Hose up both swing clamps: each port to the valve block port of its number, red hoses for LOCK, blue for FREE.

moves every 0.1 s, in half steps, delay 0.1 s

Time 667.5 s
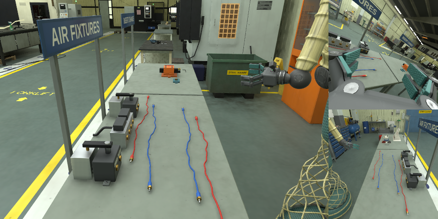C523 R597563527418507557553473580112e686450524

hold
B504500502
B514500506
B527500511
B539501515
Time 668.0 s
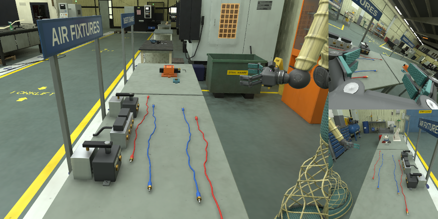C523 R591563524417507555552473581112e680450522

B549501520
B556501521
R499500498 B559501523
B560501524
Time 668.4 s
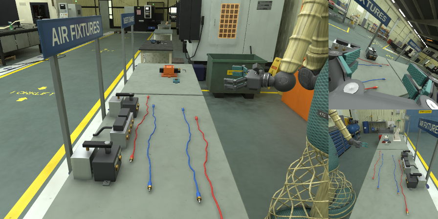C523 R563563506413507549545473585112e656450512

B557501523
B551501521
B542501517
B531501512
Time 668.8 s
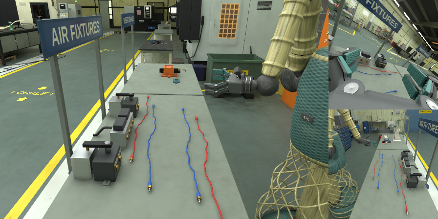C523 R544564492411507544541473587112e633450502

B518500506
hold
hold
hold
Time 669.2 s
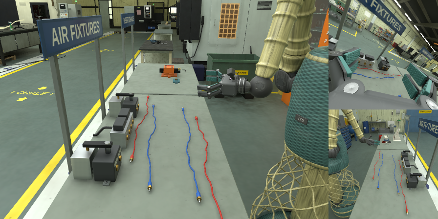C523 R540563489410507543540473588112e629450500

hold
hold
hold
hold
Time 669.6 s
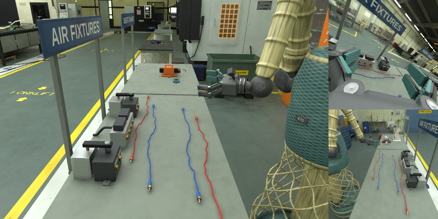C523 R540563489410507543540473588112e629450500

hold
R498500501502500499500
R498500504503502497500
R499500508505502496500e490498513
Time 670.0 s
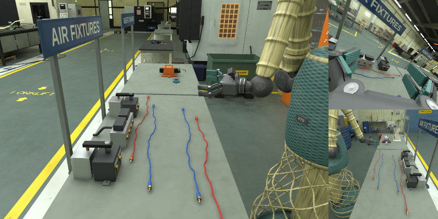C523 R540563490410507544540471587112e629450500

R496502511507502492500e484498521
R494504515510504490500e482498525
R494504518511506488500e479498528
R494504521514506486500e477498532
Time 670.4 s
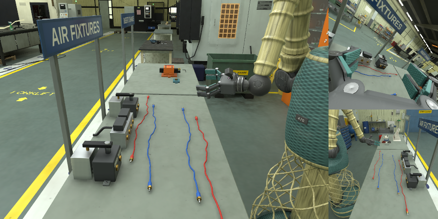C523 R539564493412511547540462584112e625450505

R493504526515506483500e473498537
R491506530518506481500e470498542
R491508533518506478500e468500546
R491512533520506477500e466502550
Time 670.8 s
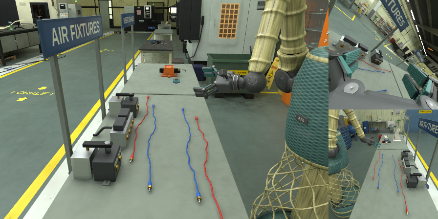C523 R537565499417517553537446576112e618449515

R492514538521506472500e461504554
R491516540522504470500e461506560
R491516543522504467500e461508563
R494520546524504466500e457512565
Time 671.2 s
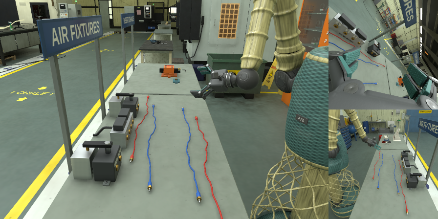C523 R535569510425527560522424562112e610451528

R494524546524504463500e456516566
R495526548521502460500e458518569
R498528548520502458500e458520572
R499530550522500457500e458524572
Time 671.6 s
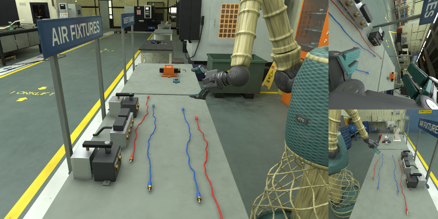C523 R534575519434537566500413549112e600454543

R500534551522498454500e461528573
R502534550519498454500e462530574
R505536550516496453500e462532574
R506538549515494452500e467534573
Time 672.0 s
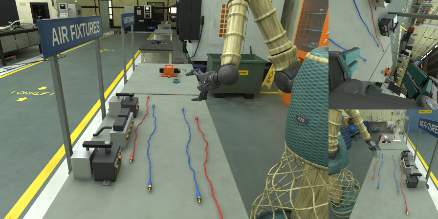C523 R534583531448548571467412535112e591461560

R509540547514492450500e468538572
R511540545512492452500e470540571
R512540544511492453500e474540567
R514540543508490452500e477542564
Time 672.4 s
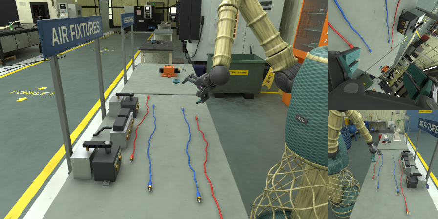C523 R536592541463557573435428524112e585470575

R516540539506490454500e479542563
R516538536505490455500e481540559
R516536533503490459500e486540555
R517534530501490460500e487538551
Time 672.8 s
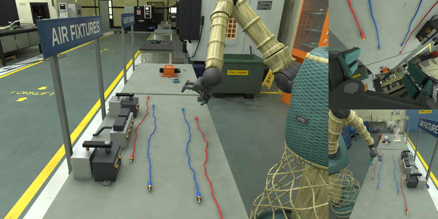C523 R540602551480566573411457514112e581479589

R518532529501488463500e489538547
R517530525499490467500e491534543
R516528523498492468500e493532539
R514524520497492471500e495530535
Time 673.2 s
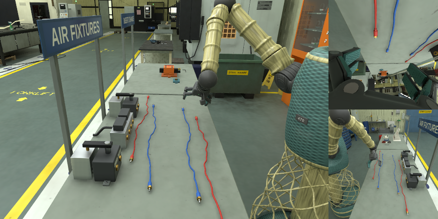C523 R543608556492570571402482506112e579487599

R513522516498492476500e495526529
R513520513498492481500e496524524
R510514510497494484500e498518522
R509510508498496488500e498514517
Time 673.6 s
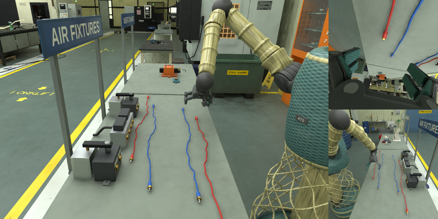C523 R546612559499572570400497501112e578492605

R507508505498498491500
R504504502499498496500
hold
hold
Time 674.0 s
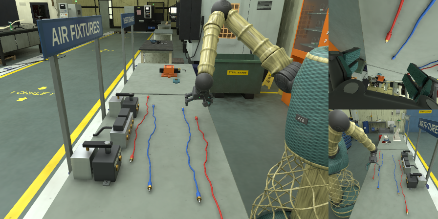C523 R546613560500572569400500500112e578493606

hold
R500514500502500499460
R500532500502500499460
R500550500500502500460
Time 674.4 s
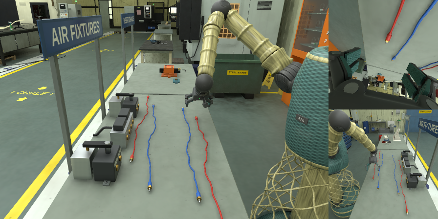C523 R546618560500572570400500500078e575495604

R503558500500502500460
R504550502500500500460
R501538502500500500471
R500528500e483522501
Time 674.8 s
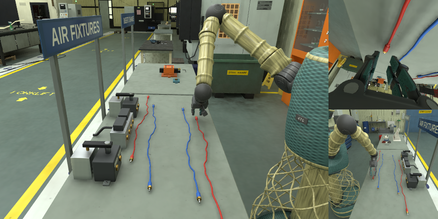C523 R547628561501571570400500501028e568500601

R500524500e487518503
R501524502
R502520499
R500510497
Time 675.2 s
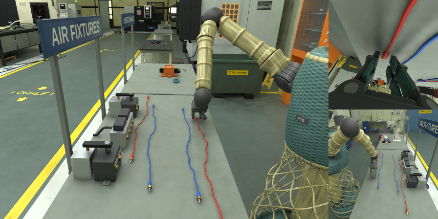C523 R547633561501571570400500501028e565504600

hold
hold
hold
R502500499
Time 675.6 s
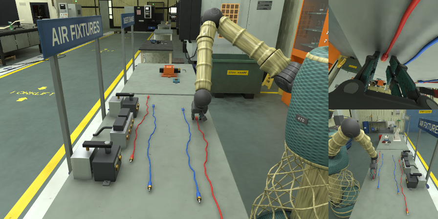C523 R547633561501571570400500501028e565504600

R502500499500500500472
hold
hold
hold
R500496500
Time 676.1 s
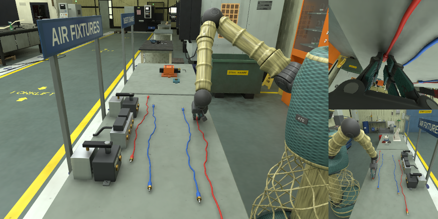C523 R547634561501571570400500501013e565504600

R496484501500498500500
R491468502500494500500
R484458503500484500500
R477454503500474500500
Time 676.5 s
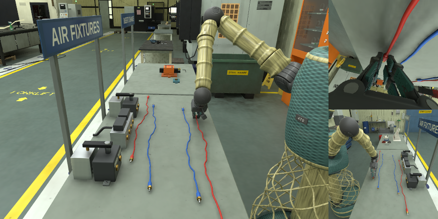C523 R545629561498572570400500497013e569500602

R468454505500468500500
R461458506500464500500
R455464508500462500500e538486531
R451470509501462502500e534494536
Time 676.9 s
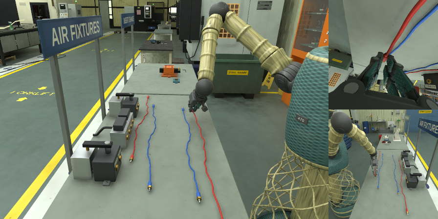C523 R536618563479572566405501469013e578495608

R446478510501462502500
R443486510500462500500
R442492511500462500500
R442496511501464502500
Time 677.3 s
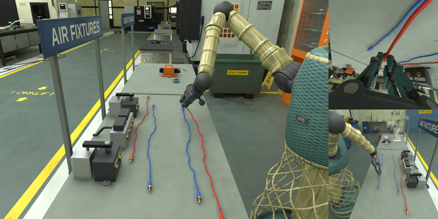C523 R523615565461572557418501443013e584495615

R441498509500464503500
R441500509498462501500
R442500511500462500500e528522544
R442500511500462500500
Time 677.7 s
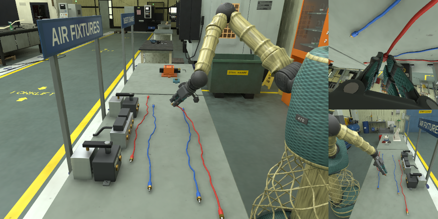C523 R511615567448572546434500425013e589499623

R441502509498462501500
R442502508498462501500
R443506510500462500500
R443512510500462500500
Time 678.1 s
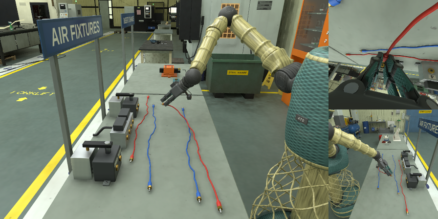C523 R498615569437572529459501409013e594503630

R444520507498462501500e508532529
R447524504498464501500e504534527
R450526505498466501500
R454524504500468500500
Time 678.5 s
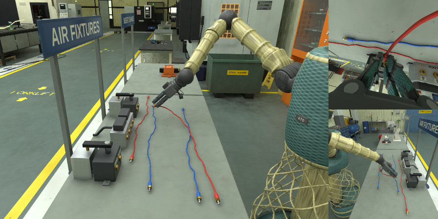C523 R485620571431572508488500401013e594508634

R460520501500478500500
R466516499
R482510499500498500500
R494502499
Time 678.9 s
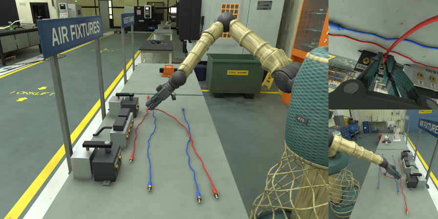C523 R477624572430572502498501400013e591510633

hold
hold
hold
hold
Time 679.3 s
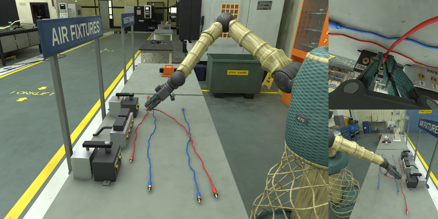C523 R477624572430572502499501400013e591510633

R486500496e492506499
R474498493e482506491
R468500492500498500500e479498484
R469500494
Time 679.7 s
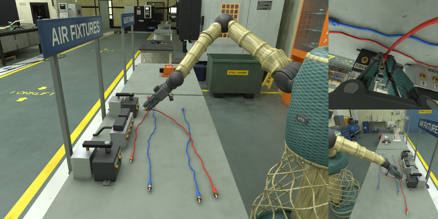C523 R472624570430572501499501400013e587510630

R475498497500500503500
R480498498499500506500
R483498498499500511500
R483498501500500516500
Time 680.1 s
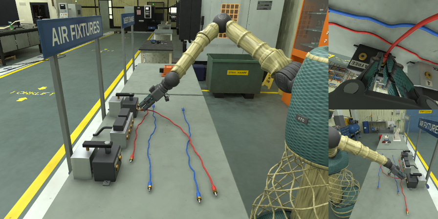C523 R468624570429570501499500400013e585513631

R480496501500500516500
R480496501500500510500
R476494499502500509500
R472494500502500509500
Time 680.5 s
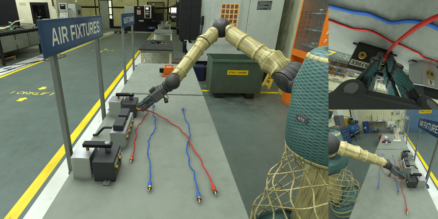C523 R467625570425566501499500400013e585518633

R467496501500498510500
R472500500
R469500499
hold
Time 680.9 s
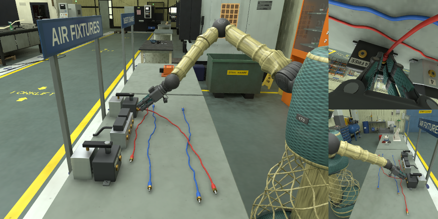C523 R466624570424565501499500400013e585518633

R480500501501500504500
R493500501500500500500e501502502
R499500498502500499500e503498500
R505500496500498497500e500494497
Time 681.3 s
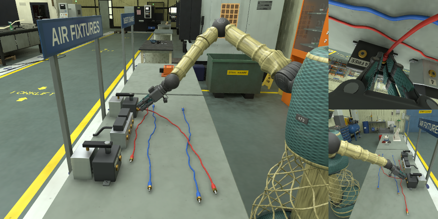C523 R466624570424565502498500400013e585518633

R505500496e500492497
Re501490494
R506500498
hold
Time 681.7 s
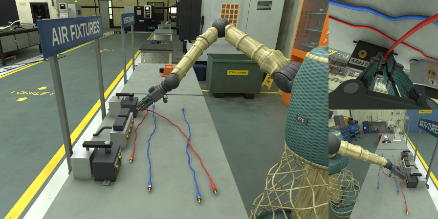C523 R466624570424565501499500400013e585518633

R506500498500500497525
R504500499
R503500497
R499496496500498497500
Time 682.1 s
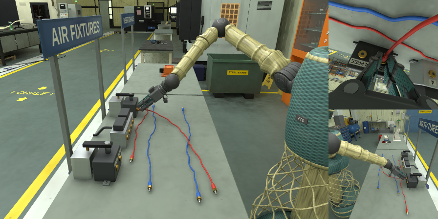C523 R466624570425566501498500400037e585517633

hold
R502498499
R504496499
R510484497e511496507
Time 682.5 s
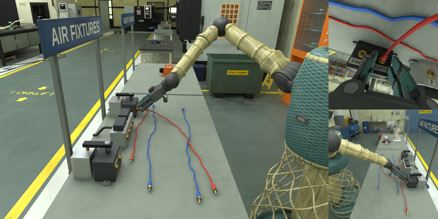C523 R466624570425567501499500400038e585515632

R521474494
R539466479500494500500
R555462460500486500500
R563470441502478499500e531474506
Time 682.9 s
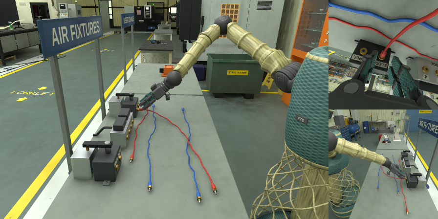C523 R473618567425567498503500400038e592511634

R562484424502472499500e518480501
R554494410502470499500e502484490
R549500404502470499500e489488483
R546500401500468497500e482486478
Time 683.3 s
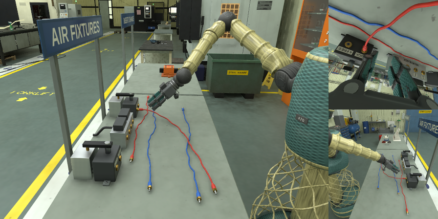C523 R485615550428567484523502403038e593508633

R545500402500468497500e479484474
R542500402500468497500e476486470
R543500401502468499500e474486467
R543500401500468500500
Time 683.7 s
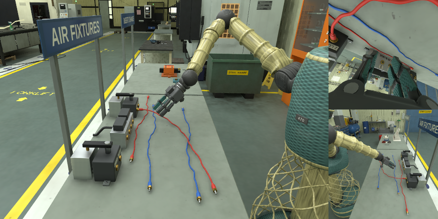C523 R496615526435568467548502412038e588504626

R545500402499468498506
R543500404500468497500
R543500401502468499500e464484452
R545502400500468500500
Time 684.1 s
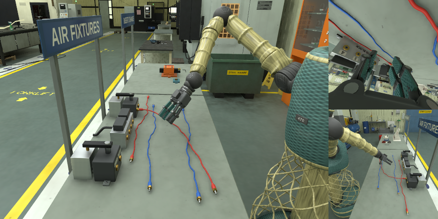C523 R506615505445569453567503426044e580500616

R543500404499468498500
R543500404500468497500
R543500401500468497500
R545500400500468497500e461490436
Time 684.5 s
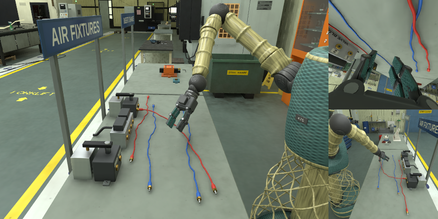C523 R516615483459570442582502443044e573496602

R545500402499468498500e463492435
R543500404500468500500e465490428
R545502402502470499500
R543500401500470497500
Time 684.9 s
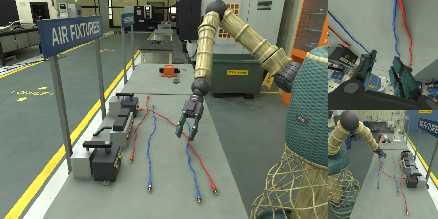C523 R524615465472571436592502462044e565493585

R543500404499468498500
R543500404499468498500
R543502404502470499500
R543506404502470499500
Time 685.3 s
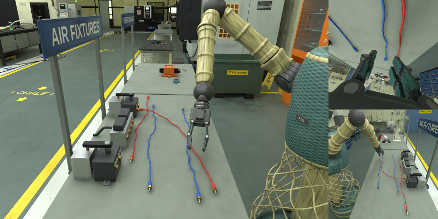C523 R534615444488572431599501484044e560490564

R543512406499470498500
R539524417499474498500
R530536432499480498500
R519536454
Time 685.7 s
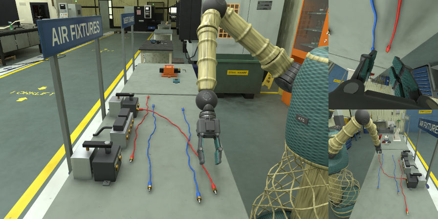C523 R544620423504572431600500506044e555494547

R511530476500496500500
R505518493
hold
hold
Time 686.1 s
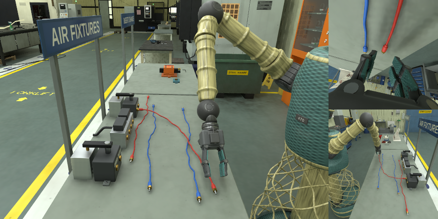C523 R545625419506572431600500508044e552498544

hold
R499508496498502501484
R498520488
R497530487
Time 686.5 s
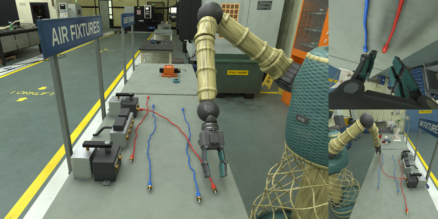C523 R545626419505572431600500507040e550501544

R498532488
R499528493499502498500
R500520497
hold
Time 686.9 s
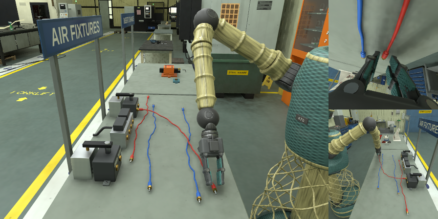C523 R545633417505571430600500506028e546507543

hold
hold
hold
R500500500500500500472
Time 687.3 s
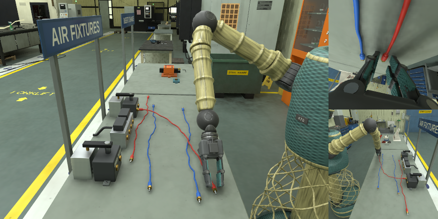C523 R545633417505571430600500506028e546508543

hold
hold
hold
R500498500
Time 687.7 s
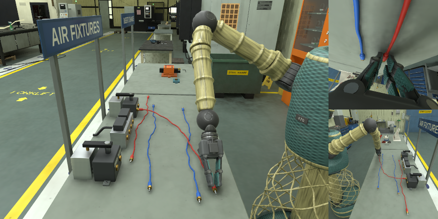C523 R545633417505571430600500506014e546508543

R497484503
R493468508500502500500
R488450520500514500500
R479442532501524502500
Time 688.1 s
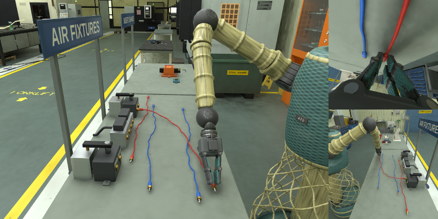C523 R544628418503571430600500504013e549502546

R467444545501532502500
R460452553500536500500e532462556
R456466561500536500500e525480562
R452480567500536500500e519490562
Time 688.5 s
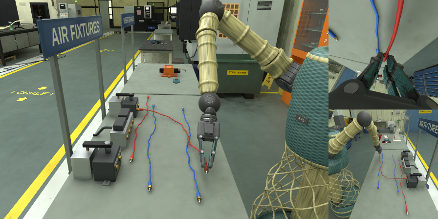C523 R535616430483571432597500476013e556493558

R450490569502536499500e512500560
R450498569503536500500e508506555
R451500570501538502500e509508552
R451500570500538500500e509510549
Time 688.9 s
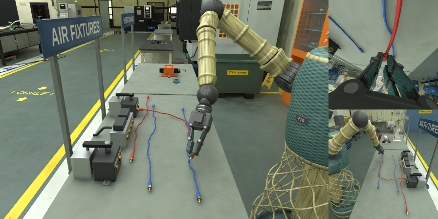C523 R523615446465572439587500450013e558495571

R448500570500538500500e508508545
R450500569501536502500e509508539
R450500569503536500500e509506534
R451500570502538499500e508504529
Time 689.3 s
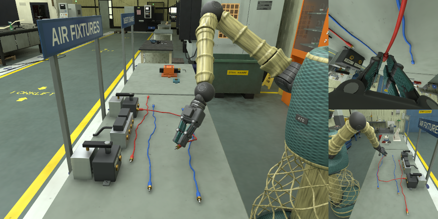C523 R514615460452572450572500431013e560497581

R451500570501538502500
R451500570501538502500
R450500569501536502500e508502519
R450498569501536502500e505504516
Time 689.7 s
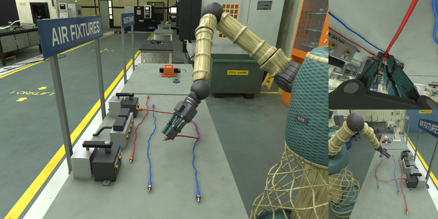C523 R502615476440572465549500413014e562498587

R450500571502538499500e504504512
R448504570502538499500
R446514564501538502500
R443522556501538502500
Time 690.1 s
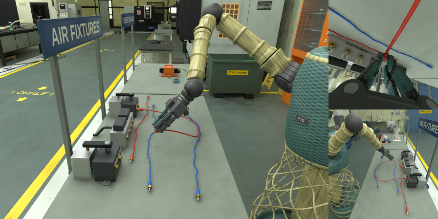C523 R490616493432572486519499402014e562499589

R442530546501534502500
R444534535501528502500e471526477
R452528520500516500500e475526482
R464518506500506500500e483518485
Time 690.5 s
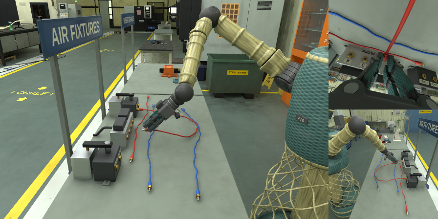C523 R479622501431572500500500400014e557504585

R483508501
R496502498
hold
hold
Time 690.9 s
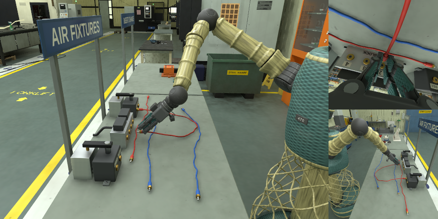C523 R475624502430572501498500400014e556505584

R487498497
R475496494500502497500
R471496493
R474498493
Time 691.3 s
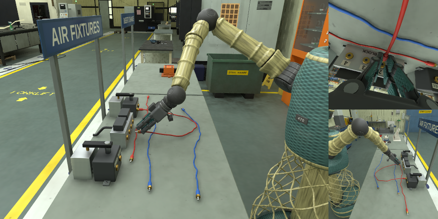C523 R471624501431573502497500400014e555505581

R478498498500500503500
R480498501501500507500
R483498501501500514500
R486498498501500520500
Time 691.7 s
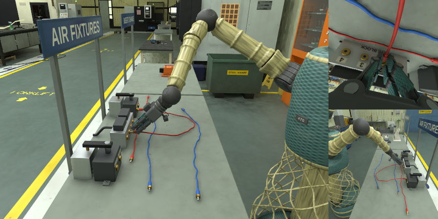C523 R467624501429571502497500400014e554506579

R480496498500500516500e489522509
R474496500499500511500e492518506
R474496500e494512502
R469496499500500510500
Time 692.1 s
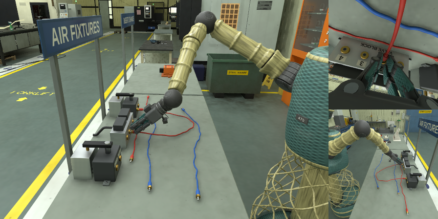C523 R466624501425566502497500400013e553509580

R466496499
R464496500
R464498500499500511500
R470498501500500510500
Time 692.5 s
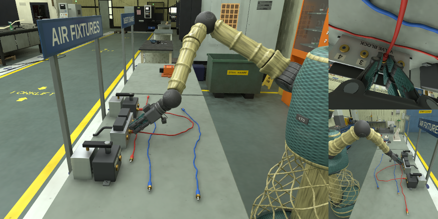C523 R464624501424565502498500400013e552509580

R480498501499500506500
R492498499500500500500
R500498500
R504498499500500497500
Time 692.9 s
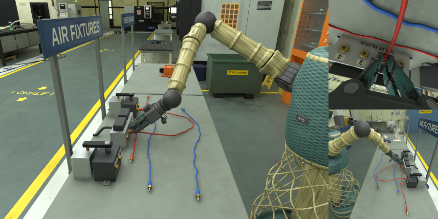C523 R464624501424565502498500400013e552508580

R506498498
hold
hold
R504500499500500497524
R502498499
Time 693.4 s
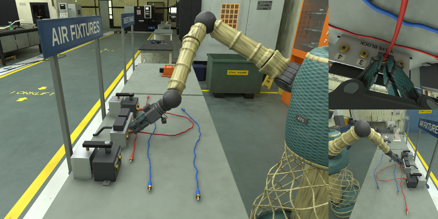C523 R465624501424566502498500400023e553508580

hold
hold
R503498500
R504494499
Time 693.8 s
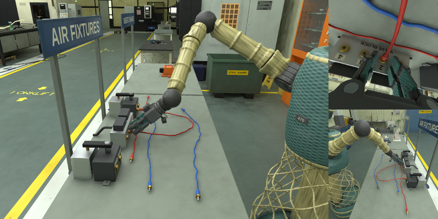C523 R465623501425566502498500400038e553508580

R510486497
R518476493500498500500
R527470483500488500500
R536468471502476499500e523482525
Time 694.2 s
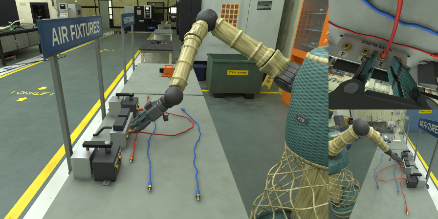C523 R470618498425566497504500400038e556504581

R537476460502468499500
R534486450500466497500
R529492443500464497500
R522494438502464499500
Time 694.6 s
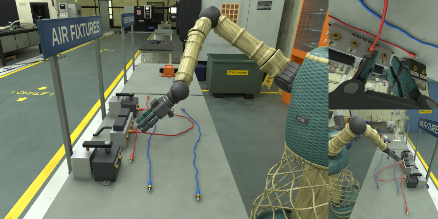C523 R476615487429567478530501405038e559501584

R517496438502464499500e497498490
R513500436500464497500
R510500436500464497500
R510500436502464499506
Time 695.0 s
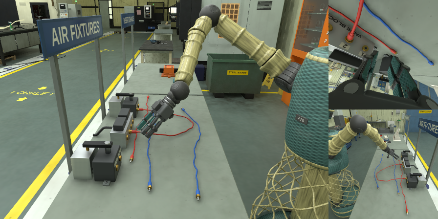C523 R479615475437569463552502415038e558500579

R510498436500462500500
R509500438499464498500
R508500440500464497500
R511500437502464499500
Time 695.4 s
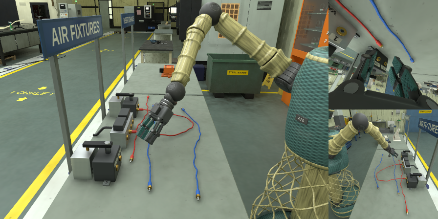C523 R481615461450569448574502432044e557497569

R511498434502464499500
R511500437502464499500
R509500438502464499500
R509502438500464497500
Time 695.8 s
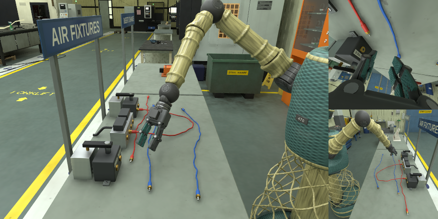C523 R484615445470571436591502459044e556494554

R509502438500464497500e492502432
R509506438502464499500e489506432
R511510437502464499500e485516437
R511516440502466499500e482526443
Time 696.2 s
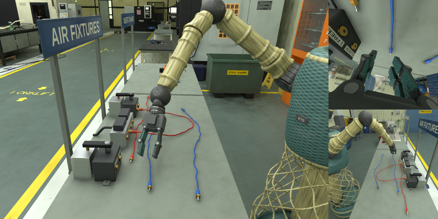C523 R486617431489572431599501485044e553495539

R507522445500468500500e480532449
R508526452499472498500
R506530467500482500500
R502528480500492500500
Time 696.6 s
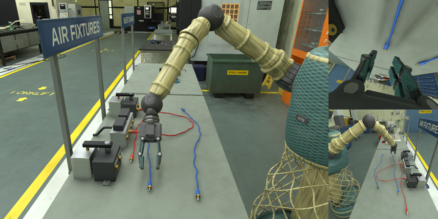C523 R487622422501572431600500502044e549502529

R502516493
R500504497
hold
hold
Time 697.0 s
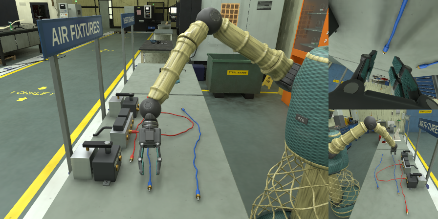C523 R487624421502572431600500503044e548505528

R500510497500500500484
R499522493
R500530490
R501532489498502501500
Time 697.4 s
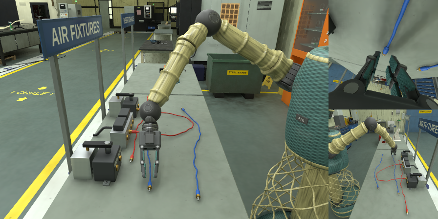C523 R487629420503572431600500504028e546508527

R502528493
R502520499
R500508500
hold
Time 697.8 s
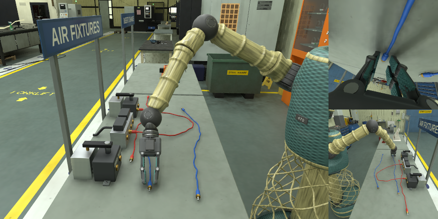C523 R487633419502572430600500503028e544512528

hold
R500500500500500500472
hold
R502500499
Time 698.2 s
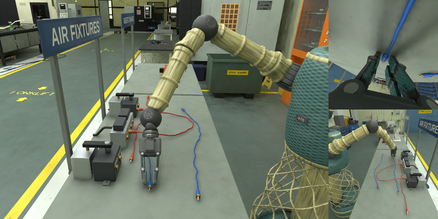C523 R487633419502571430600500503014e544512528

hold
R500498500
R500486503500502500500
R499476506500508500500
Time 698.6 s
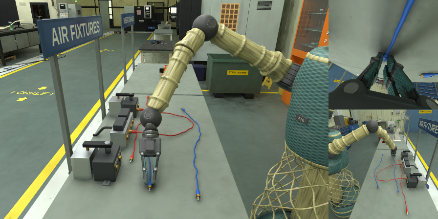C523 R487632419501571430600500502013e545511528

R499472508500518500500
R499472511500528500500
R498472514502534499500
R497472515500536500500
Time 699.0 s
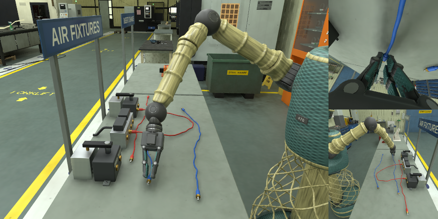C523 R487626422488572431598500483013e548504532

R497474515500538500500
R497476518500538500500
R496478521502538499500
R498476522502538499500
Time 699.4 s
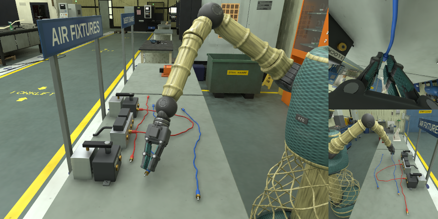C523 R486620426467572439588499452013e552498536

R498478522501538502500e514482514
R496480524501538502500e508488519
R496486527500536500500e507490512
R496488527500536500500e508490507
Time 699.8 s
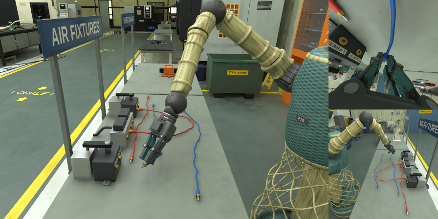C523 R485617432452572449573500431013e554494540

R497492528500538500500e507492502
R494496531502538499500e503494495
R493504529502538499500e500500487
R490510526501538502500
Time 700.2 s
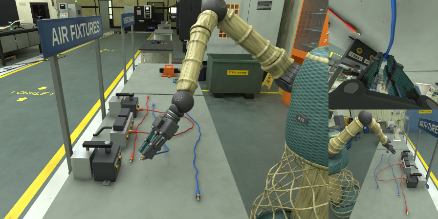C523 R483616439439572467547499412013e555493539

R488514523501538502500
R486516521500538500500
R484518521500538500500
R481518518503536500500
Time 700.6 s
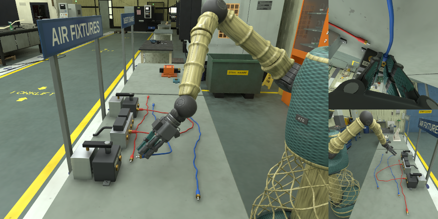C523 R480619443433572484523499403013e554495533

R482518512503534500500
R482514509500532500500
R478512508500522500500
R477512506500512500500
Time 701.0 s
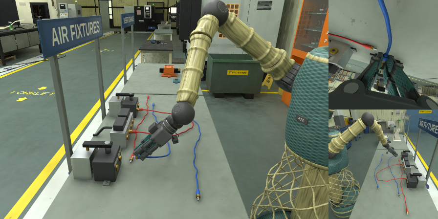C523 R475623446431572500500500400013e553498525

R485508504
hold
hold
R502498499
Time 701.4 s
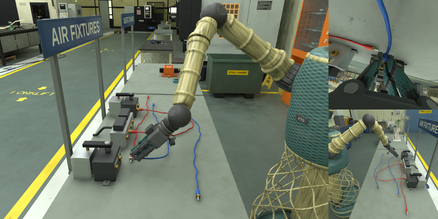C523 R474624446431572501499500400013e552499524

hold
R496500498500502500500
R485498494
R475496492500502500500e492512496
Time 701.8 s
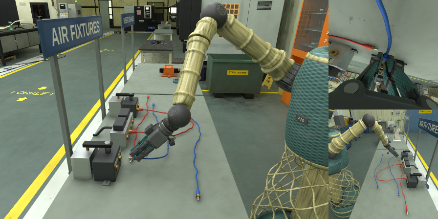C523 R472624446431572501498500400013e552500523

R472498494500502500500e490514498
R473498496e493512495
R479498496501500504500e496508495
R482498499500500510500e498506491
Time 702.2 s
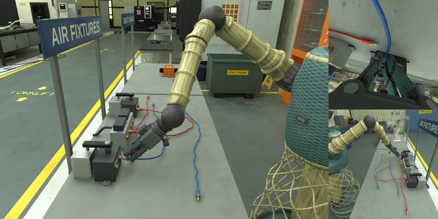C523 R466624445429571502497500400013e550502522

R484498503501502517500
R484498500499500518500
R480498501500500516500
R480498501
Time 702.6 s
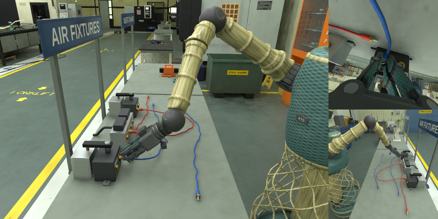C523 R465624445423564502497500400013e550503519

R474496500501500507500
R470496501499500508500
R470498501
R470498501499500508500
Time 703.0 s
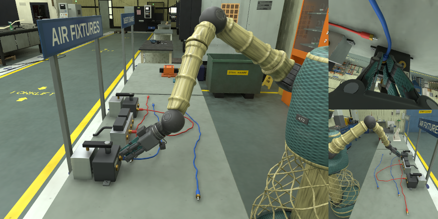C523 R463624445423564502497500400013e550504519

R467498501
R472498500
R484498500500502503500
R494498499500502500500
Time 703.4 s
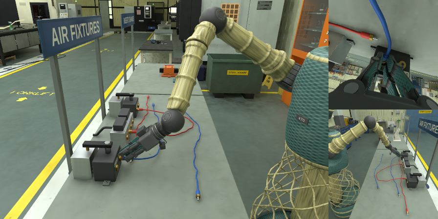C523 R463624445424565503497500400013e550504519

R503498500500500500500
R506498501499500498500
hold
R507498499
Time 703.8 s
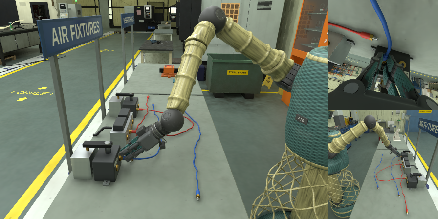C523 R463624445424565502497500400013e550503520

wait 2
R504498499502502499525
R503498500
R503498500499500498500
hold
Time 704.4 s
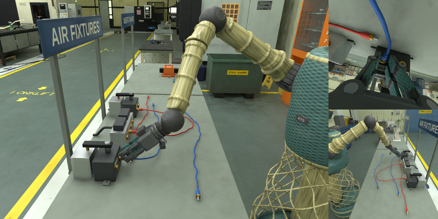C523 R464623445424565503496500400038e550503520

R502498499500500500500
R504494499
R511484501
R519474508500502500500
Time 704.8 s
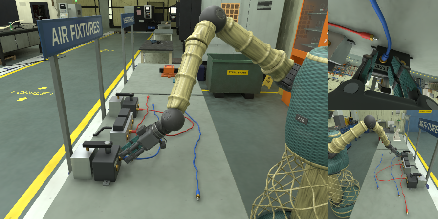C523 R464623445424565503496500400038e551502520

R535464528500508500500
R547464552499514498500
R540472578499520498500e519464549
R528488601499526498500
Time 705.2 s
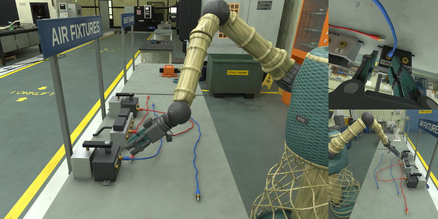C523 R473615456425565509487499401038e556493527

R515498608500530497500
R507500610500530497500
R507500610499530498500
R505500611499530498500
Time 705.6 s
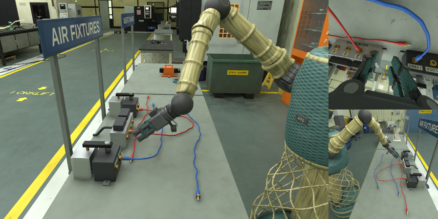C523 R476614480429567524466498406038e558490539

R504500613500530497500e505496555
R504500613502530499500e505498557
R504498610499530498500e508496555
R505500611499530498506e509496552
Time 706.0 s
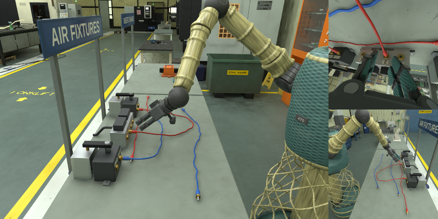C523 R476614505437568538446498416038e559488552

R507500610499530498500e507500553
R505500609502530499500e510500554
R504500610500530497500
R505500609499528498500
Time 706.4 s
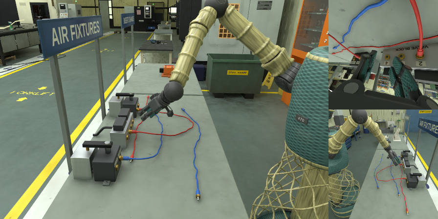C523 R477615529448569551429498430044e561489564

R505498609500528500500
R505498609502530499500
R506498606500530497500
R506498606499528498500
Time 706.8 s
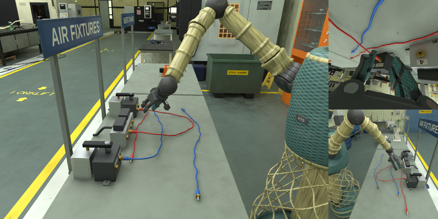C523 R478615553461570560415498447044e564489576

R505498609499528498500
R507500607499528498500
R506500606500528500500
R506500606502528499500
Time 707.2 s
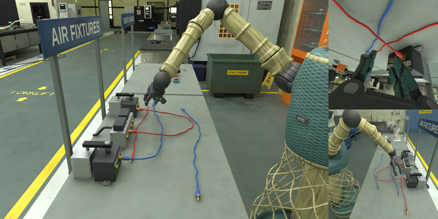C523 R479615578475571566406498466044e568492588

R506504606500528497500
R504510604499528498500
R505522596500524500500
R506532580500518500500
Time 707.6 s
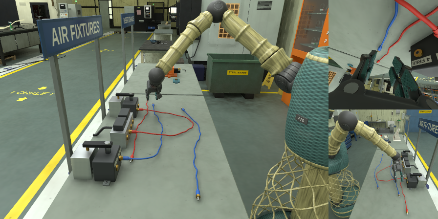C523 R480618601490572568401500486044e569497598

R503534552502512499500
R502530524
R501516507
hold
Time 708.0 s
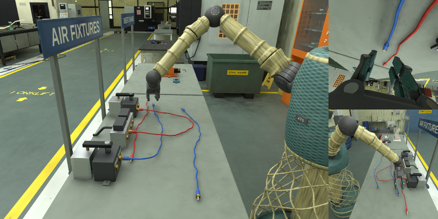C523 R481624609495572569400500492044e567501601

hold
R500500497
R500502497500500500484
R501510502
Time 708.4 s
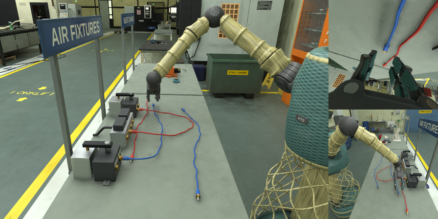C523 R481624609494572569400500491044e567502600

R502520506
R503530507
R501534507
R501528504
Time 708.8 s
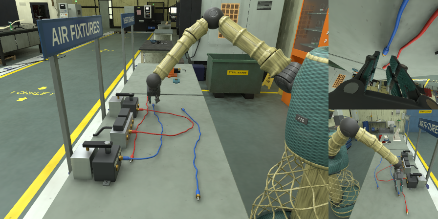C523 R481631610494572569400500492028e565505601

R501518502
R502508499
R502502499
hold
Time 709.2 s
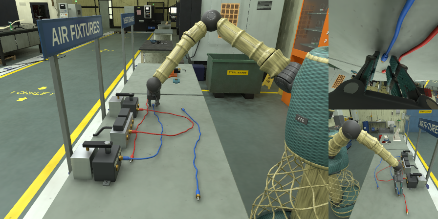C523 R481633611494572569400500491028e564506601

hold
R502500499501500502472
hold
hold
R500498500
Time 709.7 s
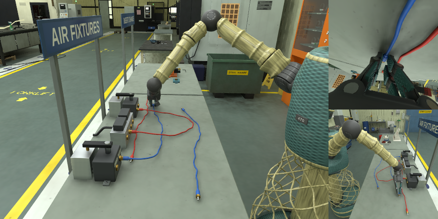C523 R481634611494572570400500491013e564506600

R500490497
R502474493
R502454480500494500500
R501434460500484500500
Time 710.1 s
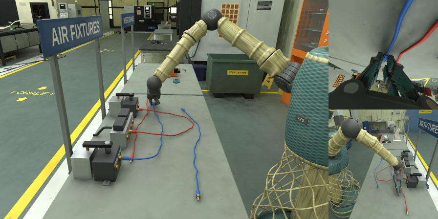C523 R481629609492572569401500489013e566503600

R501430438500474500500
R503438418500468500500e529454492
R502458403500466497500
R501480396499464498500
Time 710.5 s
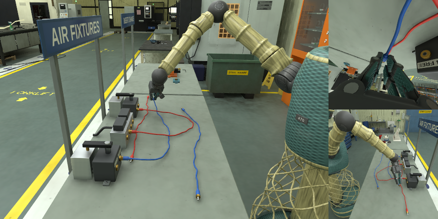C523 R481615589475572565407500464013e572493598

R502492391500464500500
R503496389500464500500
R503498389499464498500
R503500389497464500500
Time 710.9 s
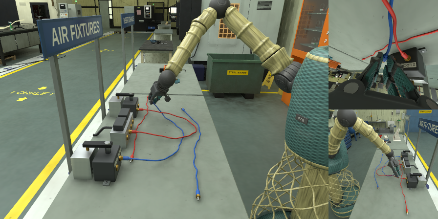C523 R482615568460571557418501442013e571488589

R502500391497464500500
R503500392499464498500e492494471
R503500389500464500500e492496471
R503500389498464501500e491496469
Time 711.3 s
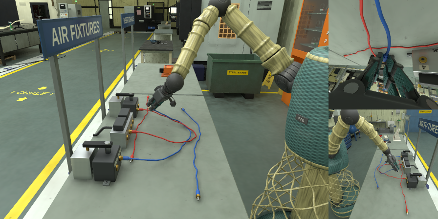C523 R483615540444572542440501420013e569487581

R502498391497464500500
R503500392499462498500
R505500391500462500500
R503500389498464501500
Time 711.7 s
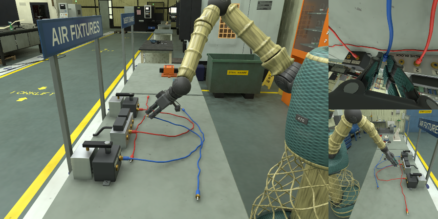C523 R484615515435572525465501406013e566486571

R499502390497464500500e484506467
R496510393499464498500e479514468
R485522404499466498500
R470536421498470501500
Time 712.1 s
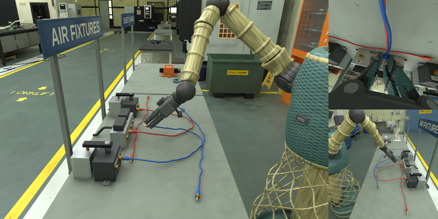C523 R483617495432573509487501401013e562488562

R462538446498478501500
R463530473498488501500
R474516493
R488504502
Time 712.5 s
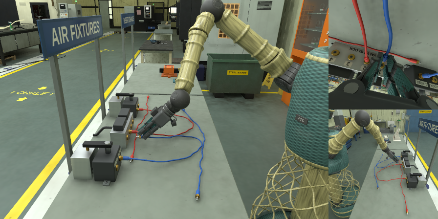C523 R475624487431572501498500400013e556494558

R497500503
hold
hold
R487500497
R475498494
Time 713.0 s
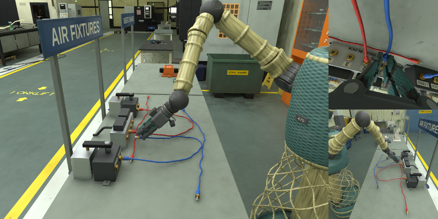C523 R474624487430572501498500400013e555495558

R471498493499498498500
R471498495500498500500
R476498499
R482498499501500504500
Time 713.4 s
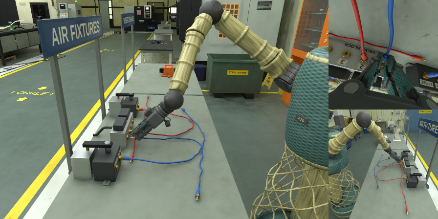C523 R468624487431572501499500400013e554496556

R484500500500500510500e488516507
R483498501500500516500
R477498500498500514500
R474498500500500510500
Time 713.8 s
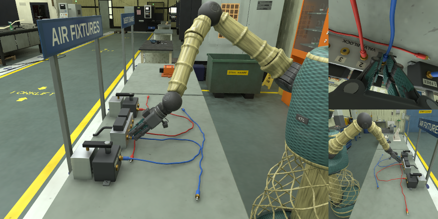C523 R466624487427568501499500400013e552498557

R473498501
R467498501500500510500
R464498500
R463498502
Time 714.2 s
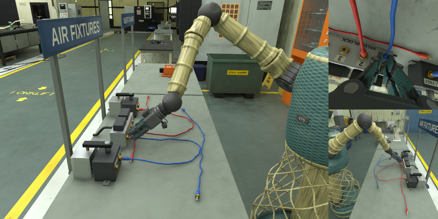C523 R465624487426568501499500400013e552499556

R460498501500500513500
hold
R478500502499502506500
R490500500500502500500
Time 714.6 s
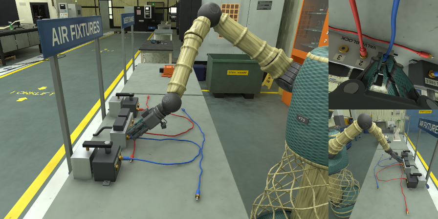C523 R464624487426567501499500400013e552499556

R498500501500500500500
R504500499500500500500
hold
R504500499
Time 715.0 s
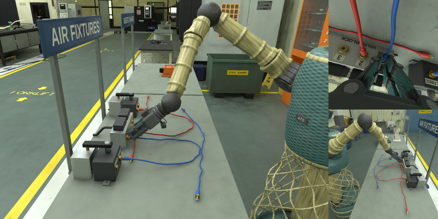C523 R464624487426567501499500400013e552498556

hold
hold
R503500500499500498525
R502500499
R500498500
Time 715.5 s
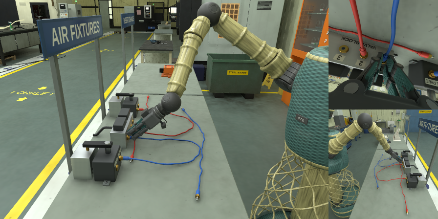C523 R464624487426568500499500400037e553498556

hold
R502496499
R504494499
R509486498
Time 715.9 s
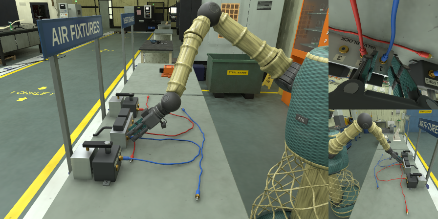C523 R465623487427568500499500400039e553498556

R513478497502496499500
R513478494502484499500
R512482490500474500500e513492538
R511482488500470500500e512496544
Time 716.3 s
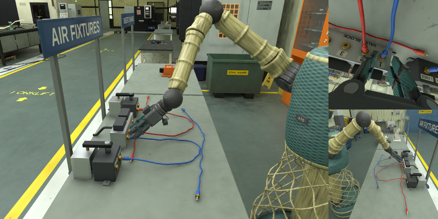C523 R467619486427568495507500400039e556494560

R512484486502466499500e514494540
R511486481502464499500
R511488478500464497500
R510492477500464497500
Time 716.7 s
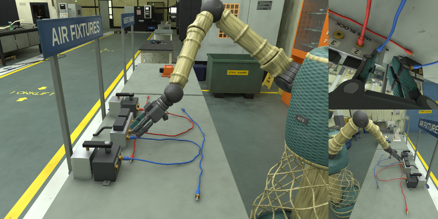C523 R470616481432569475536501407039e559493567

R507494477500464500495
R503494475500464500500
R500496474500464497500
R497500474500464497500
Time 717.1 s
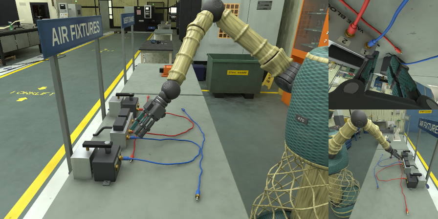C523 R471615477441570459557501418034e559493569

R494502474502464499500
R491504476500464500500
R491506476500464500500
R492508478500466497500
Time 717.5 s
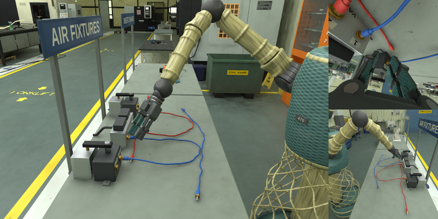C523 R469616471455570445578501437034e557495567

R492508478500466497500
R492510478500464500500e481522482
R491512479500464500500e479524481
R491512479502464499500e478528482
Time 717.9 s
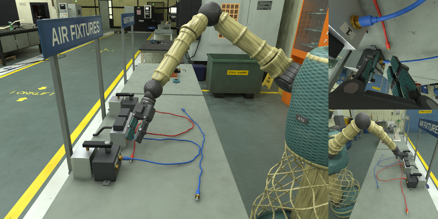C523 R467618466472571436592501460034e553499562

R495514481502466499500e478530482
R496514485500468500500
R497512487500472500500
R497518490499480498500
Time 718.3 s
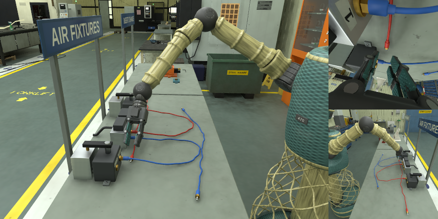C523 R466621463489572431599500485034e548506558

R497520490500488500500
hold
R500502497500500500500
hold
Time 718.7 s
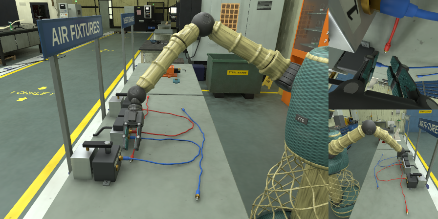C523 R465624461495572431600500493034e546510557

hold
hold
hold
R503508500500500500495
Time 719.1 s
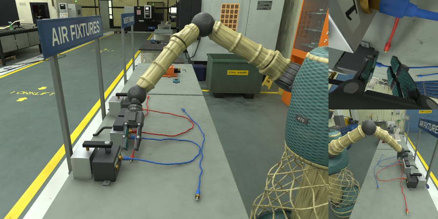C523 R465624461495572431600500493034e546510557

R503520500
R500532500
R499534498
R500528497
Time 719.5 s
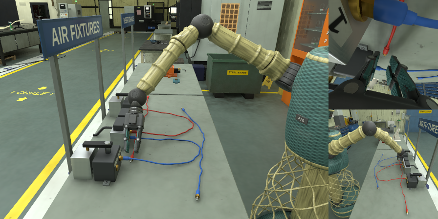C523 R465631461495572431600500493029e544514557

R502520499
hold
hold
hold
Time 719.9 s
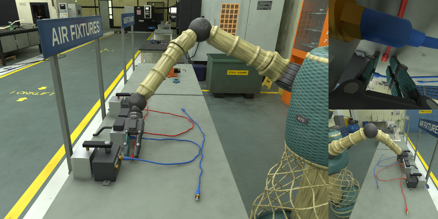C523 R465633461495572431600500493029e543516557

R502500499500500500472
hold
hold
hold
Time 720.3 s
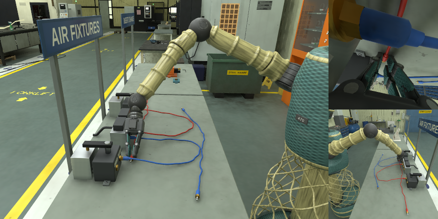C523 R465633461495572431600500493014e543516557

R502492499500502500500
R502480496500504500500
R504470492500510500500
R505468491500520500500
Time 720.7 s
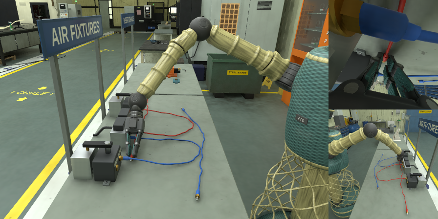C523 R466631461493572431600500490014e544513558

R507470487500530500500
R509468482500534500500
R511468481500534500500
R512470480500536500500
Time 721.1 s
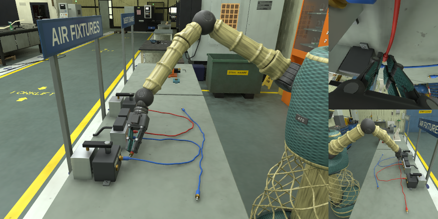C523 R467623457476572435594499465014e549504557

R512472477501536502500
R512474477503536500500
R513476474502536499500
R516480472500536500500
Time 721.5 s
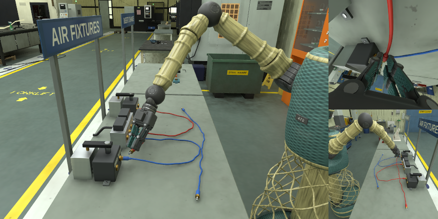C523 R470618453461572443582500443014e555494549

R517486473500536500500
R516488472500536500500e519474447
R518492468501534502500e516478441
R521498468503534500500e519480431
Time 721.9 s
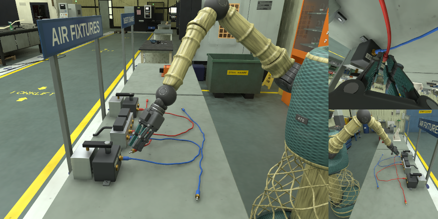C523 R474615446445572457561500421014e559488537

R519500469502536499500e521484424
R516502469500536500500e523486417
R515504467500536500500e522490413
R512510467500536500500
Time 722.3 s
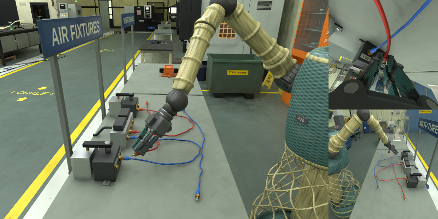C523 R477615440437572472541499409014e563485520

R507516471501536502500
R501522473501536502500
R495524478500534500500
R489524483500532500500
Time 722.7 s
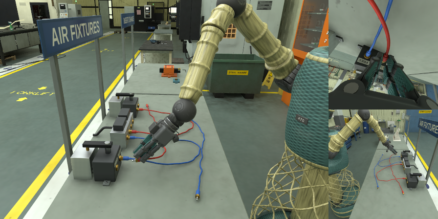C523 R478620433431572492511500401014e566489503

R481520489500524500500
R477518493502514499500
R480510498500506500500
R492504499
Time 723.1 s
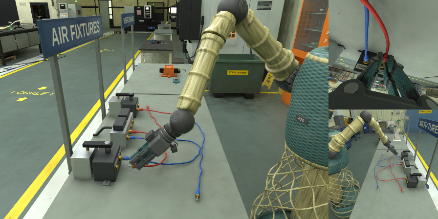C523 R474624431431573501498500400014e564494496

hold
hold
hold
R489500496500506500500
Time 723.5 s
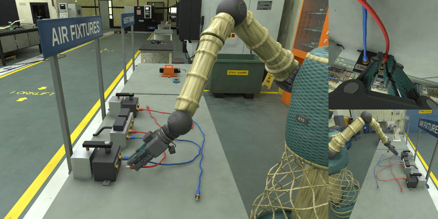C523 R474624431431572501498500400014e564495496

R477498493500508500500
R472498491502506499500
R472498494500506500500
R478500498500504503500
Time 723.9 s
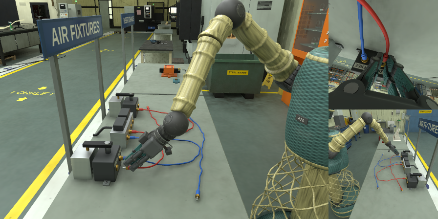C523 R468624430432573505493500400014e561498495

R482500499501500507500
R483498501501500517500
R486498501500500523500
R482496499499500518500
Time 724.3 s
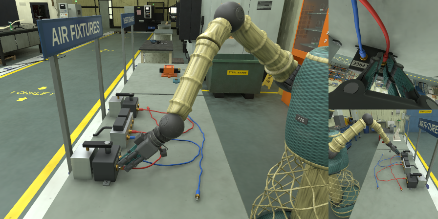C523 R465624430425566505493500400013e563500490

R474496500
R474496503501500507500
R471496503499500508500
R466496502
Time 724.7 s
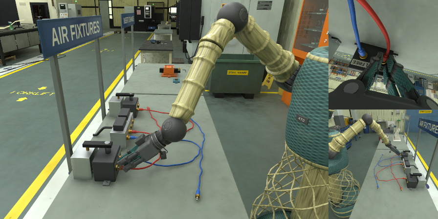C523 R464624430424565505493500400013e563500489

R463498502500500510500
R463498505
hold
R476498502498502507500
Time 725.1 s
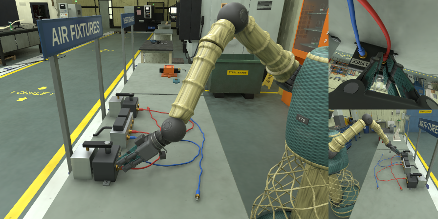C523 R464624429424564505493500400013e563501489

R491500502498502501500
R498500501499500498500
R504500502
hold
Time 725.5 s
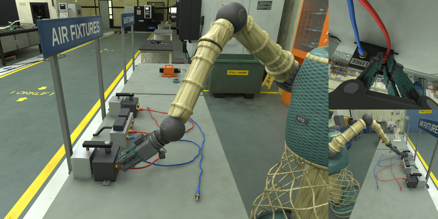C523 R463624430424565504493499400013e563500490

hold
R503500500500502497525
R501500502
R501498502
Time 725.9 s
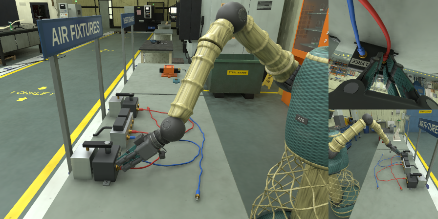C523 R464624430425565505493499400034e563500490

hold
hold
R503494500
R510484502
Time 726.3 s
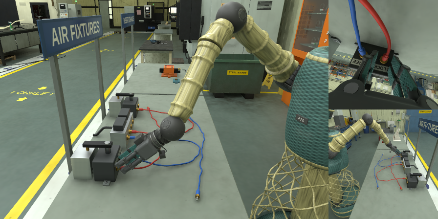C523 R464623430425566505493499400038e563499491

R521472506
R534464526500506500500
R544464552500512500500e534448516
R538474580500518500500
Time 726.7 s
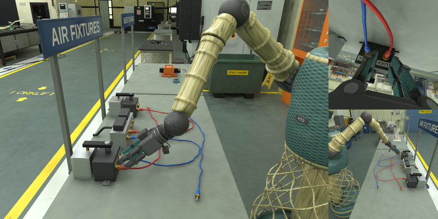C523 R471616436425565508488499401038e568491494

R526488600500524497500
R511496609499526496500
R502500611499526498500
R502500611499526498500
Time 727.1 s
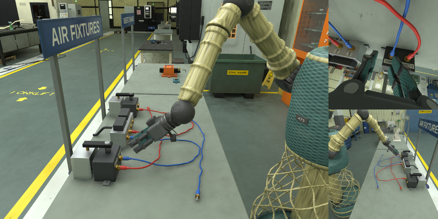C523 R474614459428566520471498404038e570484503

R502500611500526497500
R499500611500526497500
R499500611499526498500
R501500610499526498500
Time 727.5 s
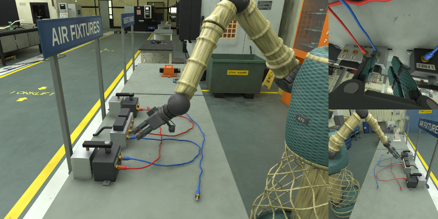C523 R474614480433568532455498411038e568481514

R503500608500526497506e497492541
R503500608502526499500
R503500608502524499500
R501500607499524498500
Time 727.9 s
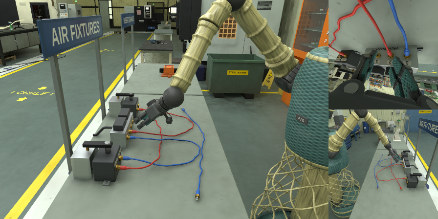C523 R474615505441568543439498421044e568480524

R500498608499526498500
R503498608499526498500
R501500607500524497500
R501500607500524497500e496502547
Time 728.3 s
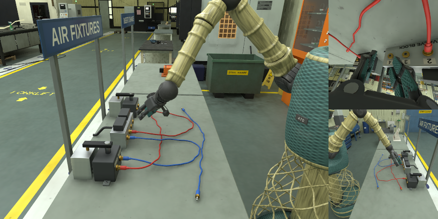C523 R474615532453570554424498435044e566480537

R501498607500524500500
R503498606500524500500
R503498608499526498500
R501500607499526498500
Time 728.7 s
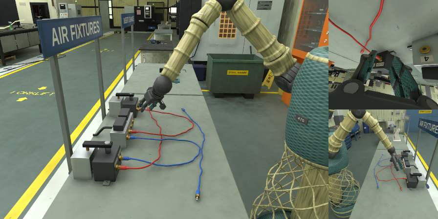C523 R474615556465571561413499451044e566480549

R501500607500524497500
R503504606500524497500
R502510601500524500500e491520543
R501524594500520500500e486524534
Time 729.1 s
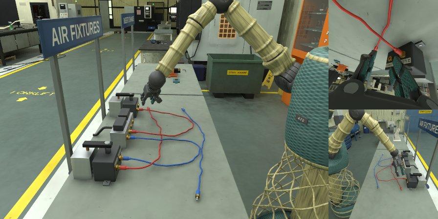C523 R474616577476572565406500466044e565484561

R500534580502516499500
R501534553502510499500
R501530527
R502516506
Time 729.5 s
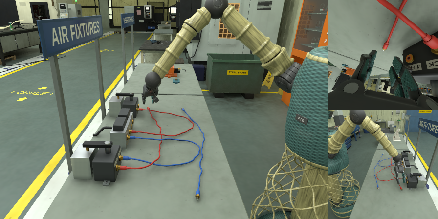C523 R474623593484572567403501476044e561490567

hold
hold
R502500499
R500502500500500500484
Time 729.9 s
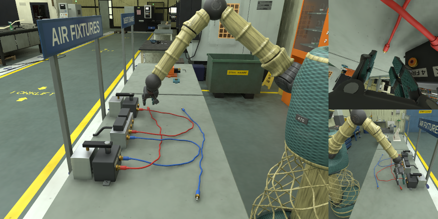C523 R475624593483572567403500476044e561490566

R500510503
R500520503
R499530506
R498534507
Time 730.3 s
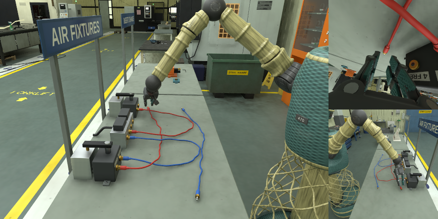C523 R474628594483572567403500476028e558493566

R499528506
R501520502
hold
R502500499
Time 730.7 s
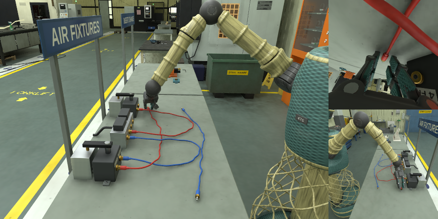C523 R474633595483572568403500476028e556496566

hold
hold
R500500500501502502472
hold
R502500499500500500500
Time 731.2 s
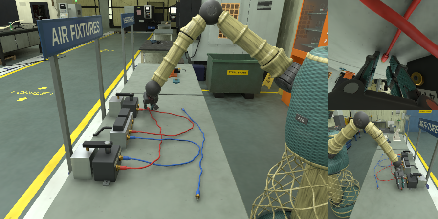C523 R474634595483571568403500476014e556496566

R502498499
R502490496
R501474492500498500500
R503454482500490500500
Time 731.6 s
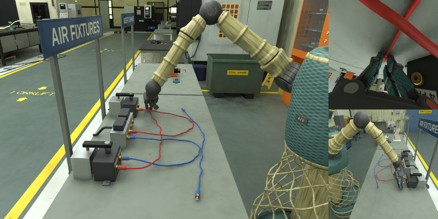C523 R474631594483572568403500475013e557494566

R505440468500478500500
R508438452500470500500e544442488
R508444437500464500500
R509458426500462500500
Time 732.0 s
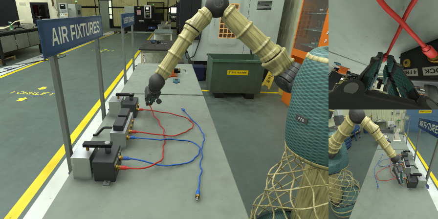C523 R475619584468572562411500455013e566482564

R510472420499462498500
R512486416499462498500
R512494413499462498500
R511498412499462498500
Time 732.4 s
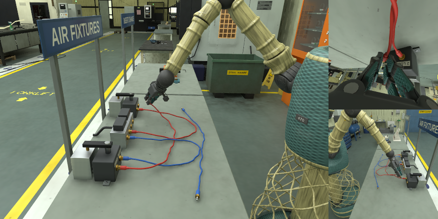C523 R478615568454572552425500434013e572476560

R511500412497462500500
R512500413497462500500
R512500413500462500500
R512500413500462500500
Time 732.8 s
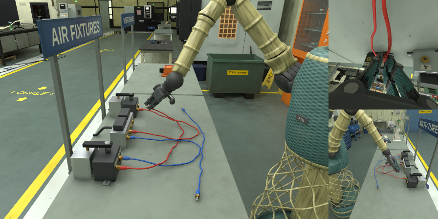C523 R480615546440572534451500413013e575473557

R512500410497462500500
R509504413497462500500e498506514
R506512415500462500500e488514517
R494522423500464500500
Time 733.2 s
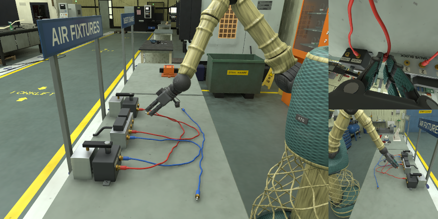C523 R483616526432572516478500402013e574474558

R479536435497466500500
R469538455497474500500
R465530479497486500500
R474518493500494500500
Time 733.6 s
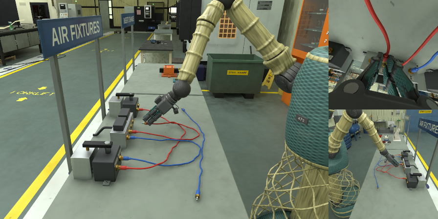C523 R477623516431573502497499400013e567481560

R487506497
hold
hold
hold
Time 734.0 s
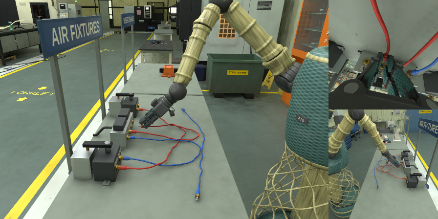C523 R475624516431572501498500400013e566483560

R487498497
R477498493500498500500
R472498494
R473498496
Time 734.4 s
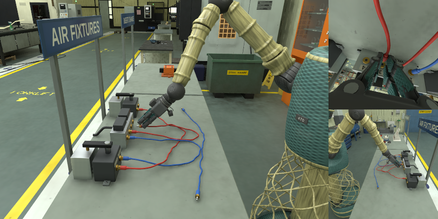C523 R471624515431573501499500400013e564483558

R475498497500500503500
R480498498501500507500
R483498501500500513500e486526537
R484500500501500517500e482534548
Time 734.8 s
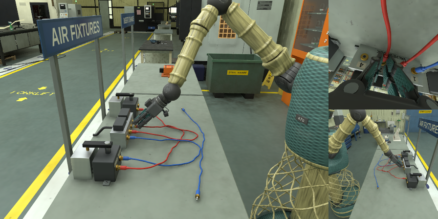C523 R467624515429570501499500400013e562486559

R480498501500500516500e484528534
R477496500e490516516
R474496500501500507500e491514508
R472496500500500510500
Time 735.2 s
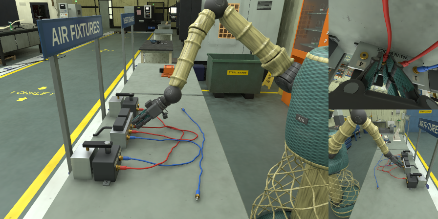C523 R466624515425566500499500400013e561489563

R470498501
R473498501500500510500
R468498502
hold
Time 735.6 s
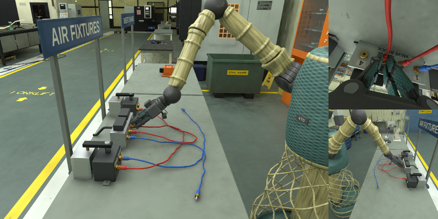C523 R465624515424565500499500400013e560490564

R480498501501502504500
R491498502500502500500
R500498500502500499500
R506498501500498497500
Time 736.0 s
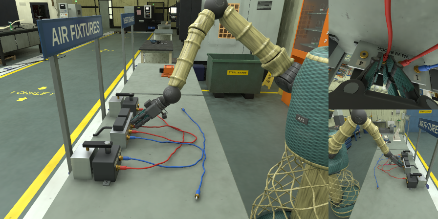C523 R465624515424565501498500400013e561489563

hold
hold
R504498499502500496525
R502498499
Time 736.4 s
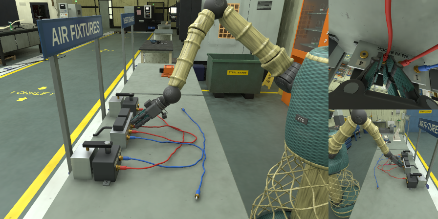C523 R465624515424566501499500400013e561489563

hold
hold
R501498502
R504494499
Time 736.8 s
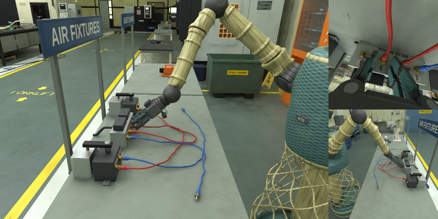C523 R465624515425567501499500400038e561488562

R513484500
R524474504500502500500
R543466519499514498500
R563464534499524498500e542454495
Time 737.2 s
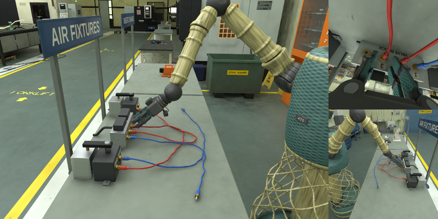C523 R469620516426567502497500400038e566482561

R572472548499532498500e542458497
R573486562499538498500e536466497
R569496573500538497500e530472499
R564498579500538497506e527476504
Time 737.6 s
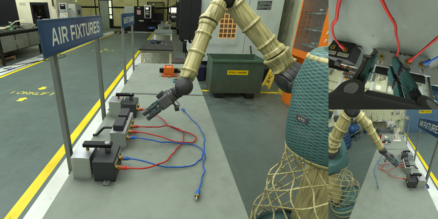C523 R484615528429568519473499404038e574475562

R564500582500540497500e522482508
R562500583500540497500
R561500585499540498500
R561500582499540498500
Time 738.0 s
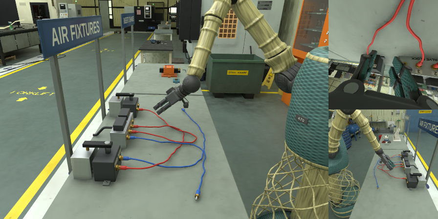C523 R499615548440569540443498418044e580471566

R562500583500540497500
R561500582500540497500
R561502582500540497500e518494529
R562502583500540497500e519496533
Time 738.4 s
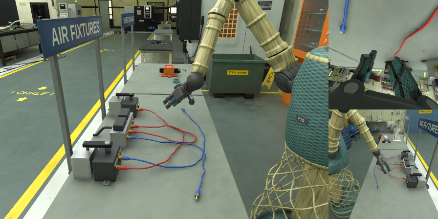C523 R513615566455570555422499438044e584469571

R562506583497540497500e518496529
R560512580499540498500e510502528
R556522573500536497500
R549534564500532497500
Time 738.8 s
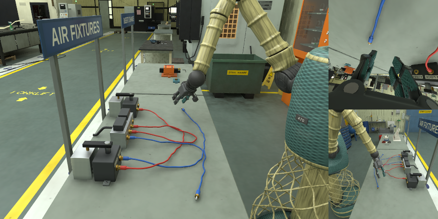C523 R524617582471572563409499459044e587469578

R532538543500520497500
R518532522502508499500
R508518507
R503506500500502500500
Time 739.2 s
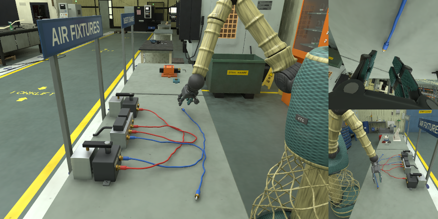C523 R530624591480572567404500471044e583473580

hold
hold
R501510502500500500484
R500522503
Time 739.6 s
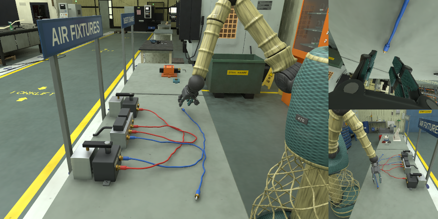C523 R530625591480572567404500471044e582474581

R498532507
R496534508
R498528504
R500518500
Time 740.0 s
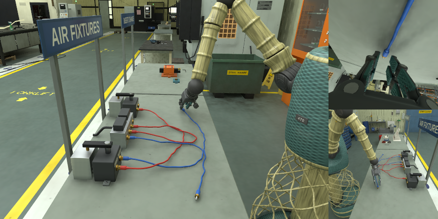C523 R530632592480572567404500472028e577479581

R500508500
hold
hold
hold
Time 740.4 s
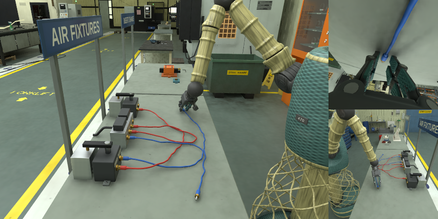C523 R530633593480572567404500472028e576480581

R502500499500500500472
hold
hold
hold
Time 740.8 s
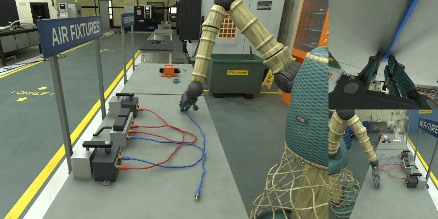C523 R530634593480572567404500472014e576480581

hold
hold
R499490498
R493476498500498500500
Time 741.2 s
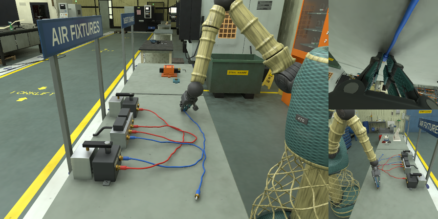C523 R529633593480572567404500471013e576479581

R487464497500490500500
R482456497500478500500e539470510
R476454496500470500500e545470515
R469456497500466500500e545472515
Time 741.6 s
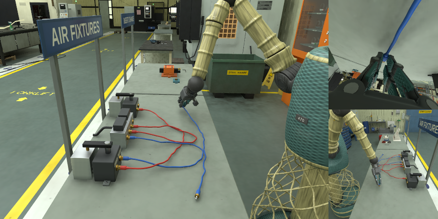C523 R524623592469572562411500455013e584473583

R461460496501464502500e543476515
R455464492501464502500e538482518
R450472492500464500500
R447480491500462500500
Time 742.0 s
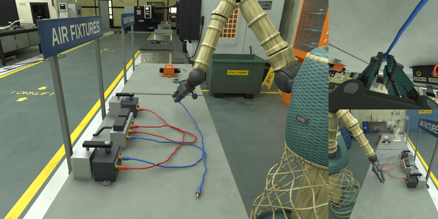C523 R514616590453572551427500432013e592469586

R445488493500462500500
R443494492500464500500
R443498492498464501500e507518543
R443502492498462501500e505524550
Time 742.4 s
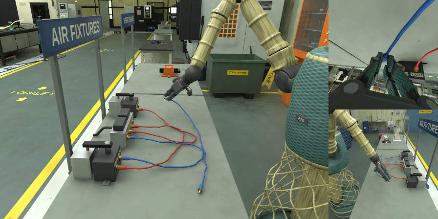C523 R501615589441572536449500414013e594471592

R444506494500462500500e502528550
R445510493500464500500
R447518491498464501500
R448522493498462501500
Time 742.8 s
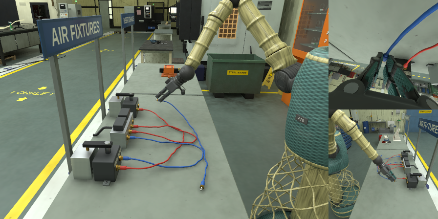C523 R489618587433572518475501403013e593477602

R451524496498464501500
R453524496497466500500
R459522497500474500500
R465518498500486500500
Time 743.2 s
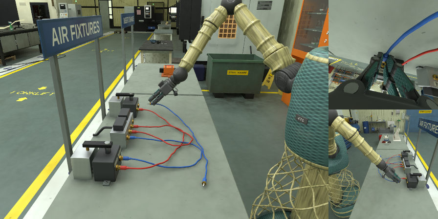C523 R480622587431572503495500400013e590486611

R475512497500494500500
R489506499
hold
hold
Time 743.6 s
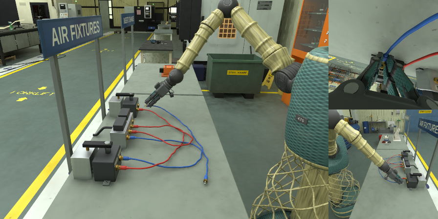C523 R476624586431572502498500400013e588489612

hold
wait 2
R500496497
hold
hold
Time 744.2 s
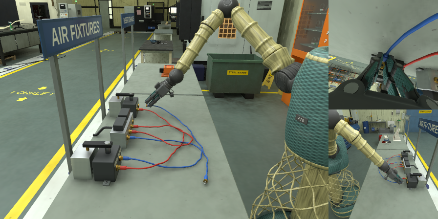C523 R476624586431572502498500400013e588489611

hold
hold
R489500496
R477500493500498500500
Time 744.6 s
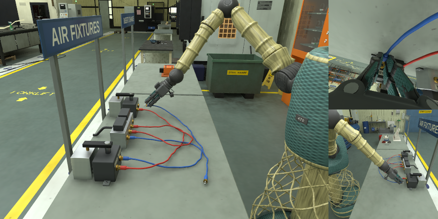C523 R475624586431572501498500400013e587489611

R472500494
R475498494e486510498
R478496498498500504500e493516513
R483498501499500508500e499524527
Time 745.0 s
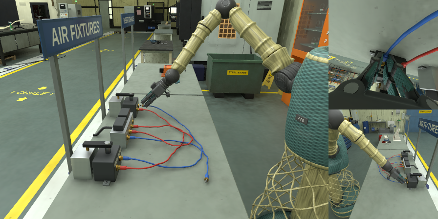C523 R469624585430571501499500400013e584491610

R484500500501500514500e511546558
R484500500501500520500e518564580
R482498499499498518500
R477496500
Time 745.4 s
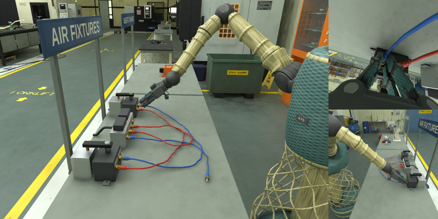C523 R468625585423564500499499400013e586500622

R474494500502500509500
R470494498
R467496501
R467498501500500510500
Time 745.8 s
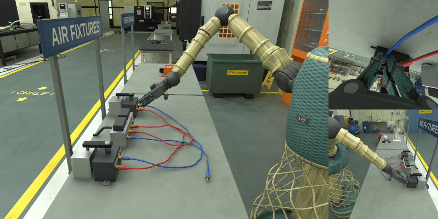C523 R466624585423564501499500400013e585500621

R470498501
hold
R480498501501500504500
R493498501500500500500
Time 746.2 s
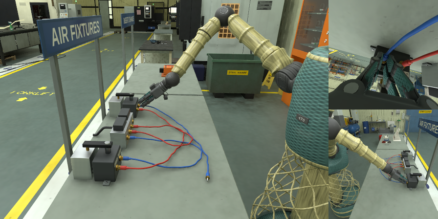C523 R466624585423564501499500400013e585501621

R500498500502500499500
R506498498500500497500
hold
R506498498
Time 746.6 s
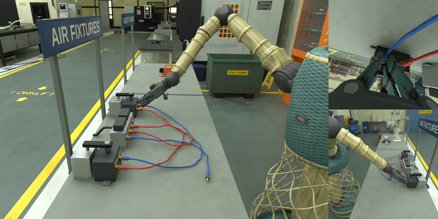C523 R466624585423564501498500400013e585500621

hold
hold
R504498499500500497525
R502498499
hold
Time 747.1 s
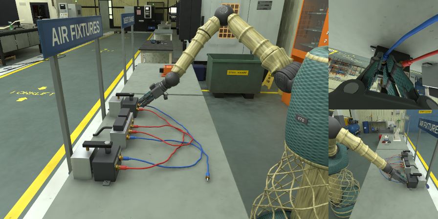C523 R466624586424564501498500400032e585499620

R500498497
R502498496
R505494496
R513484497
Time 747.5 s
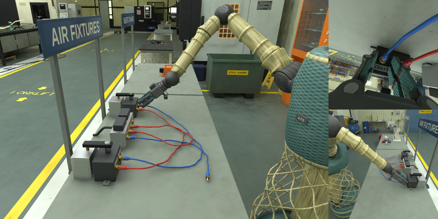C523 R467624585424565501498500400038e585498619

R522472492500498500500
R541462475500492500500
R559462455502486499500e545466505
R565472434502480499500
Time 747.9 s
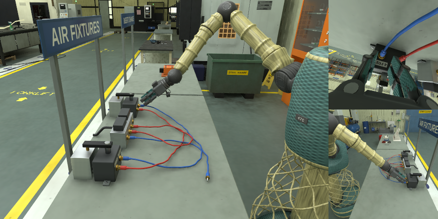C523 R473618581424565498503500400038e593492620

R562484417502476499500
R554494405500474497500
R548500400500472497500
R545500397502470499500e492500493
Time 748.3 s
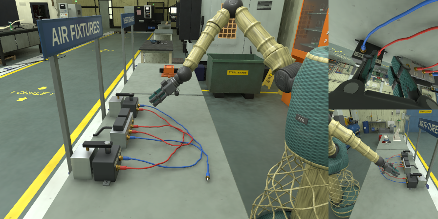C523 R486614563426566485521501402038e596488619

R545500397502472499500e488500492
R544500398500472497500e484500487
R542500396500472497500e481500482
R545500397500472497500e478498479
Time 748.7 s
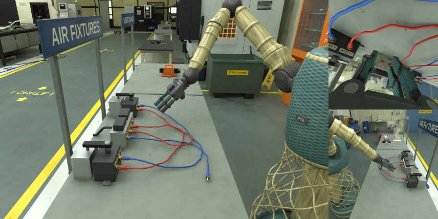C523 R496614541432567471541502409038e593488615

R545500397500472497506e476498476
R545500397502472499500e472500471
R544500398502472499500e471500467
R544500398500470497500e468500464
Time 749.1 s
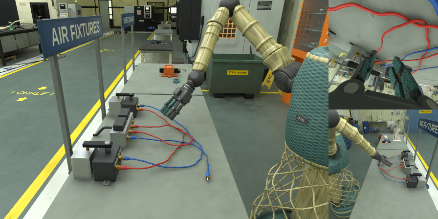C523 R508615515441569457561503421044e587487608

R544500398499472498500e467500462
R544500398499472498500e463500458
R544500398500472497500e464500455
R544500398500472497500e463502450
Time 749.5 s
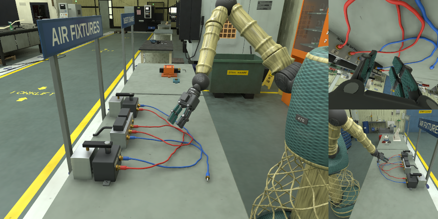C523 R517615493452570447576502435044e579485597

R545500397499472498500
R545500397499472498500
R544500398500472497500
R544500398502472499500
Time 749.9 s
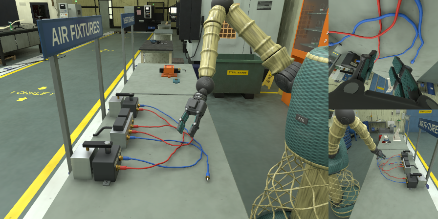C523 R527615470465571438588501452044e571485583

R544500398502470499500
R544504398500472497500
R543512401499474498500
R538524407499476498500
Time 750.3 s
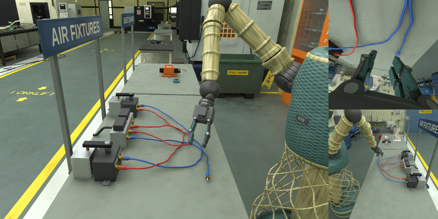C523 R537616448479572434596501471044e564486566

R533532422499480498500
R520536448499488498500
R511532473
R504518489
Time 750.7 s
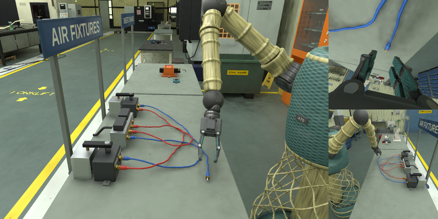C523 R542623436487572432598500480044e557493556

R500506497
hold
hold
R499510496500500500484
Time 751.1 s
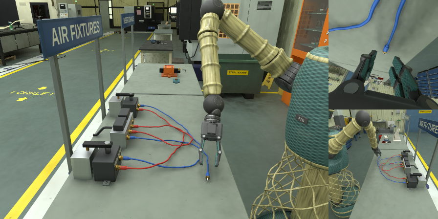C523 R543624436487572432598500480044e556494556

R499522493e482526499
R498530488498500501500e476538499
R498534491
R499528493
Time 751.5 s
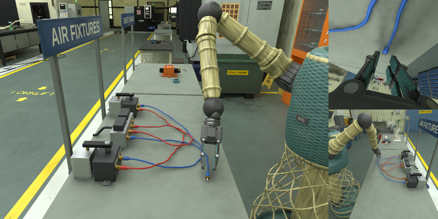C523 R542629434486572431598500480028e551500555

R502520496
R502510499
hold
hold
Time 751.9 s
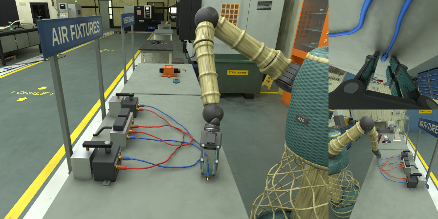C523 R542633433486571431598500480028e549503554

hold
R500500500500500500472
hold
hold
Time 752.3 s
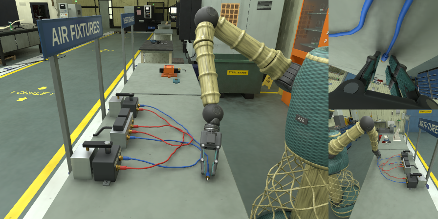C523 R542633433486571431598500480014e549503554

hold
R500496500
R498484501
R496468508500504500500
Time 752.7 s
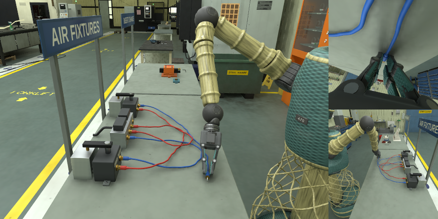C523 R542631434486571431598500480013e550502555

R489450522500512500500
R479438535500520500500
R466438553500526500500
R458446569500532500500
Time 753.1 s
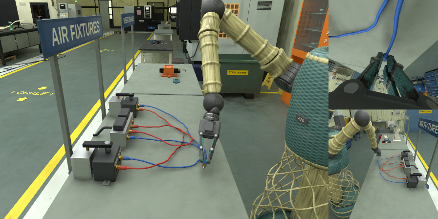C523 R537619441477571433594500467013e560490561

R452466580503536500500
R448484585503536500500e538468534
R448496585502536499500
R446500590500536500500
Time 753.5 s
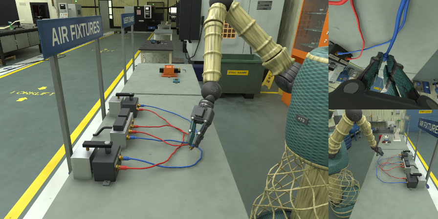C523 R525614462459571443580499440013e569482570

R445502591501536502500
R446500590503536500500
R448500588503536500500
R448500588503536500500e518488519
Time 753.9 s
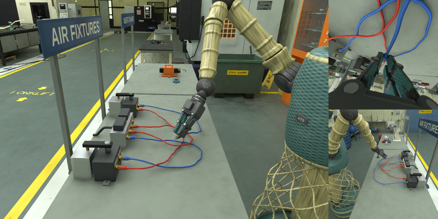C523 R514614480447571454564499423013e574480576

R446502590503536500500e515492516
R445502591502536499500e515490509
R446500590501536502500e514488502
R448500588501536502500e512488498
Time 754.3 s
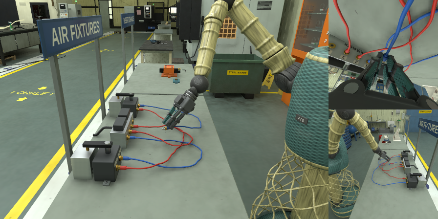C523 R502614500437572470542499409013e577478581

R448502588503536500500e508490494
R446504590502536499500
R443512585502536499500
R439522577503534500500
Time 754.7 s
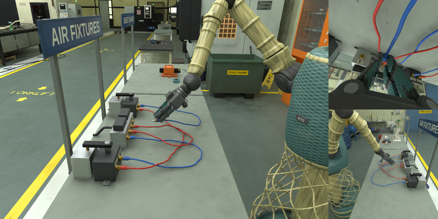C523 R490616519432572488516499401013e578477580

R438534560503530500500
R441538542501524502500e457532478
R452532523501516502500e462530485
R465520510e476522489
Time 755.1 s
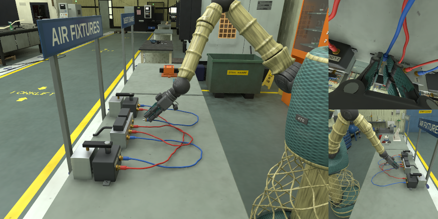C523 R478623529430572501498500400013e570483575

R483508501e488510494
R496500498e496504498
hold
hold
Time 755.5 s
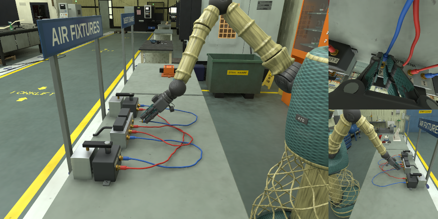C523 R475624530430572501498500400013e568484574

R489500496
R477500493
R474500493500500497500
R473498496
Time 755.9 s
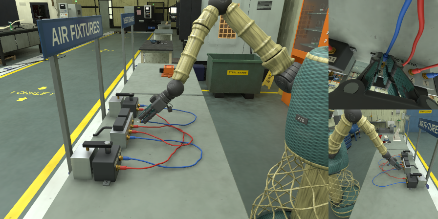C523 R471624529431572501498500400013e567484571

R478498498500502503500
R482498499499502508500
R484500500501500514500
R484500500501498520500e484542557
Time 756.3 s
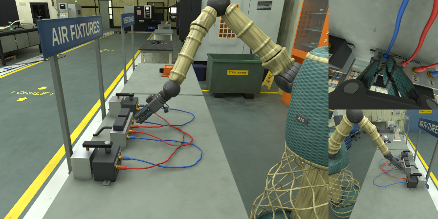C523 R467624529426568502497500400013e565487572

R482498499501500517500e488536548
R480496501500500510500e490522523
R476494499501500507500e492514509
R472496500500500510500e491516508
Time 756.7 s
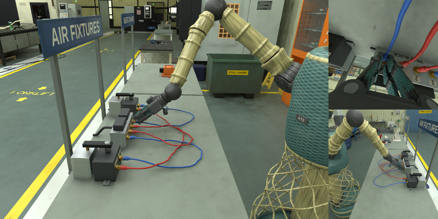C523 R465624529423564502497500400013e563492578

R474502500e491516508
R472500500
R469500499
hold
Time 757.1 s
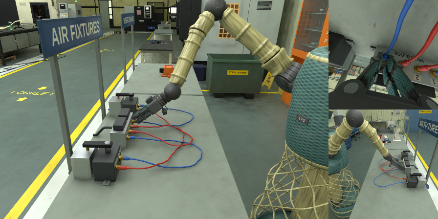C523 R465624529424565502497500400013e563492577

R480500501501500507500
R493500501501500502500
R500500500502500499500
R504500499
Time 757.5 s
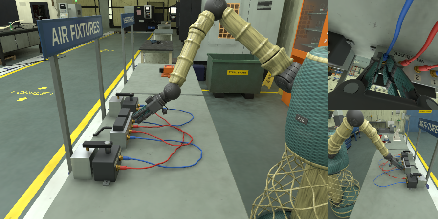C523 R465624529424565502497500400013e563491576

R506500498499500498500
hold
hold
R503500497502500499525
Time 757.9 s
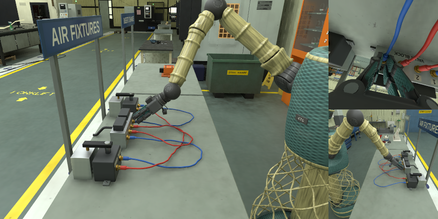C523 R465624529424565502497500400013e563491576

hold
R502498499
hold
hold
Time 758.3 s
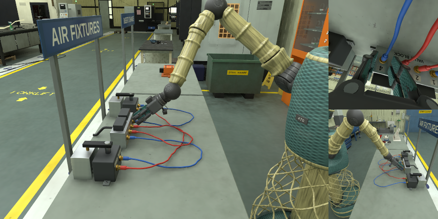C523 R465624529424565502497500400039e563490575

R503496500
R509486498499500498500
R516474497
R527458499499500496500
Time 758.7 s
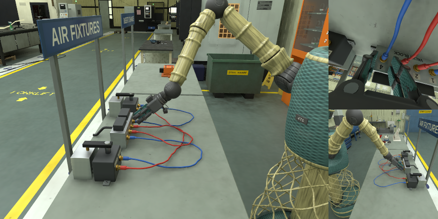C523 R467621529425566502497500400039e566487575

R537446498501500492532e549440481
R549434497500500490500e563426470
R558430499500500490500e576418457
R566430499501500489500e584416445
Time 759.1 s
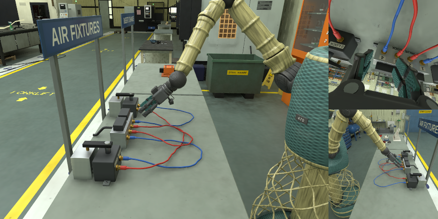C523 R477608528429571501498499400070e579472570

R567434497501500489500e588420434
R562442497500500490500e585428427
R553450499501500492500e578440424
R541464500501502492500e559456437
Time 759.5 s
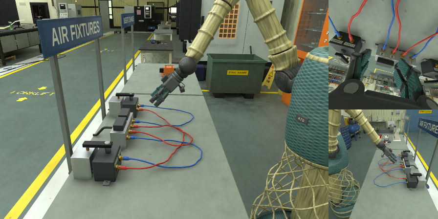C523 R491595528434575501498500400071e598457558

R530478499e539472453
R514490499e520486471
Re506496485
hold
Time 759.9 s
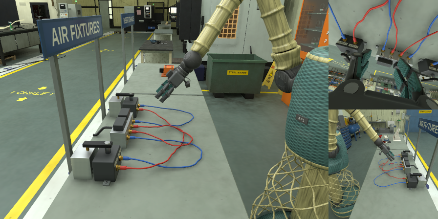C523 R495592528436577502497500400071e603454552

hold
hold
hold
hold
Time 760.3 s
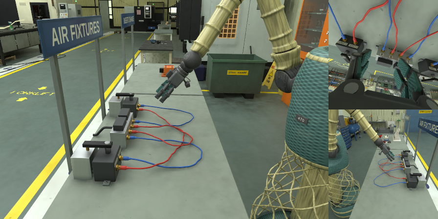C523 R495592528436577502497500400071e603453551

hold
hold
hold
hold
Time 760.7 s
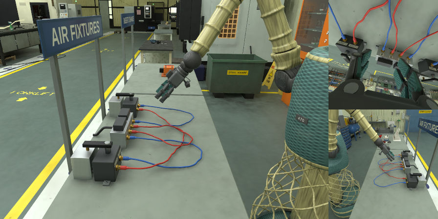C523 R495592528436577502497500400071e603453551

hold
hold
hold
hold
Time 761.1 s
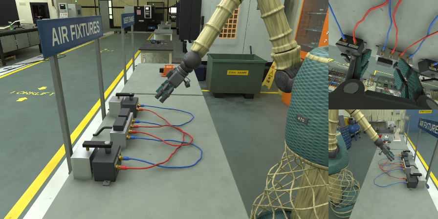C523 R495592528436577502497500400071e603453551

done
